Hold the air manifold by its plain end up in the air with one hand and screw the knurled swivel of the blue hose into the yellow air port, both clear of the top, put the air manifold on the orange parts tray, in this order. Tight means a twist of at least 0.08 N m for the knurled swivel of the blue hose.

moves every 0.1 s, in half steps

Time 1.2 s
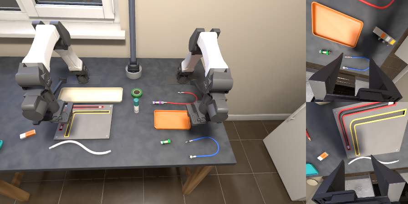C551 R410664362501600503600499503075 L557664367499600501600501504075

L500500500500500500492
L500502494500490500500
L497508480500474500490
L492512462500454500500
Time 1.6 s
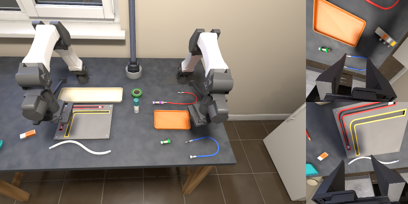C551 R410664362501600503600499503075 L557665365499600500599501515058

L490516447500440500491
L490518441500434500500
L491520439500430500492
L491520439500430500500
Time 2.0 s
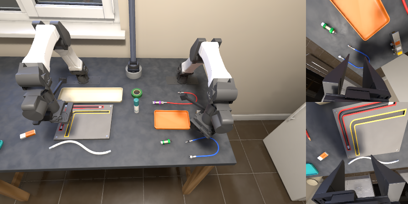C551 R410664362501600503600499503075 L554668353499600497583502556041

L493522440500430500493
L495524438499430502500
L502526436499430502500
L506528437501430502500
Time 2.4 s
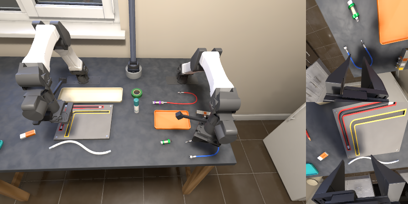C551 R410664362501600503600499503075 L552671340499600494548505588034

L509532440501430502500
L511542439499432502500
L513554439499434504500
L510558451497450503500
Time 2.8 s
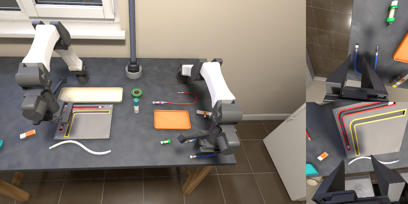C551 R410664362501600503600499503075 L554678328500600493505507600034

L503554474498474501500
L500544494
L503526503
hold
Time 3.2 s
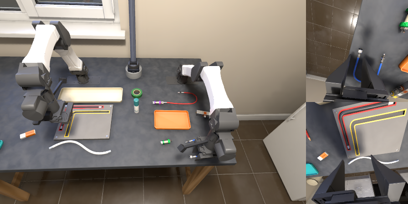C551 R410664362501600503600499503075 L554685327500600493499507600034

hold
L503496497
L509500498498500499500
L514504502
L518512503496502499500
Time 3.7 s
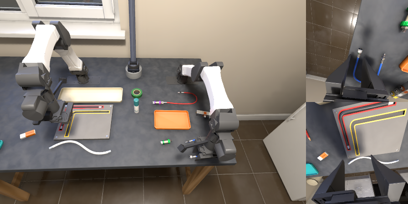C551 R410664362501600503600499503075 L554686327500600493499507600034

L518520503
L510520501498502499500
L503512497
L504506495498500499500
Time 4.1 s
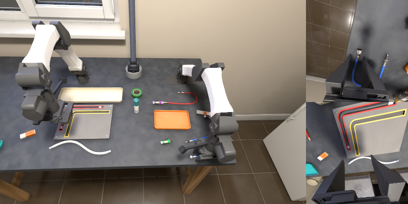C551 R410664362501600503600499504075 L556691328500600495500505600034

hold
hold
L502504494498500499465
hold
hold
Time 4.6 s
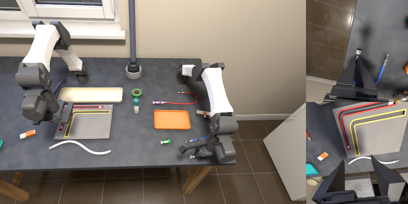C551 R410664362501600503600499503075 L556691328500600495500505600006

hold
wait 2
R517486490490486491495 L497464495490518499500
R534472483482472484490 L490422499484538497500
R548458477471460477500 L492380506477556493500
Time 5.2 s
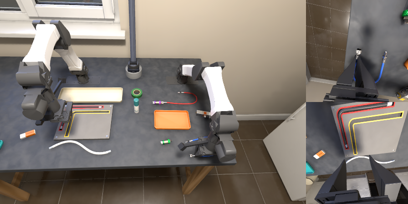C551 R413663361505600500599495512065 L555688329499600493512507599006

R558446471466452474494 L491356510471568492500
R564438473460446472500 L491356516470574487500
R563436477460444472495 L491374522474572482500
R564432481460444474500 L488394528479574479500
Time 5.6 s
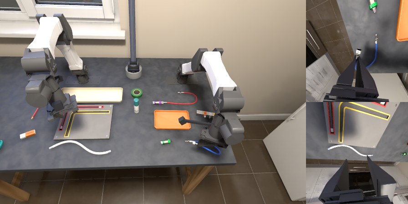C551 R424654357526596486587484546054 L554666332501597478556518581006

R563430483459446476495 L488410528481572478500
R565428483457446477500 L489420530484572477500
R564424487454446478495 L492422533484572477500
R564420494452448478500 L494422529481572474500
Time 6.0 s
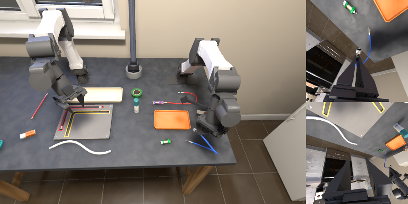C551 R435644355546586477562487577044 L552653337501595468590514542006

R563416497452448480495 L495422524479570471500
R562414501452450480500 L494426521479568471500
R561412505450450479495 L493428519480570469500
R559410511449450481500 L487432517479570471500
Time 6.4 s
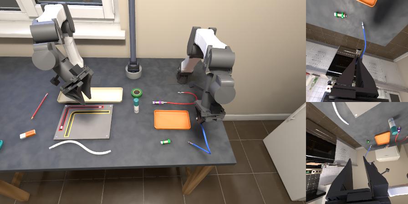C551 R447631355565571474532506595034 L551640341500590457600498495006

R560406515447450481500 L482432513479570473500
R558404521447452481500 L476432512476570474500
R557402527445454480500 L470430510472570475500
R555398535443454479500 L460426509468570480500
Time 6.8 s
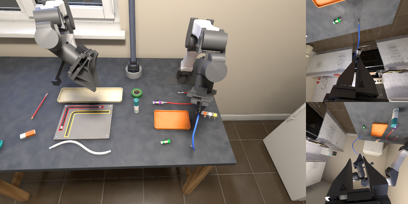C551 R457616359580555478504533594034 L547630344493585447585477452006

R553396540443454479497 L448424508467570484500
R551396548443456479500 L434426506463570489500
R548396551443458479500 L421430508461570497500
R544396556442458479500 L410432518460570507500
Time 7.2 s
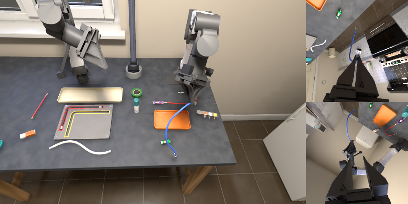C551 R467600367592538487484563576034 L536617345471573438552458426006

R542402556442460479500 L403432526462568516500
R553418555447466481500 L395434538461568520500
R565440548457472483500 L394436549460566524500
R564472537472482490500 L399434562460566524500
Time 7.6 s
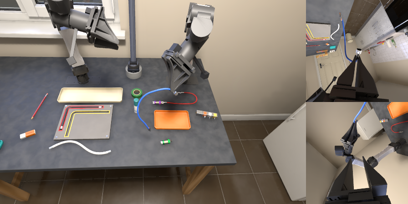C551 R477586376597525499479586547031 L516607351436553444523444420006

R553498519487494494500 L405432570460564524500
R533506509 L412430583457564525500
L419434593457564525500
L428434606456564523500
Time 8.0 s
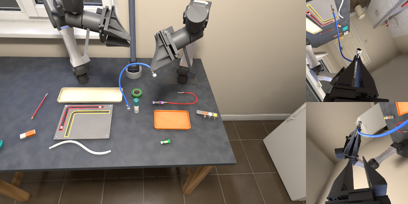C551 R485586378597523501479588543031 L499595366410529467502427432006

R499494504498500499500 L438438613454562522500
L455450597461550518500
L473466571471536513500
L486478542483522508500
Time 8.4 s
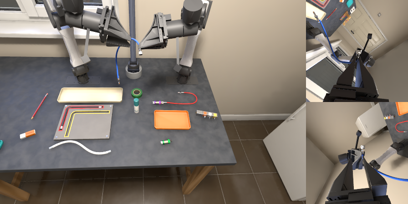C551 R485586378597523501479588543031 L490586383401513494492413451006

hold
hold
hold
hold
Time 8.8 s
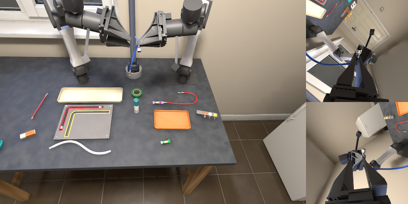C551 R485586378597523501479588542031 L489586385401512497491412453006

hold
hold
hold
hold
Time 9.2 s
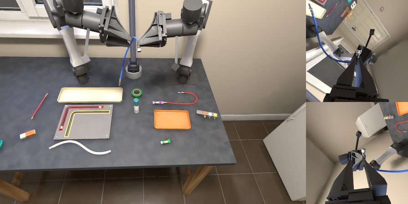C551 R485586378597523501479588542031 L489586385401512497491412453006

hold
hold
hold
hold
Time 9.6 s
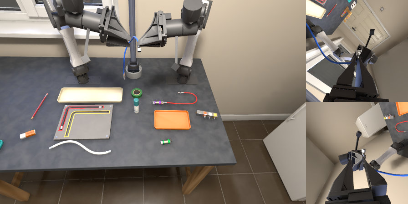C551 R485586378597523501479588542031 L489586385401512497491412453006

hold
hold
hold
hold
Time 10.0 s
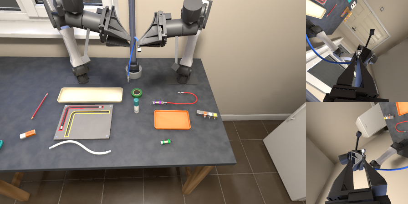C551 R485586378597523501479588542031 L489586385401512497491412453006

hold
hold
hold
hold
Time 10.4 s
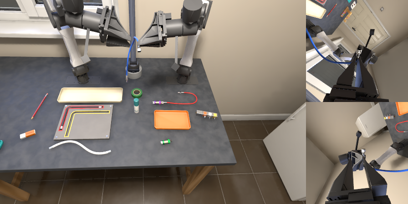C551 R485586378597523501479588542031 L489586385401512497491412453006

hold
hold
hold
hold
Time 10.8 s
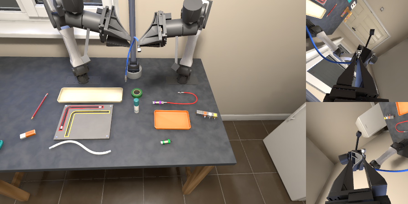C551 R485586378597523501479588542031 L489586385401512497491412453006

hold
hold
hold
hold
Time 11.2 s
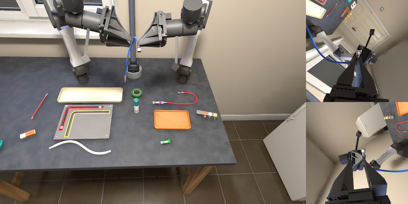C551 R485586378597523501479588542031 L489586385401512497491412453006

hold
hold
hold
R503502505502502501500
R506510508508504500500
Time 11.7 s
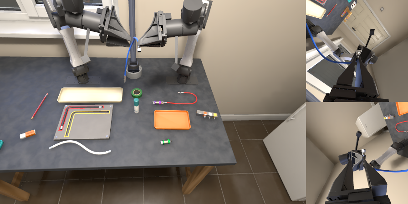C551 R485587379597523501479588543031 L489586385401512497491412453006

R510518507514506502500
R512522508516506501500
R515522506516508501500
R517524505516508501500
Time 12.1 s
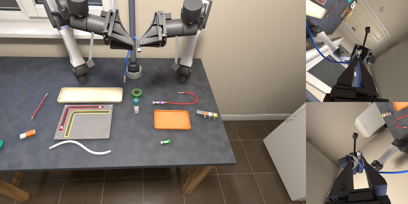C551 R487591379597524500480582554031 L489586385401512497491412453006

R525524501512506501500
R530522496506502502500
R529514494
R523512492
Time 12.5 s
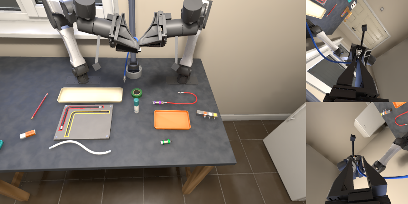C551 R492594380597524499480579558031 L489586385401512497491412453006

R515510492
R510508493502502501500
hold
hold
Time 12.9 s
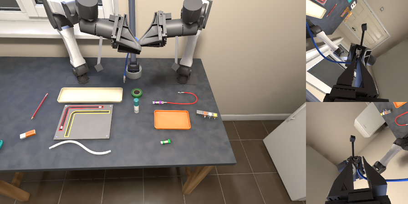C551 R493595380597525499481579558031 L489586385401512497491412453006

R506506495 L497494510
L497494512497504503500
hold
hold
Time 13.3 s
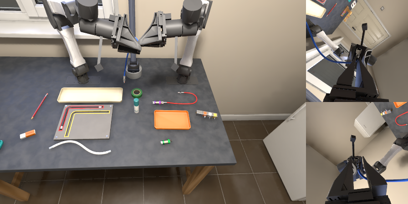C551 R493595380597525499481579558031 L489586385401511498491412453006

hold
R506506495500502500469
hold
hold
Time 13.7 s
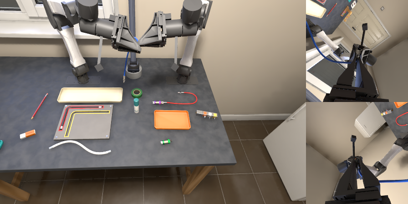C551 R493595379597524499481579558014 L489586385401511498491412453006

hold
hold
hold
hold
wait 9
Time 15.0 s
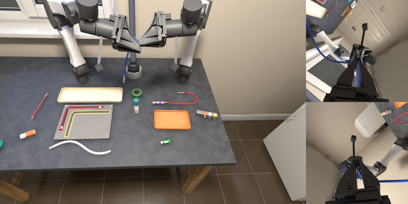C551 R493595379597524499481579558013 L489586385401511498491412453006

hold
hold
hold
hold
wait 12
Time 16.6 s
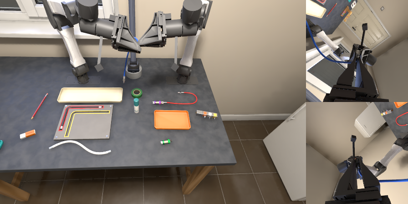C551 R493595379597524499481579558013 L489586385401511498491412453006

hold
hold
hold
hold
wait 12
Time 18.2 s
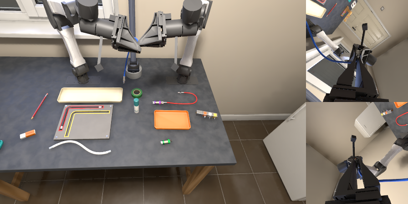C551 R493595379597524499481579558013 L489586385401511498491412453006

hold
hold
hold
hold
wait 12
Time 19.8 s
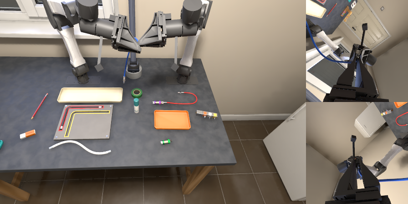C551 R493595379597524499481579558013 L489586385401511498491412453006

hold
hold
hold
hold
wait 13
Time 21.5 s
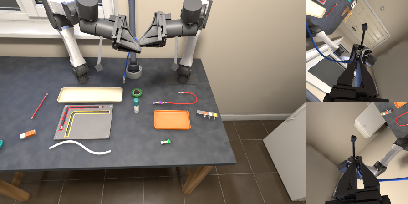C551 R493595379597524499481579558013 L489586385401511498491412453006

hold
hold
hold
hold
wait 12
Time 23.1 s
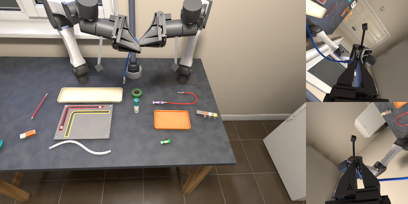C551 R493595379597524499481579558013 L489586385401511498491412453006

hold
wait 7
L497492510496502501510
L497492510496502501504
L500492508
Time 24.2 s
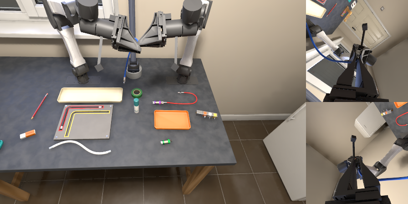C551 R493595379597524499481579558014 L489586385401511498491412453006

L508492507
L520494502
L535496502498502499500
R501508496 L554504493501498496500
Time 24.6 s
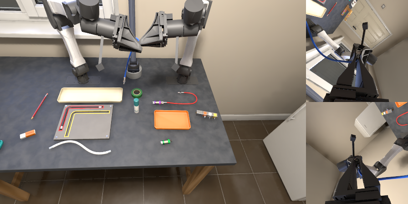C551 R494594380597524499481580558014 L491586386401511500490411455006

L580526467507482490500
L605554441514464481512
L617592419523446469500
R471500498505506504500 L608618408524440461510
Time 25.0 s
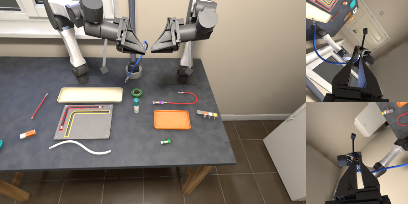C551 R496596378597524499481579558012 L505593379403519489489415449018

L575626434524456461500
L568624451526464462509
L574622459526466462500
L578622466524468459509
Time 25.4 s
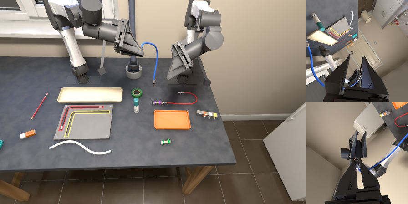C551 R495597377597525499480578559012 L519615369417545469484426434037

L583620478524472459500
L586616491527474458500
L590612505529476456500
L595608517529480456500
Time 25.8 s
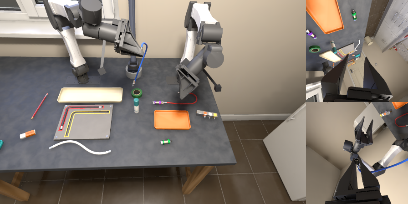C551 R495597377597525499480578559012 L535636366439571465479443421046

L598604528532482455500
L600602542534484454500
L598592551534488454500
L597584559537490452500
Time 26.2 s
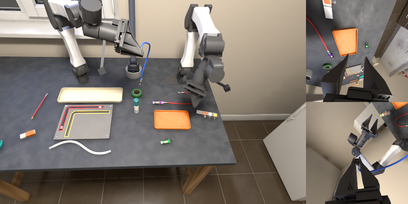C551 R495597377597525499480578559012 L554654372468591475474466410046

L599578568539494451500
L595578569540496455500
L572594554530498467500
L543606531518500480500
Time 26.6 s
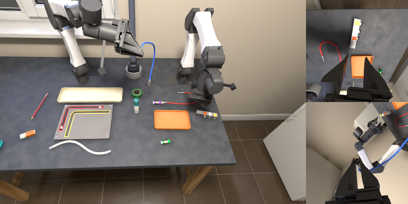C551 R495597377597525499480578559012 L571669383497600496472495404046

L520596516509502490500
L507570510
L502542507502500499500
hold
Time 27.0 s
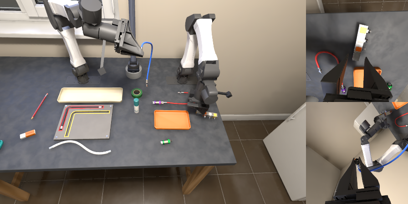C551 R495597377597525499480578559012 L573682385500600499471499404046

hold
hold
L503510503
hold
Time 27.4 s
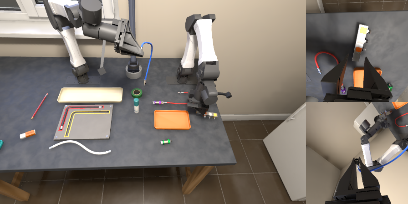C551 R495597377597525499480578559012 L573683385500600499471499404046

hold
hold
hold
hold
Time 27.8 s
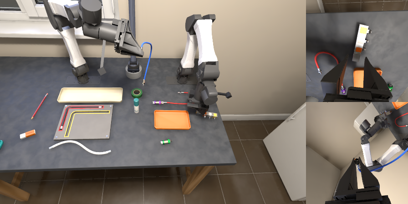C551 R495597377597525499480578559012 L573683385500600499471500404046

hold
hold
hold
hold
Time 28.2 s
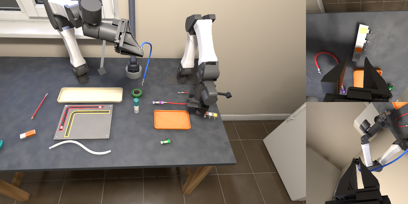C551 R495597378597525499480578559012 L573683385500600499471500404046

hold
hold
hold
hold
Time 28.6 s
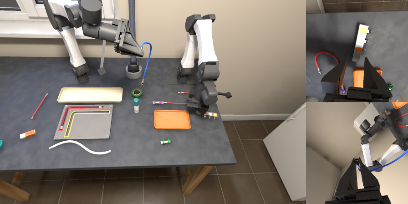C551 R495597378597525499480578559012 L573683385500600499471500404046

hold
hold
hold
L498514506502500501500
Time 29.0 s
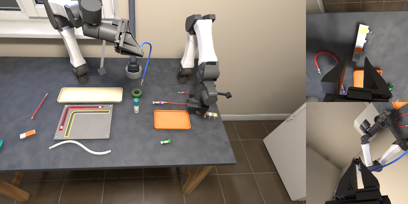C551 R495597378597525499480578559012 L573683385500600499471499404046

L493522508
L493528510
L492530506502498501500
L495532503
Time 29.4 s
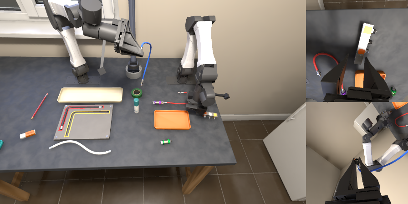C551 R495597378597525499480578559012 L572687387500600500472500404046

L499532502
L499530504
L499524502
L499516502
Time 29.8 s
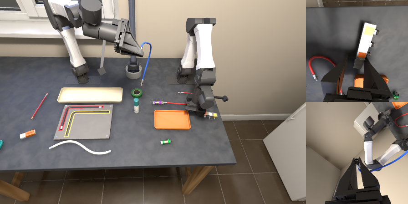C551 R495597378597525499480578559012 L572691387500600500472500404046

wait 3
L496508501
L493508502
hold
L496508501502500501460
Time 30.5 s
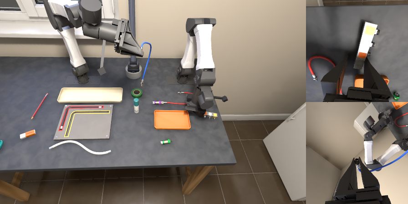C551 R495597378597525499480578559012 L572692387500600500472500404046

L496506501500500500460
L496506501500500500465
hold
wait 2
R495490509494500498500 L496470493500498500500
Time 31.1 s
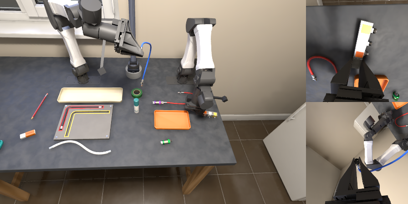C551 R495597378597525499480578559012 L571692387500600500472500404021

R500492508490500497500 L494434484498498499500
R501492504486500498500 L489392472494494500500
R504492507486498498500 L483370466488488505500
R504490507484498499500 L475368464485468510500
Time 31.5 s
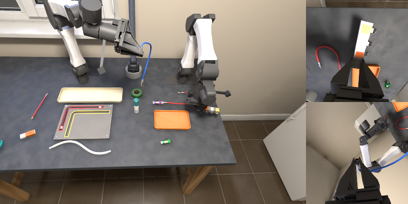C551 R495597378597525498480581555012 L569676384498600501476500403021

R504490507484498499500 L471384464485448516500
R502488507484498497500 L466402465488438521500
R502488509484498497500 L462420464491434524500
R501486511482498497500 L461434464492432529500
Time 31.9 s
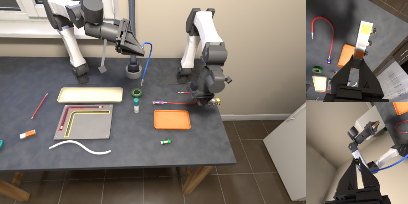C551 R496597379597526497479585548012 L563657376487598488516490402021

R503484511482498497500 L459438463493432531500
R502484509482498497500 L455438462496434534500
R502484507482498497500 L453440461498436537500
R504486509482498497500 L450440465501436540500
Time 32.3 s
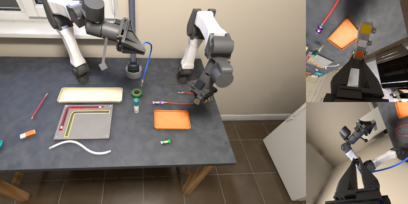C551 R497596380597525497478589540012 L555646369473593475560496420021

R505484510482498497500 L446440470504438543500
R504484509482498497500 L444442471510440545500
R504484509482498497500 L444442471514442546500
R504484509482498497500 L445444474517444549500
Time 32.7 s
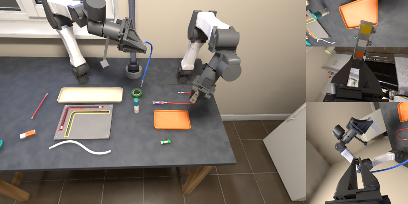C551 R498596381597525496478592532012 L545635363460585466585521452021

R504482509482498497500 L447444476519446549500
R502482509482498497500 L448444479525448551500
R501482511482498497500 L452446478529450552500
R501484511482498497500 L457448477533452553500
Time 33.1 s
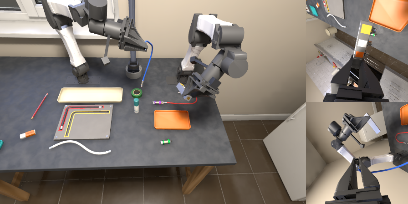C551 R499595382597525496477594524012 L535625358447575461584553489021

R502484509482498497500 L461448478533454553500
R502484509480498496500 L463448477536458554500
R504484509480498496500 L465448477539460553500
R503484511482498497500 L468448480543462552500
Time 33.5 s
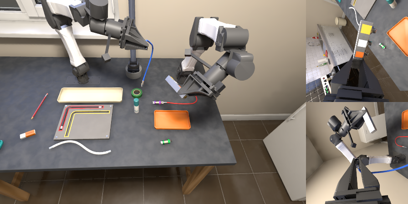C551 R499594383597524495477596515012 L528617354436566461560575527021

R502482509482500497500 L470446489546464551500
R500482508482500497500 L469446499546468549500
R500484508482498497500 L466446511551470548500
R502484509482498497500 L465454519556470545500
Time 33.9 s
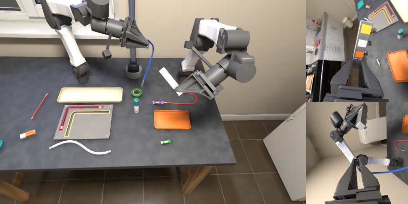C551 R500593384597524494476597507012 L522609353426557465526573563021

R502482507483498495500 L467458528557472541500
R502482507483498495500 L461462541556476537500
R503482505482498497500 L456466552557478533500
R506484500482498497500 L458478559560478530500
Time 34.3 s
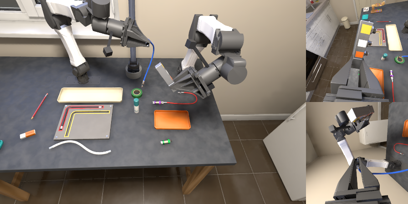C551 R501592385597523493476597498012 L516607357420554473497541591021

R508486494484500497500 L462488560559478527500
R508490486488500499500 L471494550548484522500
R507494481494498498500 L476492539532490518500
R509494482 L485488525515496513500
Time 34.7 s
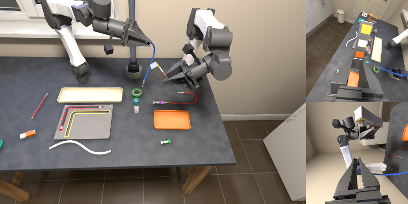C551 R502592384597523493476597492012 L511609366417553482481504598021

R505490483 L489482516502500509500
hold
L493476510
hold
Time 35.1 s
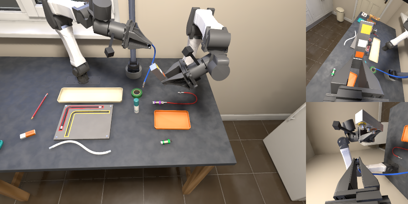C551 R502592382597524493476597493012 L511610366417554483480500598021

hold
hold
hold
hold
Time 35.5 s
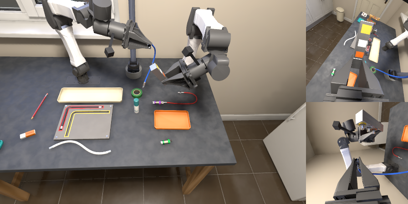C551 R502592382597524493476597493012 L511610366417554483480500598021

hold
hold
hold
R504486493496498499500 L498470514488502505500
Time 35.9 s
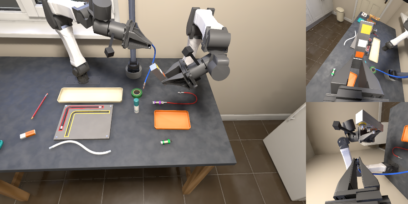C551 R502592382597524493476597493012 L511610366417554483480500598021

R505488489 L501466519483502501500
R506492485498496501500 L502462523477504500500
R506494481501496504500 L501460525475504499500
R506494479500496506500 L502460523475504499500
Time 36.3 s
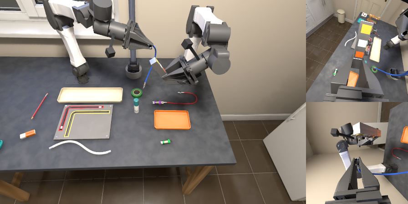C551 R503592380597525494474596492012 L512607369418554479480508598021

R506496479500496506500 L504460522475504499500
R507498481500496506500 L503464518477504500500
R507498481500496506500 L502466515481504501500
R506498485501496504500 L501468513
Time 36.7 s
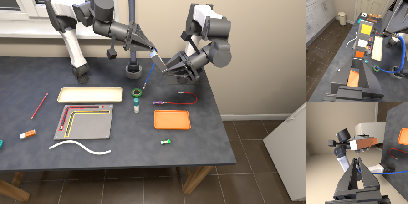C551 R504591376595530496470595492012 L512604371419554477483516597021

R503498488501498502500
R502498492
hold
hold
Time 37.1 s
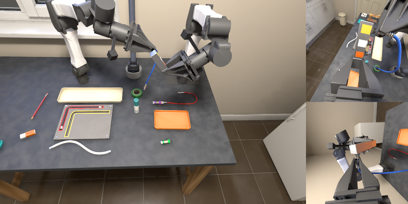C551 R505591375595531497469595493012 L512604372419554476483517597021

hold
hold
hold
hold
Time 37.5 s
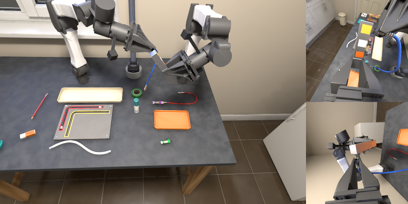C551 R504591375595531497469595493012 L512604371419554476483517597021

hold
hold
hold
hold
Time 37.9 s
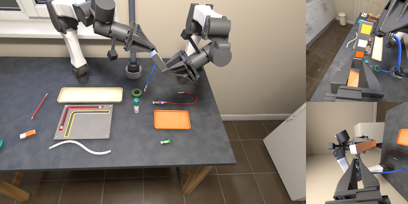C551 R504591375595531497469595493012 L512604371419554476483517597021

hold
hold
hold
hold
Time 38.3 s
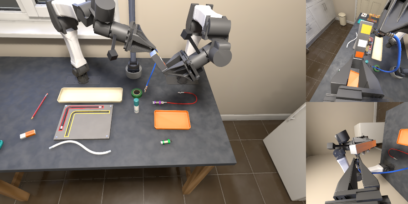C551 R504591375595531497469595493012 L512604371419554476483517597021

hold
hold
R499500502501498504500 L495482509494504507500
R498502506504498507500 L489488509499510510500
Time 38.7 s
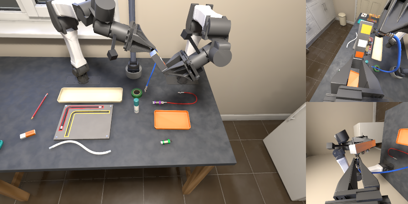C551 R504591375594533497467594493012 L512604372418553477484517597021

R496502505508498509500 L485492510501512513500
R497502503510498509500 L483494508502514513500
R498502508509498511500 L481494507504514514500
R495500509509498511500 L481496507506516516500
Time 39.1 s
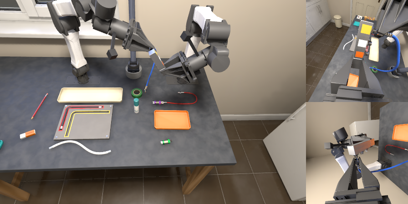C551 R503592377592539500461592499012 L509605373414549484490513599021

R494500507509500511500 L481490509504516516500
R498500508509498511500 L483486510502514515500
R497502503507498510500 L485482510500512515500
R499502504507498506500 L488484507499510512500
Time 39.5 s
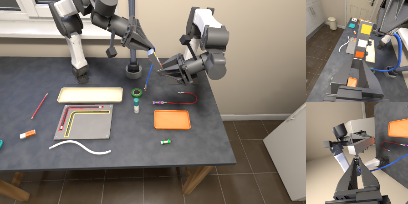C551 R502592378589545503455589504012 L507605374411545492496510599021

L490484505
hold
hold
hold
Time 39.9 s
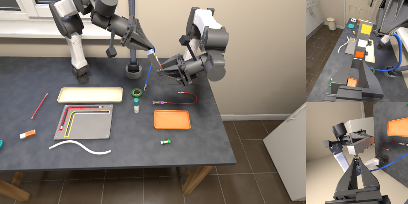C551 R502592378589546503454589504012 L507606374411545492496510599021

hold
hold
hold
hold
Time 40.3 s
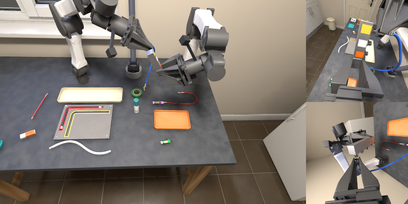C551 R502592378589546503454589504012 L507606374411545492496510599021

R498502491499502502500 L492482506
R492502483499506502500 L490482507498506508500
R492502483 L489482509495506509500
R496502486499504502500 L491482510495506509500
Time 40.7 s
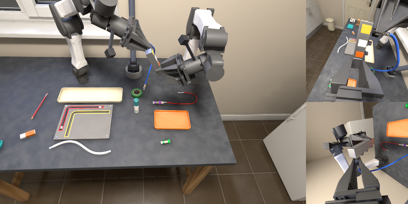C551 R501592376589546501454589505012 L506605374410544494498510599021

R496502486 L491482508495506509500
R496502486499504502500 L491482510
R496504486 L491482510493506508500
hold
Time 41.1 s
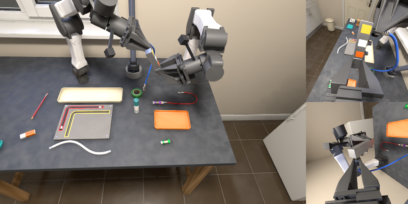C551 R501592376589546501454588505012 L506605375410544494498510599021

hold
R498502485499506489500 L491484510495506509500
R498502485501508475500 L489484509495508511500
R498502485501508461500 L487484509494508515500
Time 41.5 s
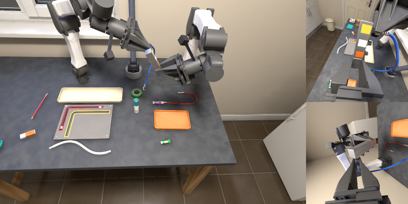C551 R501592376593536500464593506012 L506605374410543494498510600021

R498500487501510452500 L487484511493508517500
R495500488500510448500 L487484511495508517500
R494496492501510446500 L486480513493506517500
R493492496501508446500 L486478513493506517500
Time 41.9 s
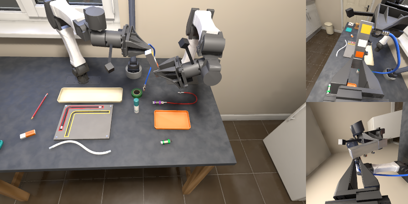C551 R502592375600501496499600509012 L504606374407537496499510600021

R492494498501508446500 L488480513495506517500
R490492499501508446500 L490478512493504517500
R490488499499510446500 L492476512493504517500
R492486500500508444500 L497474510493502517500
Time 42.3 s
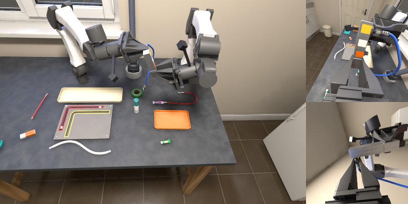C551 R502592375594467492533594510012 L502607374405532497500510600021

R490488499500508444500 L497476510493504517500
R489490501499506452500 L500476508493502517500
R487490501500506465500 L500474506494502515500
R489490503498504477500 L503472505499500512500
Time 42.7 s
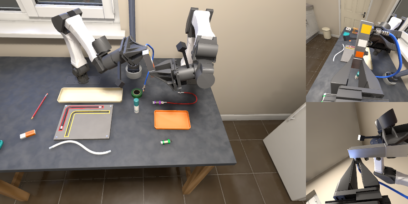C551 R502592374583445489556582510012 L501607375404529498500509600021

L506472502503498511500
R489492503 L509472498505496510500
L509472498507496510500
L509472498507496510500
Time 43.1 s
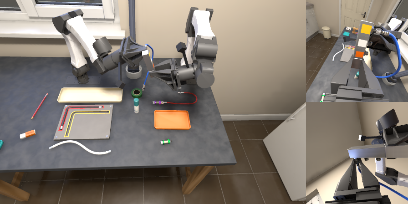C551 R501591374582443488558581511012 L501607375404529497499507600021

hold
hold
R491492508493502494515
hold
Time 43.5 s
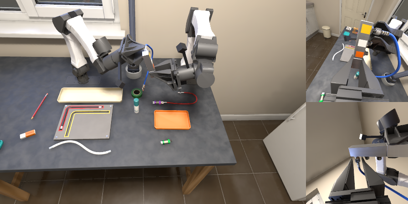C551 R501591374581442489559580510027 L501607374404529497498505600021

hold
R495500503
R495502503499500502500
R487512501499498518500
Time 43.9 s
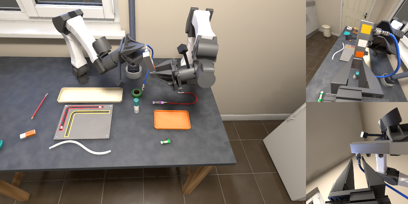C551 R501591374582443489558581509027 L502607374404529497497503600021

R480516498502498538500 L505472506
R459498498503504549500 L513472499493496504500
R450476506504514551514 L521472493490492497500
R472456517510536538500 L526470491488488492500
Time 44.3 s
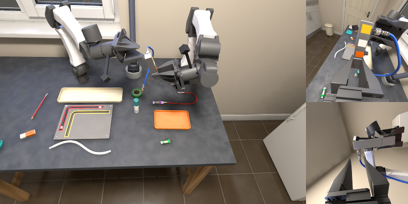C551 R494592374595473482529595511041 L504607372406533492493504600021

R499446525514556525500 L527466493486488492500
R503452532516566523500 L528468496486488490500
R490460535518566524500 L530468498485488487500
R482466526527562516500 L529468500485490487500
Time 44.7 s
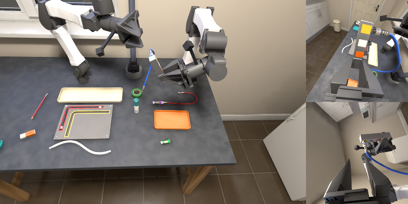C551 R494586379581495441517598514041 L510607369411543483485510598021

R492474512535560502500 L530468503485490487500
R507484506542556485500 L530468503485490487500
R515492504541552474500 L530470503487490488500
R524496505537550465500 L522470504488494492500
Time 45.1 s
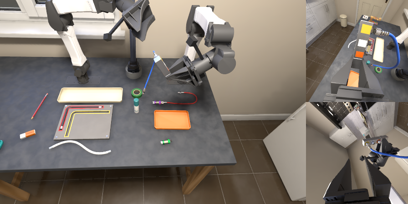C551 R495582381554506416537588530041 L516606368418552475480515597021

R529500506533546459500
R528506510524542459500
R526510510517536463500
R524518503512530472500
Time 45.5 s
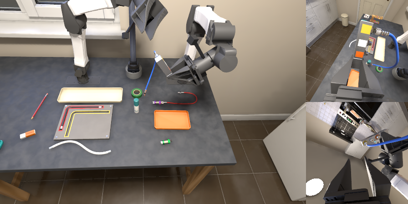C551 R499582382531508405567569528041 L516606367419552474479517596021

R523524492509524478500
R523536478506522481500
R525544465503518482500
R518534459502510486500
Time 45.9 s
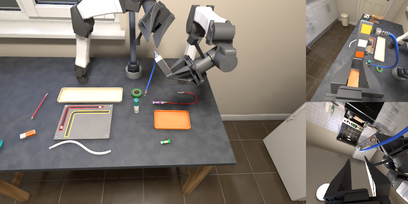C551 R504588378520508402578559521041 L516606367419552474479517596021

R505522460500504492500
R501514473
R503512488
hold
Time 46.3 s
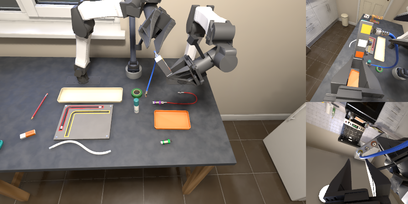C551 R504590374519508402579557520041 L516606367419552474479517596021

hold
hold
hold
hold
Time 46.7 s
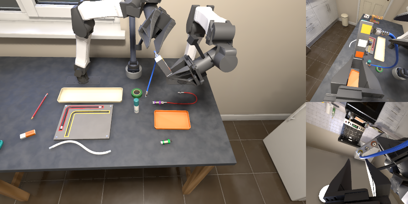C551 R504590374519508402579557520041 L516606367419552474479517596021

hold
hold
hold
R509504490501498498484
R516508482500498494500
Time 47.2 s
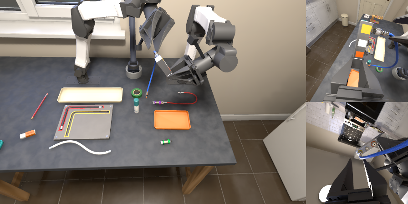C551 R504591373520508402579557521025 L516606367419552474479517596021

R519508476500500492500
R519510472500500492500
R519510470500500492500
R519508472500498492500
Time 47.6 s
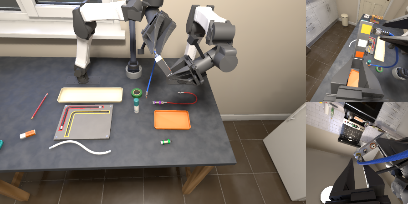C551 R506592369520507402582554521025 L516606367419552474479517596021

R517506478
R516504482500498494500
hold
R509500492500500494500
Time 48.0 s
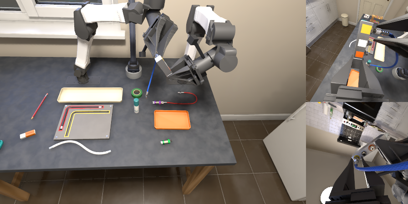C551 R508593367521507402582553521025 L516606367419552474479517596021

R508498494
hold
hold
R508502494501500496475
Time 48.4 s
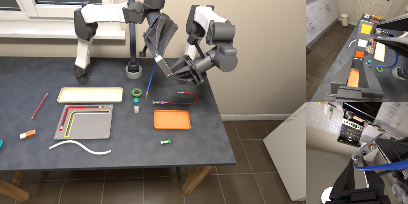C551 R508593367520507402583552521025 L516606367419552474479517596021

hold
hold
hold
hold
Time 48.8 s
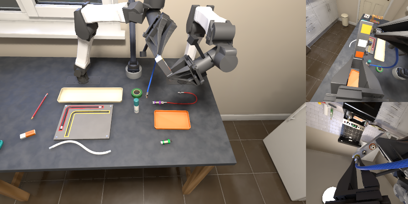C551 R508592367520507402583551521012 L516606367419552474479517596021

hold
R507504496501498496500
R509504496507498475500
R509504496514496450500
R509502498522494423500
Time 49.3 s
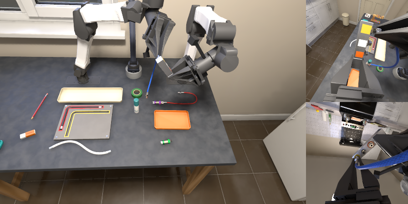C551 R508593366522508403592532523012 L517606367420553473479517596021

R506500500526492403500
R506500500529492394500
R506496500530494390500
R506494500530494390500
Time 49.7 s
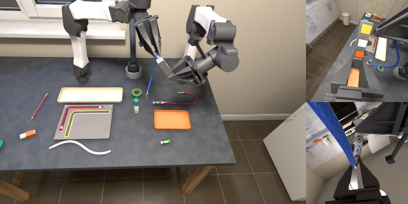C551 R509593366531509405589462525012 L517606367420553473479517596021

R506492500527494391500
R504490499525494391500
R504488499528494389500
R502488499527494391500
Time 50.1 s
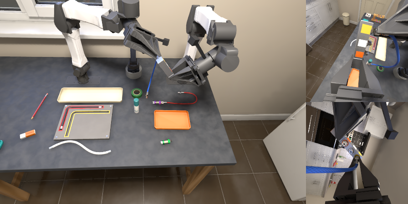C551 R509593366537503407541410513012 L517606367420553473478517596021

R501486498526494389500
R498486499526494389500
R496486499525494393500
R494486500519494414500
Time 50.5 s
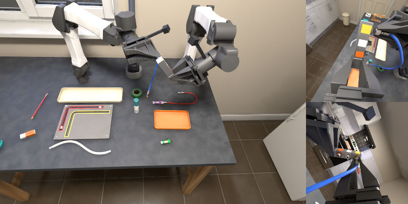C551 R509593366538494408472404495012 L517606367420553473479518596021

R494484500512496437500
R494484498507500462500
hold
R494484498498502487500 L494472513494502507500
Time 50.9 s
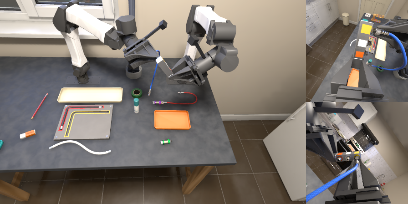C551 R509593366538492408456411489012 L517606367420553473479517596021

hold
R493486496 L495472511
hold
hold
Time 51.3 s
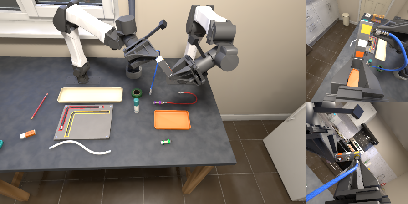C551 R509593366538492408455411490012 L517606367420553473479518596021

hold
hold
hold
hold
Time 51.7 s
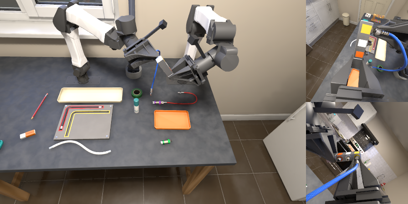C551 R509593366538492408455411490012 L517606367420553472479518596021

hold
hold
hold
hold
R494488498498502491512
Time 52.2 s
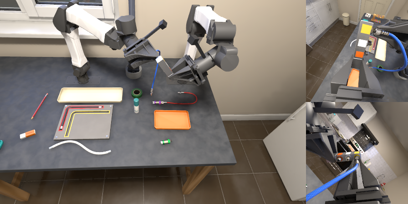C551 R509593366538492408455411490012 L517606367420553472479518596021

hold
R494488498498502493500
R488490507492502512500
R477490516485504537526
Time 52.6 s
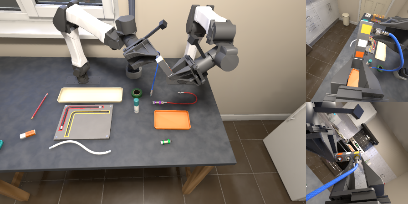C551 R509593366538491408458410491024 L517606367420553472479518596021

R477490521476504568500
R482490513472504590500
R493488508471504600500
R496482507471504602500
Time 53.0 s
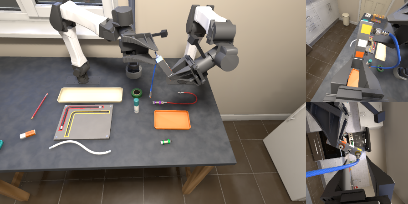C551 R507594369539498408514401508050 L517606367420553473479518596021

R496482505468504603500
R502492501469504606500
R507506498470506610500
R507512498472506613500
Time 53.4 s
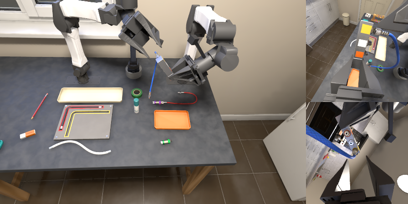C551 R506590369535504406574438525050 L517606367420553472479518596021

R506512502472506613500
R504508501472506611500
R504504501471506606500
R502504501471506606500
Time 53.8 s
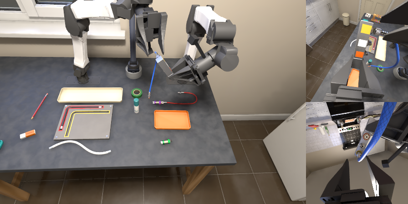C551 R506591369526508404596510527050 L517606367420553472479518596021

R504504501470504610500
R506506502471504608500
R506504500469506606500
R506504500469506606485
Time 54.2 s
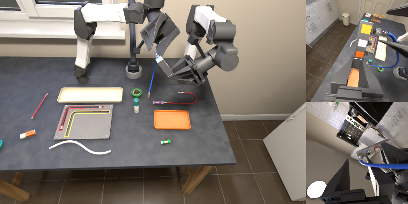C551 R506590369518504402562577514050 L517606367420553472479518596021

R509510498471506608500
R509514496471506606500
R510514493476504591500
R510512495481504567500
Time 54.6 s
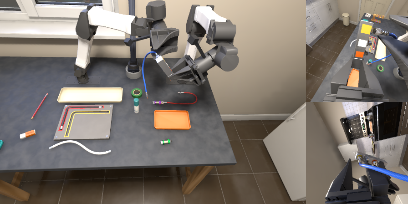C551 R506591368515496401498600496035 L517606367420553472479518596021

R507510496489504538500
hold
R501512496
hold
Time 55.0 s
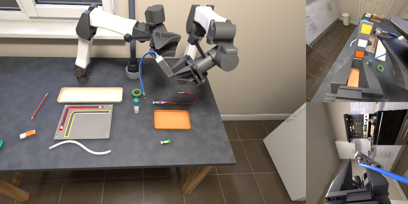C551 R507590368515494401483598491035 L517606367420553472479518596021

hold
hold
hold
hold
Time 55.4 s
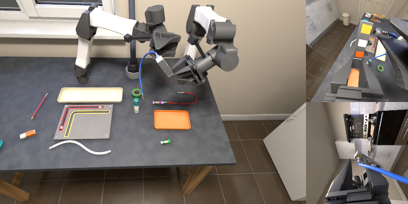C551 R507590368515494401483598491035 L517606367420553472479518596021

R495512509
R493514519
R496514507504502493500
R502502494507500475515
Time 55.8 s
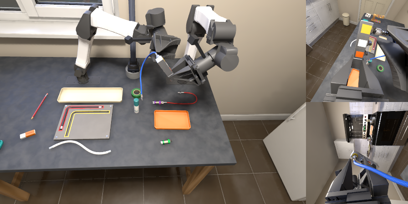C551 R508594369516495401482598492035 L517606367420553472479518596021

R502492494511500453500
R501492496515498442500
R503502497516498446500
R505510497515498463500
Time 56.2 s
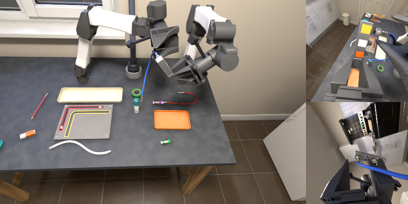C551 R507592369516498401517598500050 L517606367420553472479518596021

R506508495504500495500
R506508493494502527485
R507508490489504545500
R506510485486504550500
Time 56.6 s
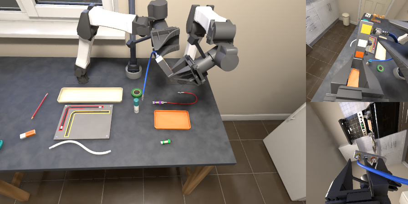C551 R508591369515498401509600499035 L517606367420553472479518596021

R506512479486504548500
R506514479490504543500
R507512483494502527500
hold
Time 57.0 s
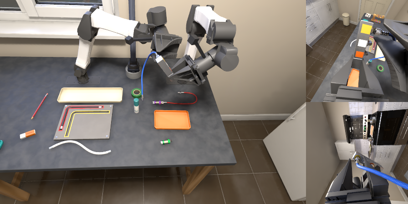C551 R508591366514494401483598492035 L517606367420553472479518596021

hold
hold
hold
hold
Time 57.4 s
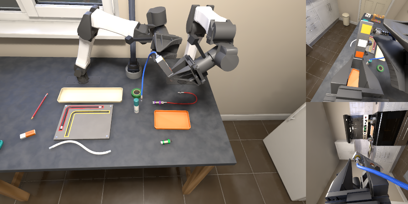C551 R508591366514494401482598492035 L517606367420553472479518596021

hold
R506512493499500504465
hold
hold
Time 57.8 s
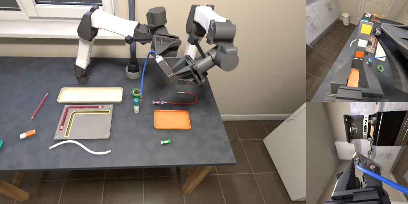C551 R508591366514494401482598491012 L517606367420553473479518596021

hold
hold
hold
hold
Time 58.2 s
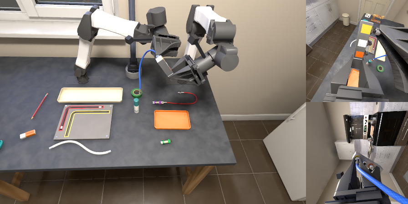C551 R508591366514494401482598491012 L517606367420553473479517596021

R507512492504498487500
R507514492512496464500
R507512492522494438500
R507510492529494415500
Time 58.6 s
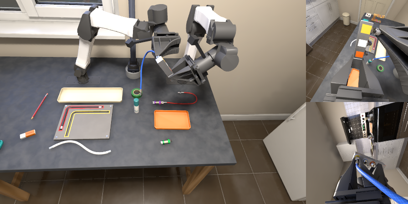C551 R508592366515498401505600498012 L517606367420554472478517596021

R509508492533492399500
R509506492534490395500
R510506493532490395500
R510504493533488393500
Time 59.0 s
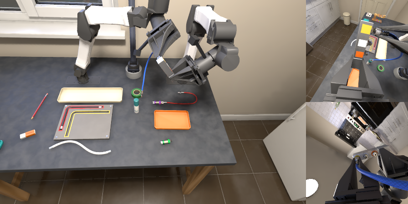C551 R508594366520507402567572518012 L517606367421554472478518596021

R508500494534488391500
R506498495534486389500
R506496495534486389500
R506494495534488389500
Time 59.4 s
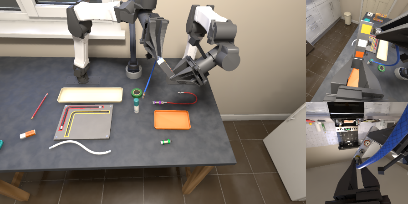C551 R509594366532510406594504533012 L518607366421554471477518596021

R503494497534490391500
R503492497532492389500
R501492496532492390500
R501492496531492392500
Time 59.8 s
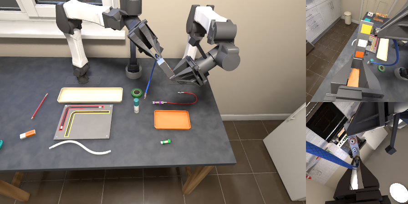C551 R510595366542504409569434529012 L518607366422555470476518596021

R499490496532492390500
R497492497531492392500
R497492497531492394500
R495492496531492392500
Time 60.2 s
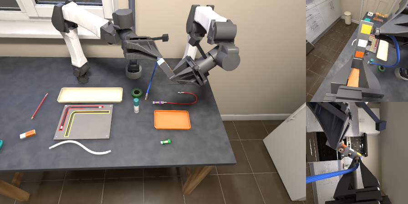C551 R511594366545492411503401510012 L518607366422555470477518596021

R492492498527494408500
R493494496519496428500
R495496494511498453500
hold
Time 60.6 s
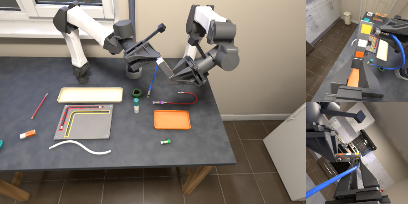C551 R510593366543484411456410494012 L517607366421555471477518596021

hold
hold
R495498494500504494512
hold
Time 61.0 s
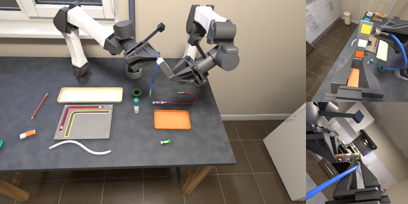C551 R510593366543484411455411494024 L517607366421554471477518596021

R495498494499504496500
R491500502492504514500
R485500508484506539526
R484498512476506568500
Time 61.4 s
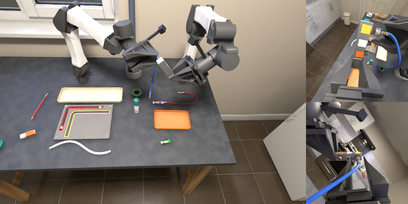C551 R510594366543485411466406499047 L517606366421554471477518596021

R487492511470506589500
R490482505465506598500
R491472504465506600500
R491472504465506600500
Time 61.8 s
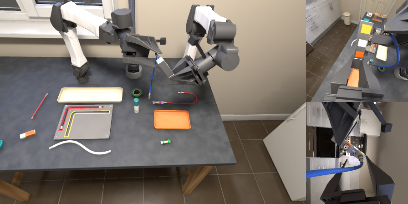C551 R509596367545497411532407519050 L517606366421554471478518596021

R495478503464506602500
R504496501466506605500
R507510498467508607500
R506516500468508610500
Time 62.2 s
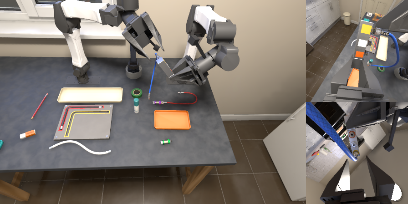C551 R508591367540504409583455534050 L517606366421554471478518596021

R506512500468508610500
R504506501467508607500
R504502501467508607500
R503502503468508605500
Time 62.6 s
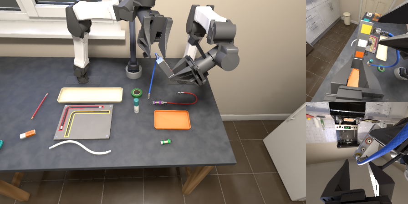C551 R508592367529509405590531531050 L517606366421554471478518596021

R506504502468508605500
R506506502465508606500
R509504498465508606485
R509506496466508605500
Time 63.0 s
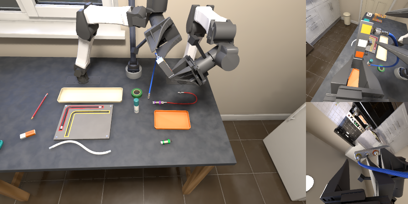C551 R508592367519504402546588512046 L517606367421554471478518596021

R510510493468508605500
R509512490473508588500
R511512491479506567500
R509512492486504540500
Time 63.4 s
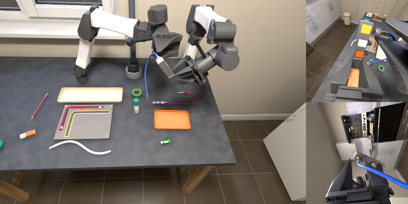C551 R509591366515495401489599493035 L517606367421554471478518596021

R504512493
hold
hold
hold
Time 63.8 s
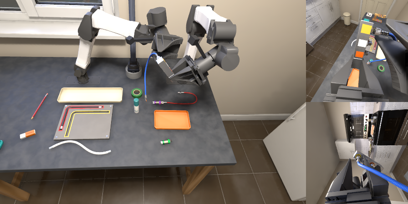C551 R509591366515493401482598491035 L517606367421554471478518596021

hold
hold
hold
hold
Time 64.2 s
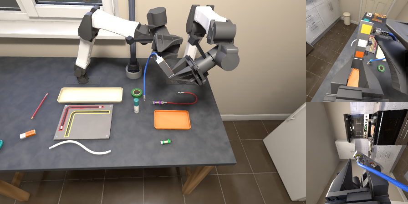C551 R509591366515493401482598491035 L517606367421554471478518596021

hold
hold
hold
hold
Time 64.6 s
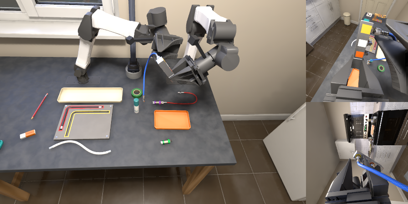C551 R509591366515493401482598491035 L517606367421554471478518596021

hold
hold
hold
hold
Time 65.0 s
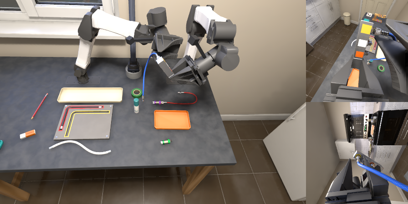C551 R509591366515493401482598491035 L517606367421554471478518596021

hold
hold
hold
hold
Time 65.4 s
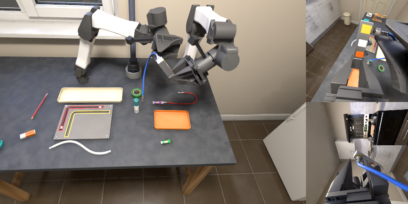C551 R509591366515493401482598491035 L517606367421554471478518596021

L491472518493508510500
L488470519491510510500
L488472519
hold
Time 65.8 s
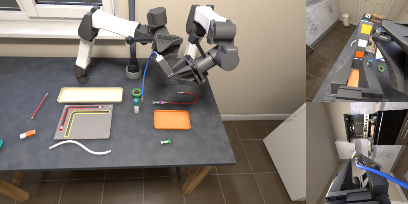C551 R509591366515493401482598491035 L517606367420553472479519596021

hold
hold
hold
hold
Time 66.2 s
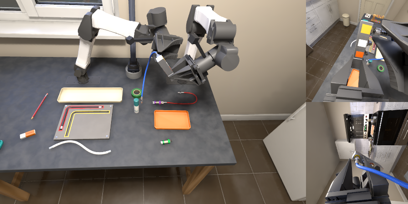C551 R509591366515493401482598491035 L517606367420553472479519596021

hold
hold
R502514492501502502465
hold
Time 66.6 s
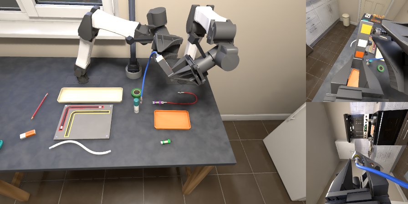C551 R509591366515493401483598491035 L517606367420553472479519596021

hold
hold
hold
hold
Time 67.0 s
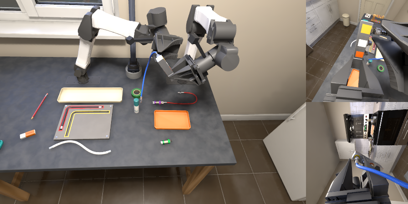C551 R509591366515493401483598491028 L517606367420553472479519596021

hold
L492474514
hold
hold
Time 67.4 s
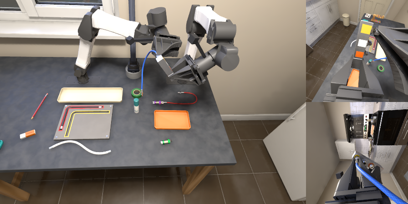C551 R509591366515493401483598491012 L517606367420553472479519596021

R502512492505500491500
R502512492511500468500
R502512492520498439500
R504510493526496416500
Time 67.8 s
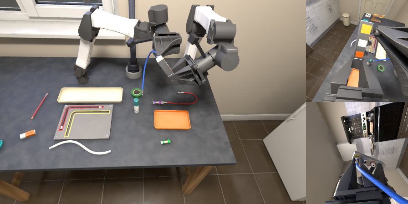C551 R509592366515496401505600497012 L517606367420553472479519596021

R504510493531494401500
R504508493532492397500
R506508493532490395500
R506506493532488395500
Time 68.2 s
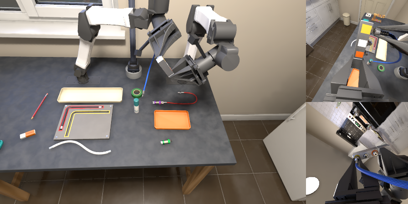C551 R509593366519504402567573516012 L517606367420554472479519596021

R506502493534488391500
R506500493534488391500
R506498493532488390500
R504498493532490390500
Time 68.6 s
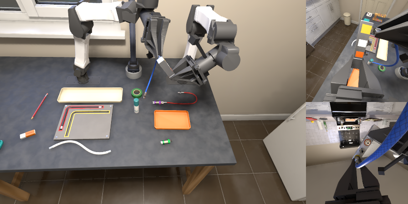C551 R509593366529508405595506529012 L518606367421554471478519596021

R504496493530490388500
R502496492530492388500
R502496492530492388500
R500496492530492390500
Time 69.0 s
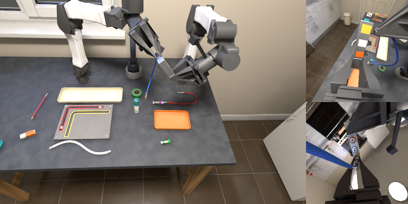C551 R510594366538504408571435527012 L518606367421554471478519596021

R498496491529492392500
R498496493530492390500
R496496493529494392500
R495496494529494392500
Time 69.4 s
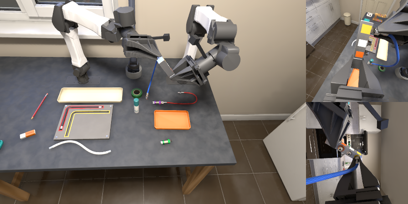C551 R510593366541493409506401510012 L518606366421554471478520596021

R493496494525494405500
R494496492520496425500
R494498492512498451500
hold
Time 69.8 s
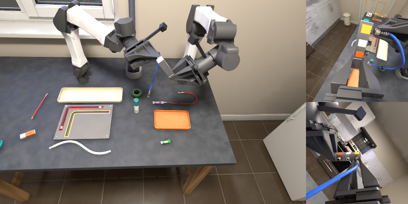C551 R510593366540487409457410494012 L517606367421554471479520596021

R493498494501502488500
hold
R494500492
hold
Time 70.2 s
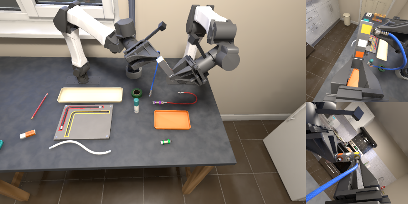C551 R510593366540486409455411493012 L517606367421553471479520596021

hold
hold
hold
hold
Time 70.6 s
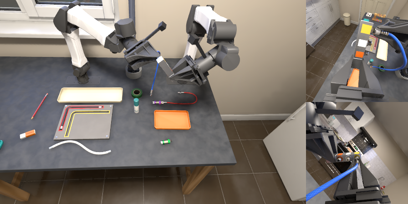C551 R510593366540486409455411493012 L517606367421553471479520596021

hold
hold
hold
hold
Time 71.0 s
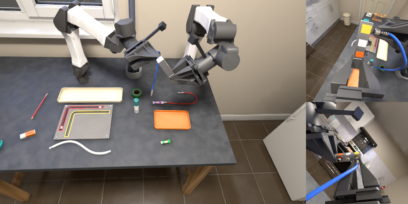C551 R510593366540486409455411493012 L517606367421553471479520596021

hold
hold
hold
R494500492499504496512
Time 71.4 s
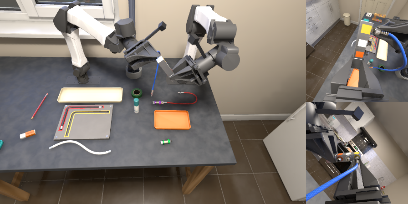C551 R510593366540486409455411493013 L517606367421553471479520596021

hold
hold
hold
R493500496497502503500
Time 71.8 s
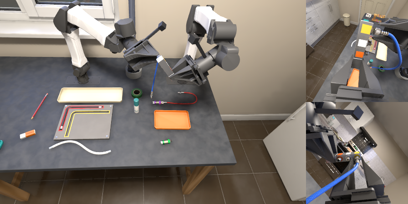C551 R510593366540486409455411494024 L517606367420553471479520596021

R491504502489498524500
R490506507479496550526
R487502509473500580500
R490496507468504597500
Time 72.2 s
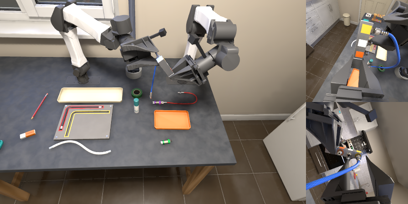C551 R509594367545490411493401507050 L517606367420553472479520596021

R495496503468506605500 L489476516497504510500
R496490501466506605500 L490478514498502508500
R494486500466506603500
R502492501466506605500 L490478512496504507500
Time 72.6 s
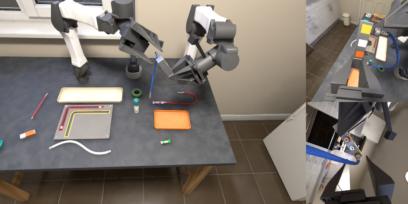C551 R507592367544501410559424528050 L517606367420553472478518596021

R506504502468506605500
R506512500469506608500
R506512500468508610500
R504508501466508609500
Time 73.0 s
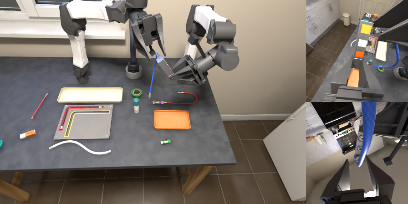C551 R508593367535509407594491534050 L517606367420553472478518596021

R504504501467508607500
R504502501468508605500
R504504501468508605500
R504506501467506607500
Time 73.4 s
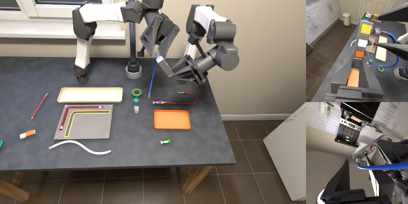C551 R508593367523509403575562523050 L517606367420553472478518596021

R506504500468506605500
R509504498465506606485
R510510493465508606500
R513514489467508601500
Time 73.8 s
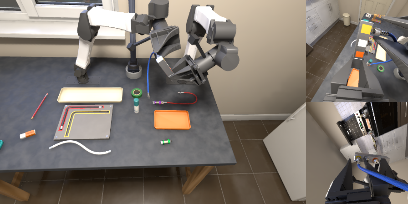C551 R508592366516499401515599501035 L517606367420553472478518596021

R513514489475506580500
R510512493484504556500
R504510493492504529500
hold
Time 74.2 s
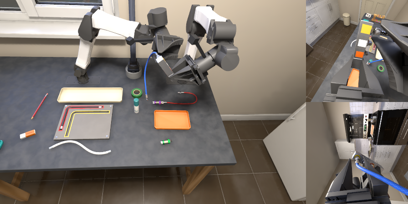C551 R509591365515494401483598491035 L517606367420553472478518596021

R502514492
hold
hold
hold
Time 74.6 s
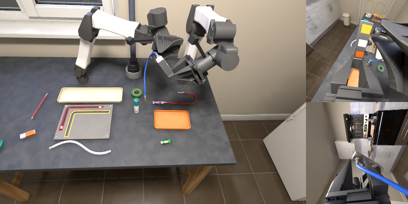C551 R509591365515494401483598491035 L517606367420553472478518596021

hold
hold
R502516492499502504465
hold
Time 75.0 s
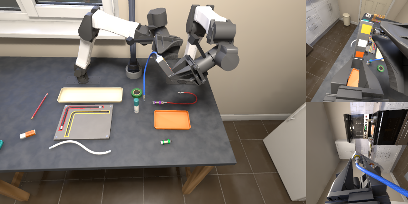C551 R509592365515493401482598490019 L517606367420553472478518596021

hold
R502514492501502502500
hold
hold
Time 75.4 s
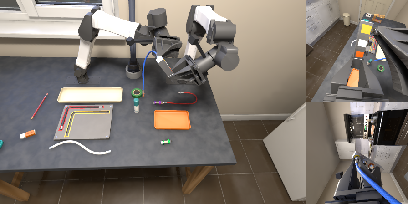C551 R509592365515493401482598490012 L517606367420553472478518596021

R502514492504500495500
R502514492510500472500
R502512492520498445500
R502510492528496419500
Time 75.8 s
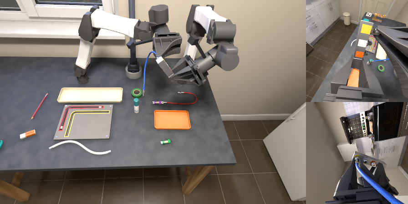C551 R509592365516497401509600499012 L517606367421554472478518596021

R504508493532494405500
R504506493534494397500
R504506493534492395500
R505506491533490393500
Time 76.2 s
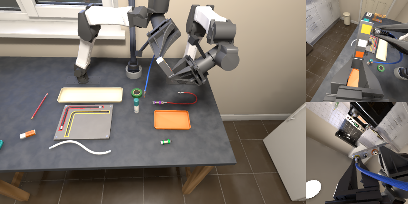C551 R509593365520506402570569519012 L517606367421554471477518596021

R506504493533488393500
R504502493534488391500
R504502493534488389500
R504502493534490391500
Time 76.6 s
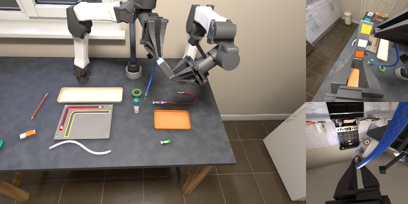C551 R509594365531509405595500531012 L518607366422555470477519595021

R504500493534490391500
R502498492532490390500
R502496492532492390500
R500496492532492390500
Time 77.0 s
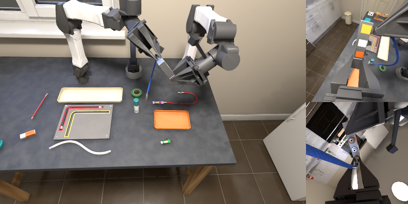C551 R509594365541504409567431527012 L518607366422555470477519595021

R500496494532492390500
R500496494531492392500
R498496493531494392500
R498498493531494392500
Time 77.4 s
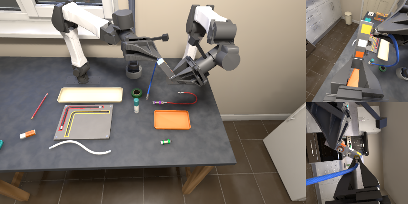C551 R510594365544493410500400508012 L518607366422555470477520595021

R495498494528494402500
R495498494520496423500 L485472523
R495500494514498446500
R496500493506502471500
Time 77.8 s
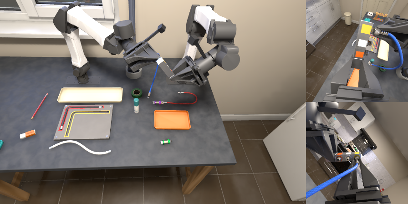C551 R510594365542485411455411494012 L518606366422554470477520595021

hold
hold
hold
R495502494499502496512
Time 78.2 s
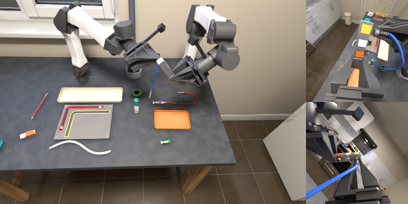C551 R510594365542485410455411493013 L518606366422554470477520595021

hold
hold
R498506493501504496500
R494504498497504510500
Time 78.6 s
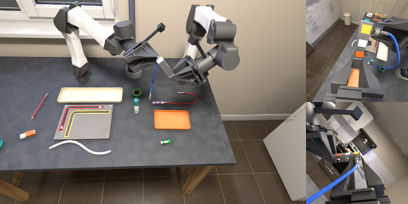C551 R510593365541484410454411494024 L517606366421554471478519596021

R490506507488506534500
R490504514480506563526
R487496511474508584500
R493492508469506599500
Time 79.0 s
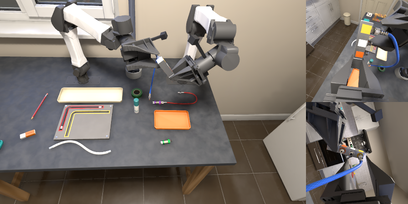C551 R509596366543492410499400509050 L517606367421554471478519596021

R494484505466506603500
R494478505466506603500
R496480505466506603500
R503492503468506603500
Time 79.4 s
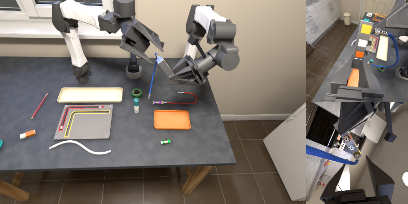C551 R508592367542501409563428528050 L517606367421554471478519596021

R506508500469506608500
R507514498468508610500
R506512500468508610500
R504508501469508608500
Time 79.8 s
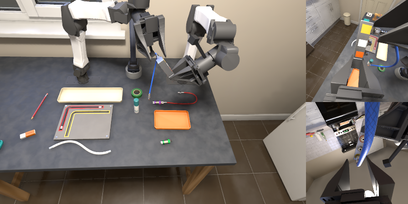C551 R509593367533508406594496533050 L517606367421554471478519596021

R504504501469508606500
R504502501467508607500
R504504501467508607500
R506504502467508607500
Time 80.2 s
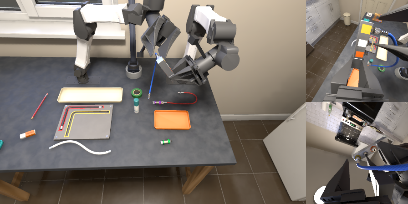C551 R508593367522507403571567521050 L517606367421554471478519596021

R509502498468506605500
R509504496468506605485
R508510494467508607500
R511514491470508596500
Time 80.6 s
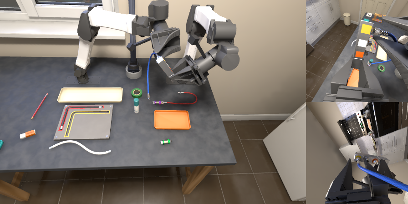C551 R508592366516498401510600499035 L517606367421554471478519596021

R512516489478506575500
R510514493486504548500
hold
hold
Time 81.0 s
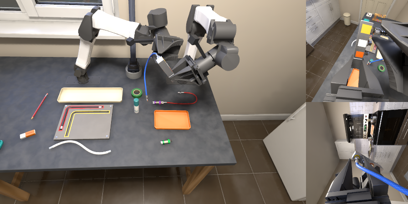C551 R509592365515494401483598491035 L517606367421554471478519596021

hold
R504514493
hold
hold
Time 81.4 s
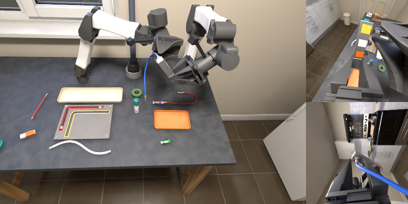C551 R509592365515494401483598491035 L517606367421554471478519596021

hold
hold
hold
R504512495499502504465
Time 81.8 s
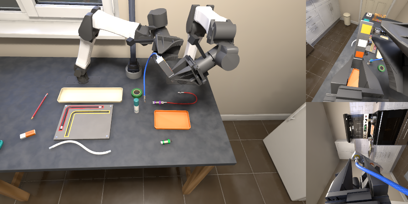C551 R509592365515494401483598491035 L517606367421554471478519596021

hold
R504514493
R504516493
hold
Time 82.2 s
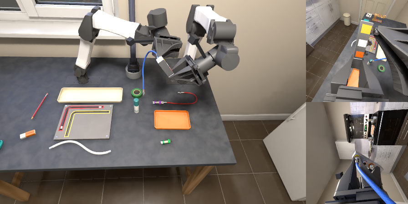C551 R509592365515493401483598490012 L517606367420553471478519596021

hold
hold
R504516493505500489500
R504516493514498465500
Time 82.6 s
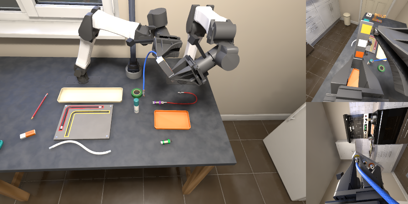C551 R509592365515494401489599492012 L517606367421554471478519596021

R504514493522496438500
R504510493529494415500
R504510495533492401500
R506508493534490397500
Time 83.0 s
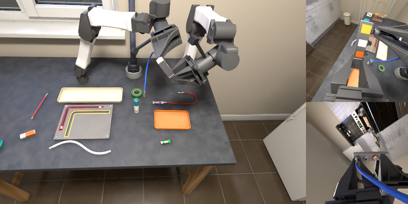C551 R509593365517502402547588511012 L517606367421554471477519596021

R506506493534488395500
R506504493534486395500
R506500495535486394500
R506498495534486391500
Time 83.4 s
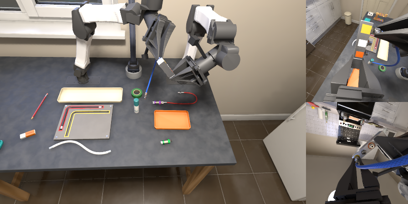C551 R509594365527508404590532528012 L518607366422555470477519595021

R506498495534486391500
R506496493532486390500
R504496493532488390500
R504494493532488390500
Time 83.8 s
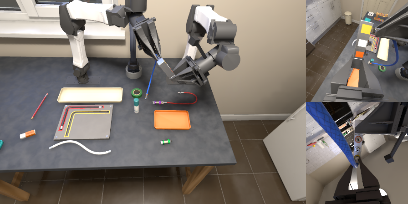C551 R509594365539505408584458533012 L518607366422555470476519595021

R502494492532488390500
R500494494531490392500
R500494494530490390500
R497494495529490392500
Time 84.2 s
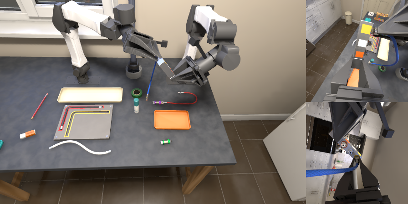C551 R510594365544495410530407520012 L518607366422555469476519595021

R497494495531490392500
R495496496531490392500
R495496496525492407500
R495496494519496428500
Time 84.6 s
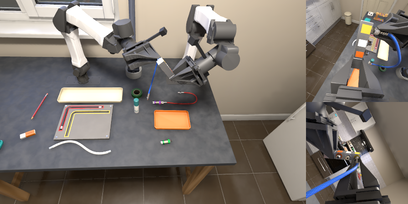C551 R510594365543484411465406500012 L518607366422555470477520595021

R495498494511498455500
R493498494
R495498494501502490500
hold
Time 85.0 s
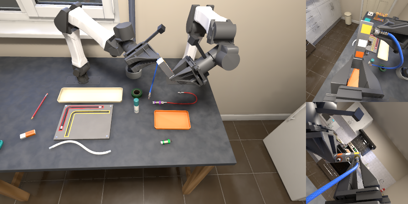C551 R510594365542483411454411496012 L518607366422555470477520595021

hold
R493498494499504496512
hold
hold
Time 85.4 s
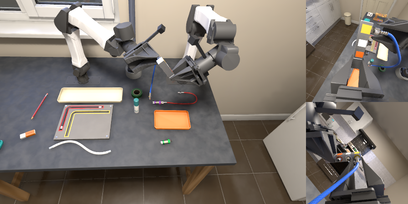C551 R510594365541483411454411496024 L517606366421554470477519595021

hold
R495498496499502498500
R493498504493504517500
R488500511483506543526
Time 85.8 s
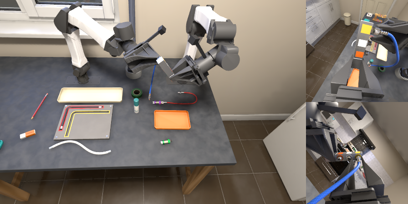C551 R510594365542483411461408499024 L517606366421554471478519596021

R487496511476508570500
R491494510469508593500
R499500504468508605500
R497494503468508605500
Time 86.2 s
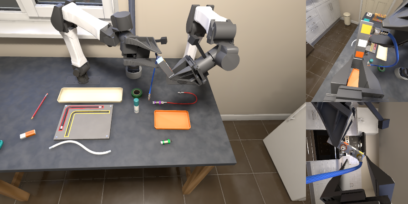C551 R509596366545493411523405519050 L517606367421554471478519596021

R495486503466508603500
R499484504466508603500
R503496503468508603500
R506508502469508606500
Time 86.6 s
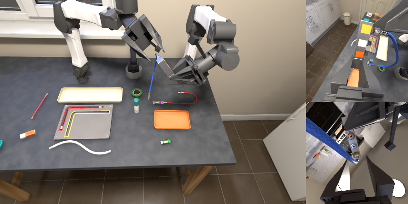C551 R508592367541502409579449534050 L517606367421554471478519596021

R506512500469510608500
R506510500468510610500
R504508499469510608500
R504504501467508607500
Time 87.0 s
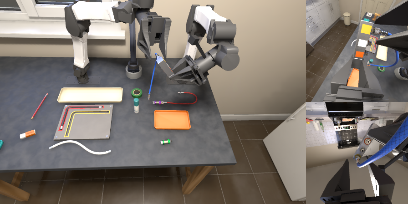C551 R508593366531508405592522532050 L517606367421554471478519596021

R504504501467508607500
R504504501466510609500
R506504500467510607500
R508504500468508603485
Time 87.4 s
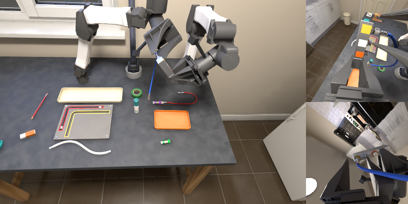C551 R508593366520505402552584515046 L517606367421554471478519596021

R507504496466508603500
R509508492466508603500
R512512489473508586500
R513514491482506563500
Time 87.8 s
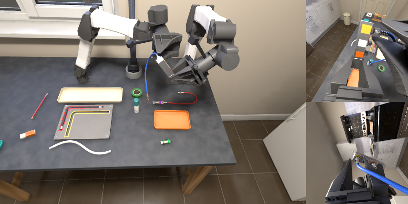C551 R509592365516495401493600494035 L517606367421554471478519596021

R509514492489504537500
R502514494495504517500
hold
hold
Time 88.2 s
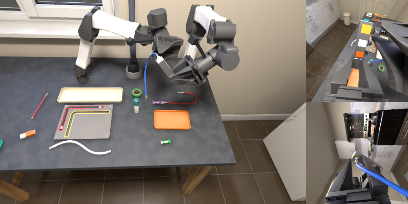C551 R509592365516493401483598491035 L517606367421554471478519596021

R502514492
hold
hold
hold
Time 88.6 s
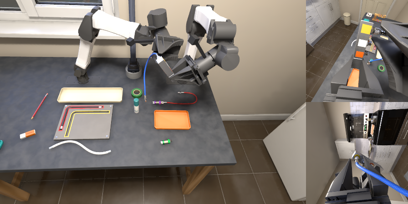C551 R510592365516493401482598491035 L517606367421554471478519596021

R500512494501502502465
hold
hold
hold
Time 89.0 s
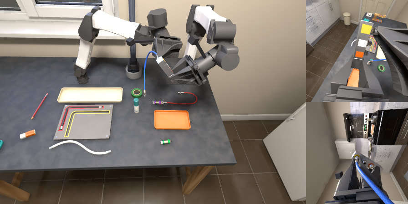C551 R510592365516493401483598491012 L517606367421554471478519596021

hold
hold
R500512494502502499500
R502512494508502479500
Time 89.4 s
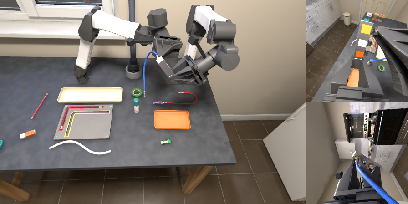C551 R510592365516494401485598491012 L517606367421554471478519596021

R502510494516500453500
R502510492526498426500
R502510492531496407500
R502508494533494399500
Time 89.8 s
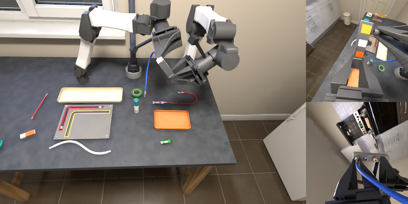C551 R509592365517502401537592508012 L517606367421554471478519596021

R504508493534492397500
R504508493534490395500
R504504493535488394500
R504502493535488394500
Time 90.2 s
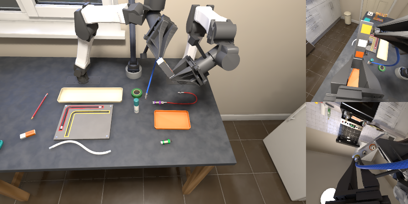C551 R509593365525509403587542526012 L518607366422555470477519595021

R504500493534488391500
R504500493534490391500
R502498492534490391500
R502498492532490389500
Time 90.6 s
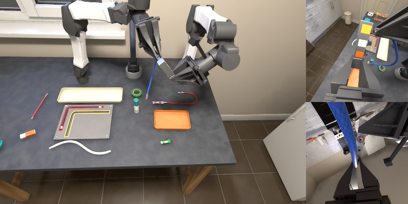C551 R509594365536508407589468532012 L518607366422555470476518595021

R500498492532490389500
R500498492531492392500
R500496492532492390500
R498496491531492392500
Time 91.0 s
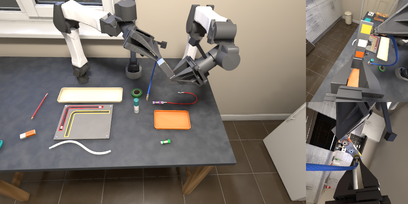C551 R510594365543499410541411521012 L518607366422555470476518595021

R498498493531492392500
R497498495531492392500
R495498494530494396500
R495498494524494417500
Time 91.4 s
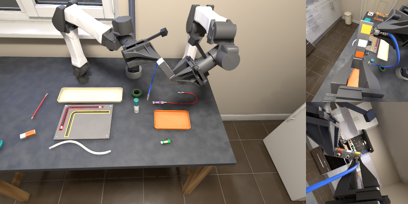C551 R510594365543488410472404499012 L518607366422555470477519595021

R495498494516496438500
R495500494508500465500
hold
R494500492500504494500
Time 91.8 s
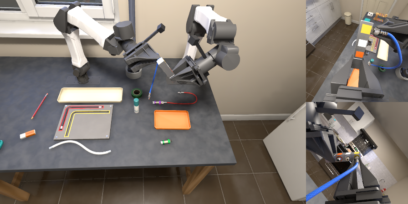C551 R510594365543485411455411493012 L518606366422554470477519595021

hold
R495502494
R495502494500504494512
hold
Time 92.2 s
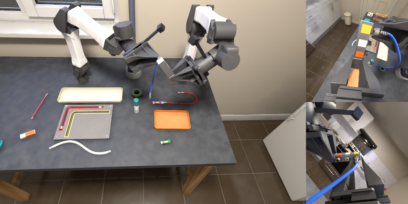C551 R510593365542484411454412494024 L518606366421554470477519595021

hold
hold
R497506497498504508500
R494506507492506529500
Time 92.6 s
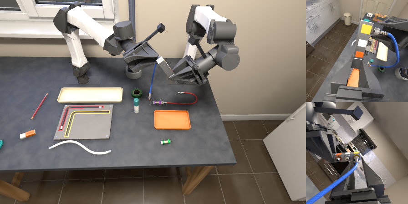C551 R510593365542484411457410496024 L517606366421554471477519596021

R492506512484508556526
R488496511475508580500
R494498507469508601500
R499498504467506607500
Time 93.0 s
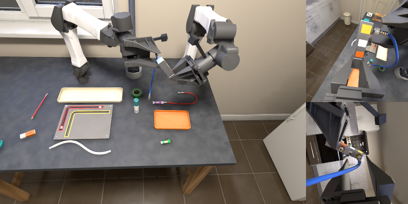C551 R509595366544493410513402514050 L517606367421554471478519596021

R496490505468506605500
R496484505466506603500
R503490503466506603500
R506504500469508606500
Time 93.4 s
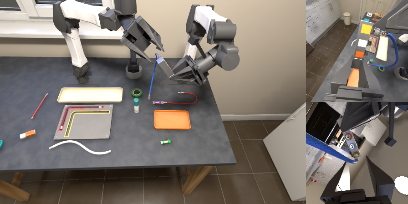C551 R508592366541502409573439531050 L517606367421554471478519596021

R506512500470508610500
R504512499468508610500
R504510501468508610500
R504506501467508607500
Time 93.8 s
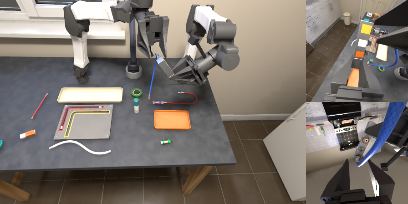C551 R509593366531509405594512532050 L517606367421554471478519596021

R504504501468508605500
R504504501467508607500
R506506500469508608500
R508504500467508607500
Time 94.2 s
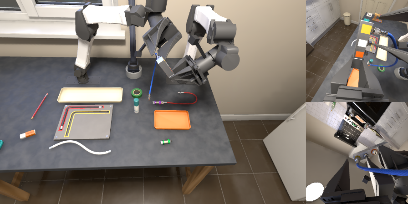C551 R508593366520506402561577518050 L517606367421554471478519596021

R509502498466506605485
R508504494466506605500
R509510490470508597500
R511510491475506578500
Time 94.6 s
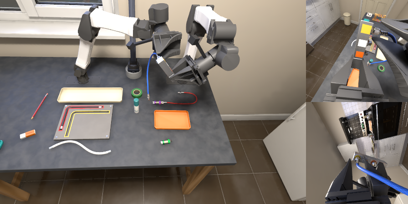C551 R509592365515496401499600496035 L517606367421554471478519596021

R510512493484504554500
R506512493492504529500
hold
hold
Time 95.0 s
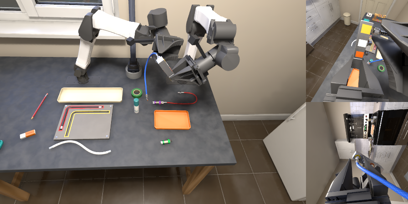C551 R510592365515493401482598491035 L517606367421554471478519596021

hold
hold
hold
hold
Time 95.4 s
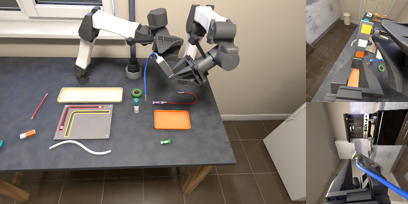C551 R510592365515493401482598491035 L517606367421554471478519596021

R502514492501502502465
hold
hold
R504514493
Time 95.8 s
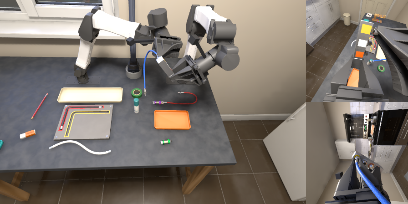C551 R510592365515493401483598491012 L517606367421553471478518596021

hold
hold
hold
R502514492505500489500
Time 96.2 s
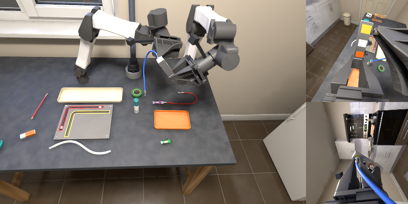C551 R510592365515493401483598491012 L517606367421553471478518596021

R502514492512500464500
R502512492522498438500
R502510492531496415500
R502510492535494402500
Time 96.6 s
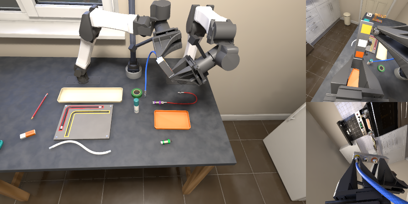C551 R509592365516501401530595506012 L517606367421554471477518596021

R504508493534492397500
R505508491534492395500
R505506489535490394500
R505504491536488392500
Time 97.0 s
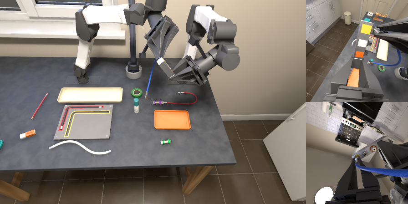C551 R509593365524509403583549525012 L518607366422555470477518595021

R503500490536488392500
R502500492536488392500
R502500492534488389500
R500500492534490391500
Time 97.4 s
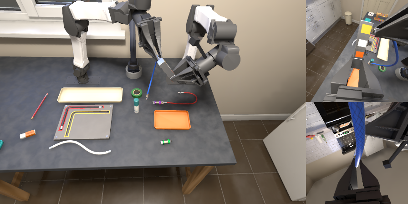C551 R509594365537509407591475534012 L518607366422555470476519595021

R500498492534492391500
R500498492533492393500
R498498491531492392500
R498498491531494392500
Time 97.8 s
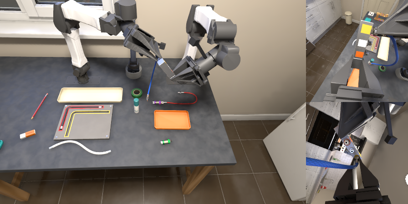C551 R510594365545500411547415523012 L518607366422555469476519595021

R496498491531494394500
R496500493531494394500
R496500493532494395500
R493500494529494408500
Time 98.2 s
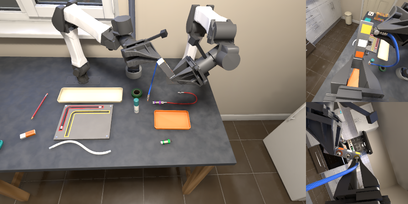C551 R510594365545488411477403501012 L518607366422555470477520595021

R496502493521496429500
R496502493511500455500
hold
hold
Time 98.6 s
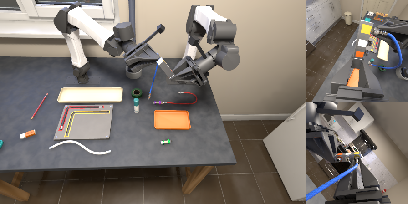C551 R510594364543484411454411494012 L518607366422555470477520595021

R496504493501504496500
hold
R494504492
hold
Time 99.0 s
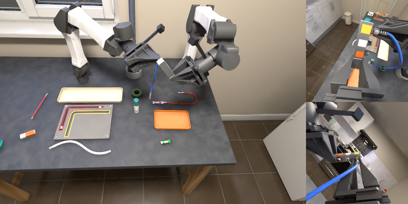C551 R510594365543484411454412494012 L518607366422555470477520595021

hold
hold
hold
hold
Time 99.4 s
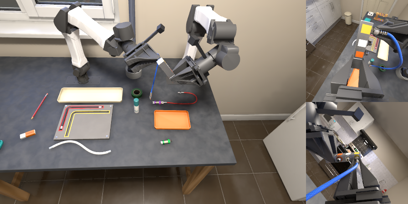C551 R510594365543484411454412494012 L518607366422555470477520595021

hold
hold
R496504493501504496512
hold
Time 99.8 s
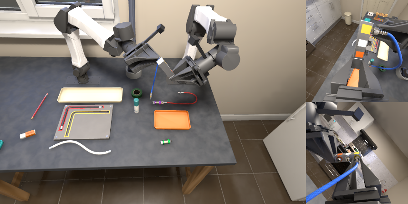C551 R510594365543484411454412493024 L518606366422554470477519595021

hold
hold
R495504494498504499500
R493504502493504519500
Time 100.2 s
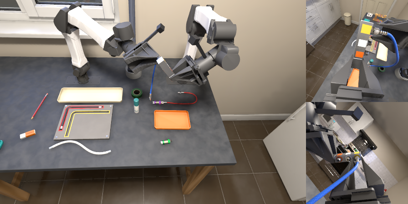C551 R510593365543483411454411495024 L517606366421554470477519596021

R491506510485506546526
R488502511476508574500
R492502506470508596500
R501508502469508606500
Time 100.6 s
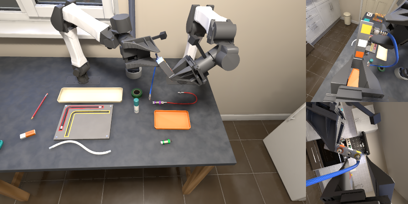C551 R509595366545491411505401512050 L517606367421554471477519596021

R499498502467508607500
R494486500466508605500
R499486502466506603500
R504500501468506605500
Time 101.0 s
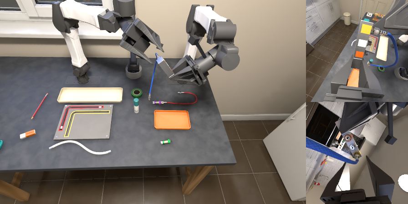C551 R508592366543502410568433531050 L517606367421554471477518596021

R507510498469508608500
R507512498468508610500
R504508499466508609500
R502506501466508609500
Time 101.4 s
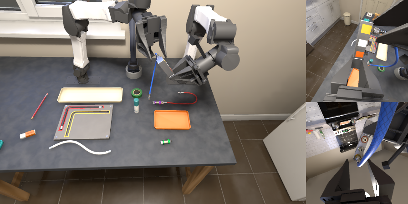C551 R509593366533509406594504534050 L517606367421554471477518596021

R504504501467508607500
R504504501467508607500
R504506501468508605500
R506508500467508607500
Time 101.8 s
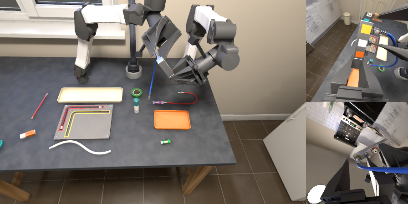C551 R508593366522507403566572520050 L517606367421554471478518596021

R509506498466508605485
R510508495465508606500
R509514490468510605500
R510518486473508588500
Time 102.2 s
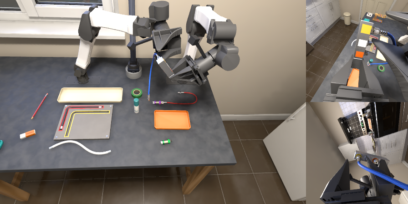C551 R509591365517497401505600498050 L517606367421554471477518596021

R508520486481508567500
R506518487489506538500
hold
R500514494
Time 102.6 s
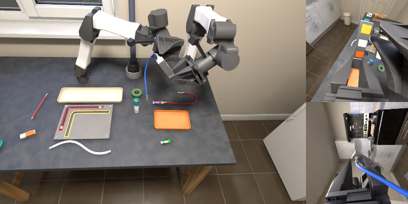C551 R510592364516493401483598491035 L517606367421554471477518596021

hold
hold
hold
hold
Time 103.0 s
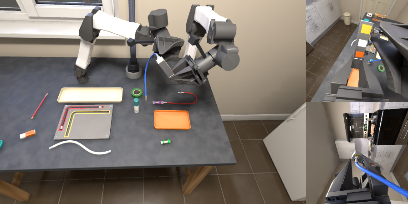C551 R510592364516493401483598491035 L517606367421554471477518596021

hold
hold
hold
R500514494501504504465
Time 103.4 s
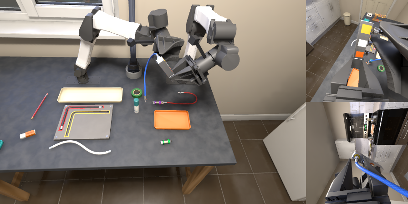C551 R510592364516493401483598491033 L517606367421554471477518596021

hold
hold
hold
hold
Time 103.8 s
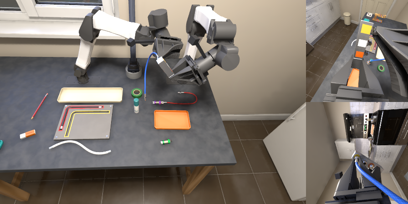C551 R510592364515493401483598491012 L517606367421554471477518596021

hold
R502512494505502491500
R502512494512500466500
R500510492522498440500
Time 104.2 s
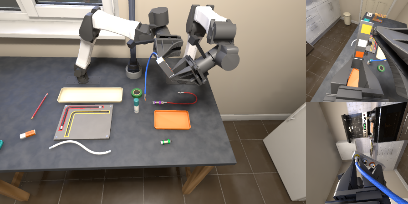C551 R510592364516496401498600495012 L517606367421554471477518596021

R500510492528496417500
R502508492534496404500
R502506492536494398500
R502504492535492394500
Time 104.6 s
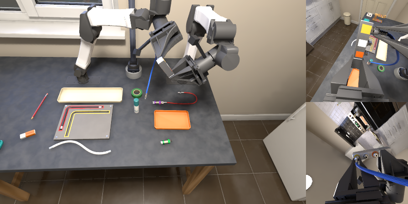C551 R509592364519505402559579516012 L517606367421554471477518596021

R503504490535492394500
R503502490535490394500
R502498492536488392500
R500498492534488389500
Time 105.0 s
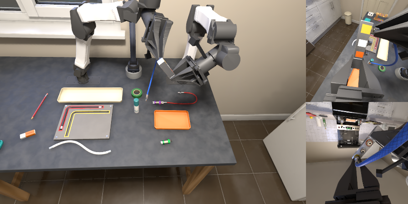C551 R509593364530510405594516531012 L518607366422555470476518595021

R498498491534490389500
R498496491534492391500
R496496491532492390500
R496496491532492390500
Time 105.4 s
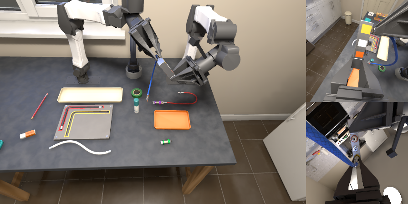C551 R509594364541506409576442530012 L518607366422555470476518595021

R496496491532494390500
R495496490532494390500
R495498490531494392500
R492498491531494394500
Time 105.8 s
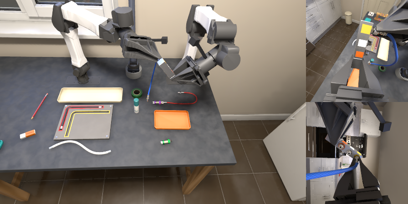C551 R510594364545495411514402513012 L518607366422555469476519595021

R492498493531494394500
R492498493527496406500
R492498491521498427500
R492498491514500452500
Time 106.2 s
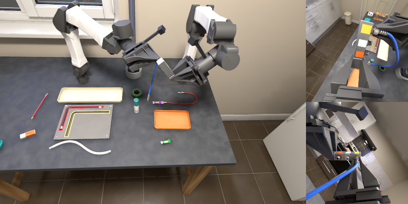C551 R510594364544486411459409494012 L518607366422555470477519595021

R492498491505502474500
hold
R492500491
hold
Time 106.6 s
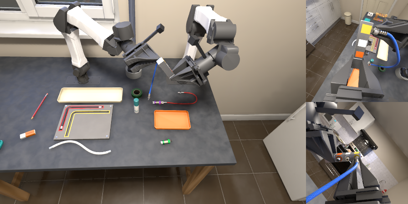C551 R510594364544485411455411493012 L518606366422554470477519595021

R492500491499506496512
hold
hold
hold
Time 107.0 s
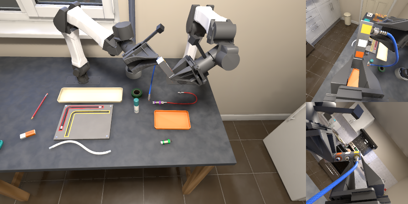C551 R509593364543485411454411493024 L517606366421554471477519596021

hold
R495502503494504515500
R495502511486506540526
R491500510478508571500
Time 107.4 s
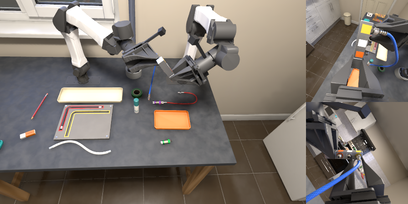C551 R509595365544487411470405500024 L517606367421554471477519596021

R491492508469508591500
R496492507466508603500
R498494506468506605500
R496494505468506605500
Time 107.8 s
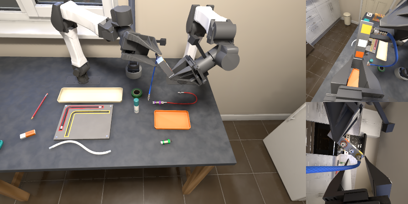C551 R508594365544498410539410521050 L517606367421554471478519596021

R501494502468506605500
R504502499468508605500
R506510500468508610500
R504512501468508610500
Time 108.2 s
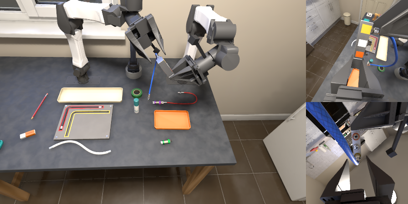C551 R508593366538506408587465534050 L517606367421554471478519596021

R504508501469508608500
R504506501467508607500
R504504501467508607500
R504506501467508607500
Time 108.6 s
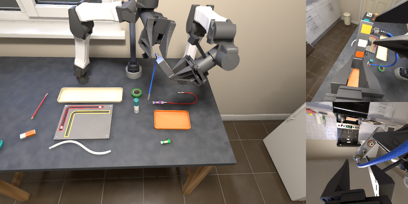C551 R508593366527509404588539528050 L517606367421554471478519596021

R506506500469508608500
R506506500467508607500
R505508497467508607485
R504510493466508609500
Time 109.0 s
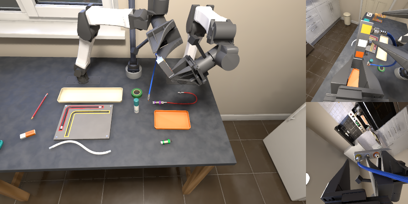C551 R508592366518502402539592509037 L517606367421554471478519596021

R508514488467510607500
R510516488472508590500
R511514491481506567500
R507512492489504538500
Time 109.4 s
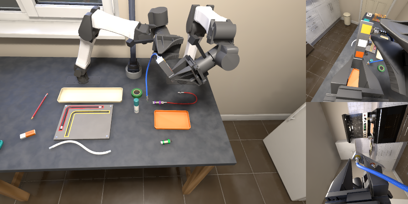C551 R510592364516494401486599492035 L517606367421554471478518596021

R505514491495504517500
hold
hold
hold
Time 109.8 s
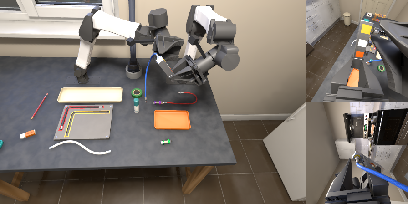C551 R510592364515493401483598491035 L517606367421554471478518596021

hold
hold
hold
R500514492501502504465
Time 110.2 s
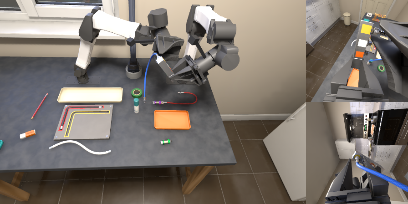C551 R510592364516493401483598491035 L517606367421554471478518596021

hold
hold
hold
hold
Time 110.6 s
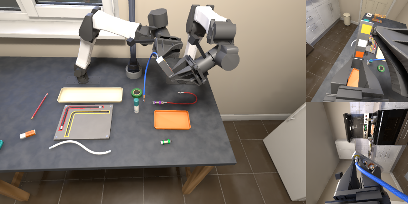C551 R510592364515493401483598491012 L517606367421553471478518596021

hold
R500514492502502501500
R500514492507500481500
R500512492515498456500
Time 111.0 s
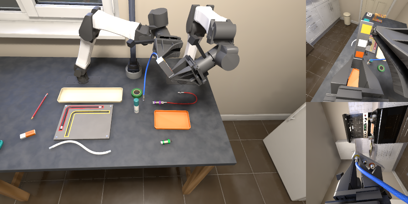C551 R510592364516495401492599493012 L517606367421554471477518596021

R500510492524498430500
R498508491532496409500
R500506492535494400500
R501506490534494395500
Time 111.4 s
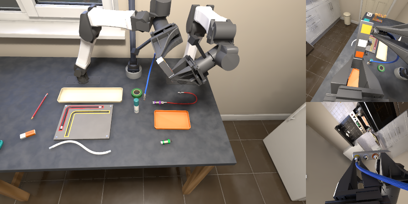C551 R509592364518504402551585513012 L517606367421554471477518596021

R501506490534492395500
R501504490535490394500
R500500492536490392500
R500498492535490387500
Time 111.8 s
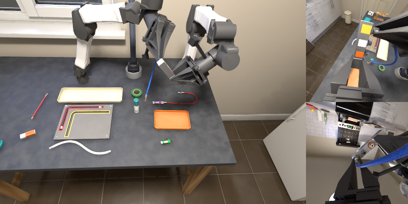C551 R509594364528510405591529530012 L518607366422556470476518595021

R500498494535490385500
R500494492533492385500
R500490492533494385500
R498488491534494383500
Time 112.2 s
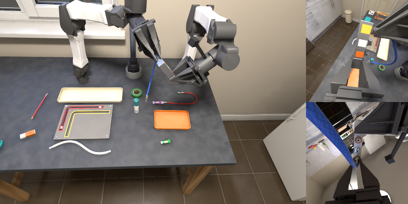C551 R510595364540508409583455533012 L518607366423556470476517595021

R496488493534494383500
R494488492534494383500
R494490492533494385500
R492490493535496387500
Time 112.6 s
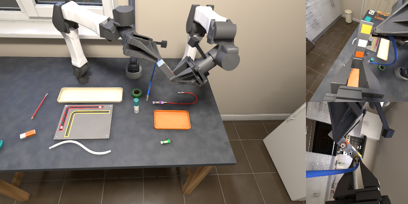C551 R510595364546496411527406518013 L518608366423556470475517595021

R492490493534496389500
R490492493534494391500
R490492493527496408500
R492492491521498429500
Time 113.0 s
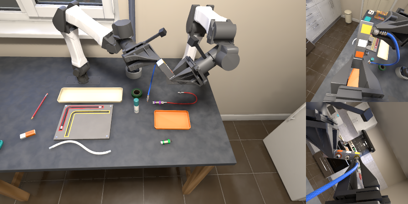C551 R510595364544487411466406497012 L518607366423556470477519595021

R492492491511500455500
hold
hold
hold
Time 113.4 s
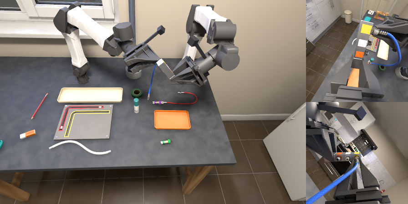C551 R510595364544485411457410494012 L518607366423556470477519595021

hold
hold
hold
hold
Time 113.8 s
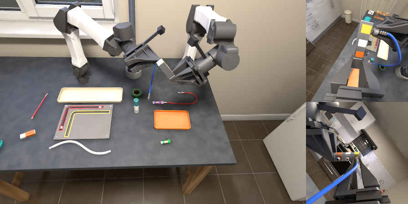C551 R510595364544485411457410494012 L518607366423556470477519595021

hold
R492494493501504488512
hold
hold
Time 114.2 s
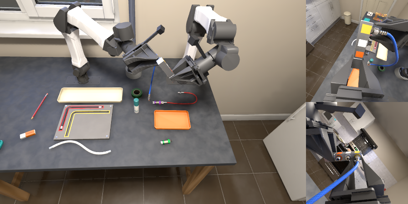C551 R510594364543485411455411493024 L518606367421554471477518596021

R489496516499502498500
R485498546498500501529
R471488577499500504500
R463474600499498504500
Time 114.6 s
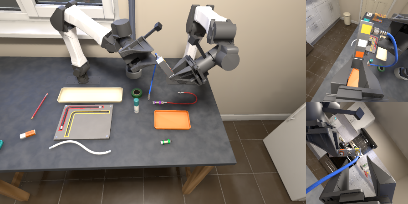C551 R507594373543486411458410493053 L517606367421554471477518596021

R437462588 L502474501481506501500
R408464559500500500500 L518472480465506490500
R391476539 L528460469445510482500
R386486534 L535448464433514481500
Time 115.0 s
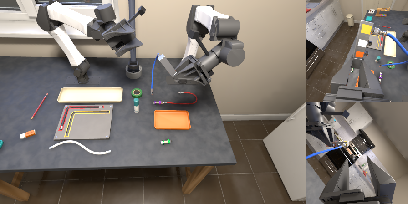C551 R489586385544485411456410494053 L521603364425554462485542590021

R385502529 L539444467428516477500
R387514530 L539444467426516474500
R394528534 L538444469427516473500
R400538536503500503500 L539446472428516469500
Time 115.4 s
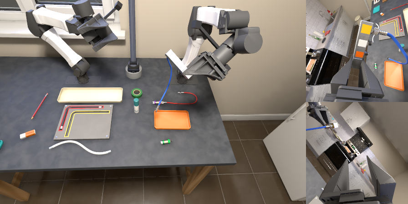C551 R467587391544484411456410494053 L529595358430548447506578562021

R420542531 L541448472428516467500
R441540523 L543448473431514465500
R469532512 L543452475434512462500
R486520504 L542458479435512458500
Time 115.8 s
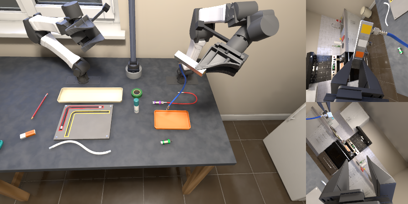C551 R457591396544485412457410494053 L537589353437540434533591523021

L535464485437512453500
L528468491440512447500
L521474500445512445500
L517476507450510442500
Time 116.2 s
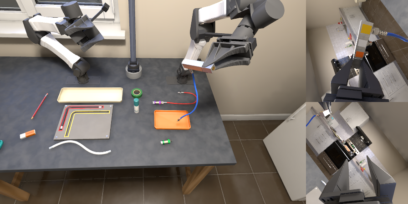C551 R457591396544485412457410494053 L543587352444537426565576489021

L515480513455510439500
L508476521456512435500
L506478529459514434500
L507484533464514431500
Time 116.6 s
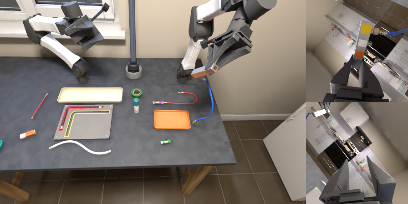C551 R457591396544485412457410494053 L546588353456542420588536470021

L509494534470516431500
L511506532478518431500
L512516531485520429500
L511526532490522428500
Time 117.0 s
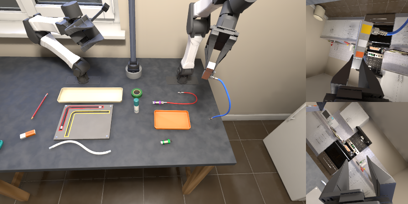C551 R457591396544485412457410494053 L549593358468552421589488457021

L509532534495526432500
L508536538500528434500
L507520527499520452500
hold
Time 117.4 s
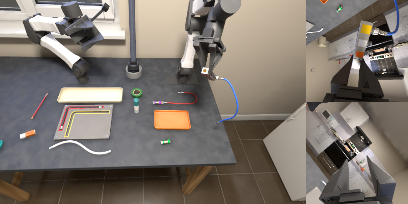C551 R457591396544485412457410494053 L551601364478565427572461443021

L502486507492504493500
hold
hold
hold
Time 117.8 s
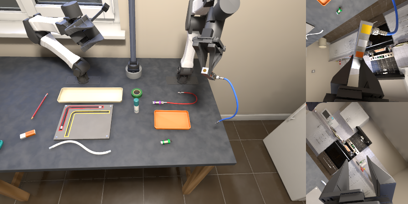C551 R457591396544485412457410494053 L551602364478565427572460443021

L504504514495514474500
L508524529502528449500
L508536538508536438500
L508542536511538439500
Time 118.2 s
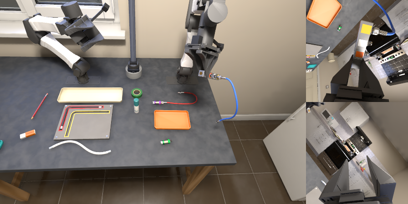C551 R457591396544485412457410494053 L552609369487575436545447429021

L502566530520534452500
L494584521528528467500
L485578510528518483500
L479558502523510494500
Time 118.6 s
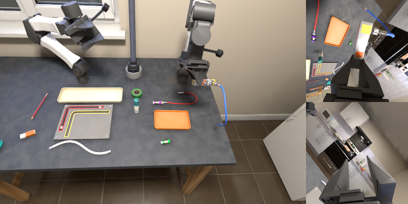C551 R457591396544485412457410494053 L549625373492588453524456413021

L480550496519504499500
L482552497521502500500
L482554499521502498500
L480552498520502497500
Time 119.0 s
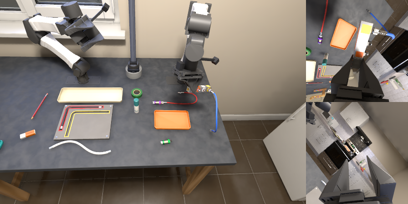C551 R457591396544485412457410494053 L546635373491593466522468408021

L479552502520500497500
L480550505521500498500
L481552507521500498500
L485554510521500498500
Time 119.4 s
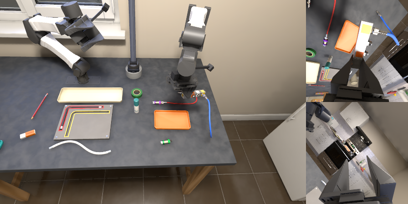C551 R457591396544485412457410494053 L542644374492597479522481404021

L483554508520500497500
L480552503518500497500
L479552502515500498500
L478554504515500498500
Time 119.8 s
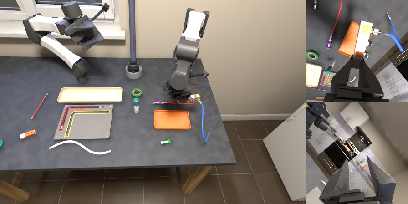C551 R457591396544485412457410494053 L539654375492599490522492403021

L477552508513500498500
L474550509511500497500
L474550509511498497500
L475552507509498498500
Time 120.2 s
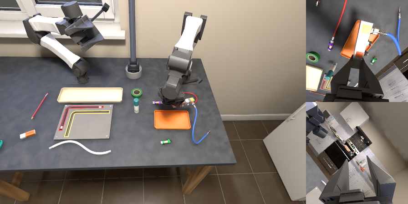C551 R457591396544485412457410494053 L534663377494600498522499402021

L475550507
L475548507503500497500
L473548507
L473548507
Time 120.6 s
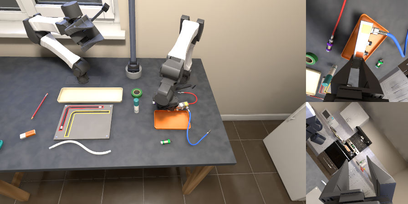C551 R457591396544485412457410494053 L529672378494600499522501402021

R499512498 L475546507
L476544510
L481538509
L489530509
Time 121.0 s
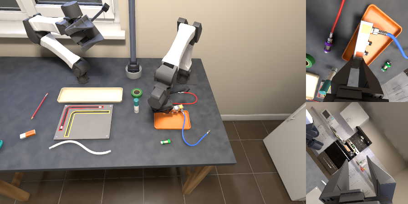C551 R457591396544485412457410494053 L524679379494600499522501402021

L496518505
hold
hold
hold
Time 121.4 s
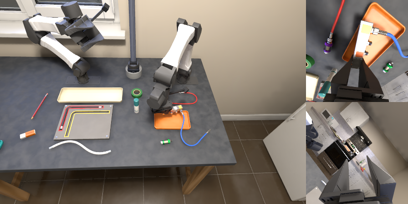C551 R457591396544485412457410494053 L524680380494600500522501402021

hold
hold
L502510492499500496500
L505516483498500493500
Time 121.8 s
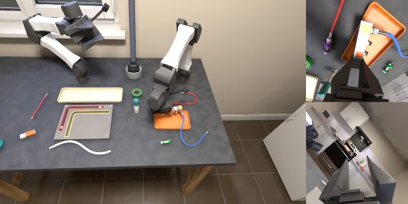C551 R457591396544485412457410494053 L524681379495600500522501402021

L504522480498500491500
L502524478
L503522474498500493500
L501522475498502493500
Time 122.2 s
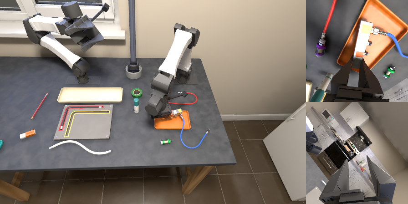C551 R457591396544485411457410494053 L525686377499600501522501402021

L503526482498502493500
L504530493500502494500
L505528497501500496500
L506524502
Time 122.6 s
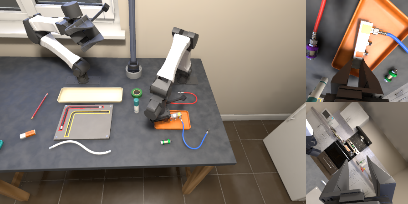C551 R457591396544485412457410494053 L524691375500600501522501402021

L503516503
hold
hold
hold
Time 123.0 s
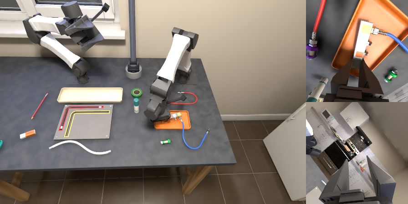C551 R457591396544485412457410494053 L524691375500600501522501402021

L505516504
hold
L507516504501500496516
hold
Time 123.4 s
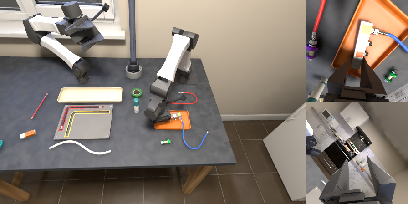C551 R457591396544485412457410494053 L524691376500600501522501402037

hold
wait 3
L504500501501500498500
L501470498498500499500
L499436498
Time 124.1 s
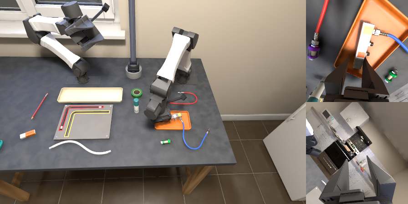C551 R457591396544485412457410494053 L524689377501600503522502402037

L498402491
L496386491
L500382494
L502398501
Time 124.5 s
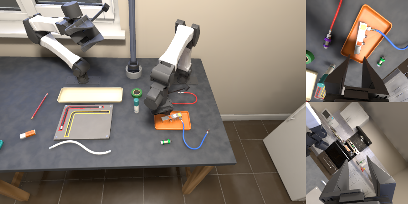C551 R457591396544485412457410494053 L524670375500600501522501402037

L501424504498502499500
L503452503501500498500
L502472501
hold
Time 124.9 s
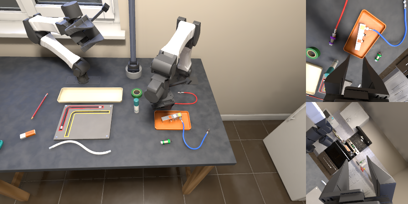C551 R457591396544485412457410494053 L524662376500600501522501402037

L500494500
hold
hold
hold
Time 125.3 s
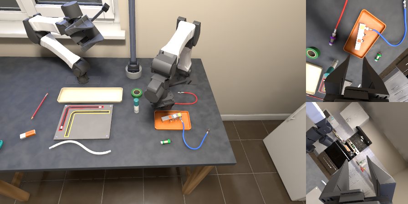C551 R457591396544485411457410494053 L524662376500600501521501402037

hold
hold
hold
hold
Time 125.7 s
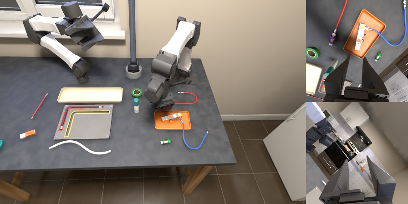C551 R457591396544485411457410494053 L524662376500600501521501402037

done
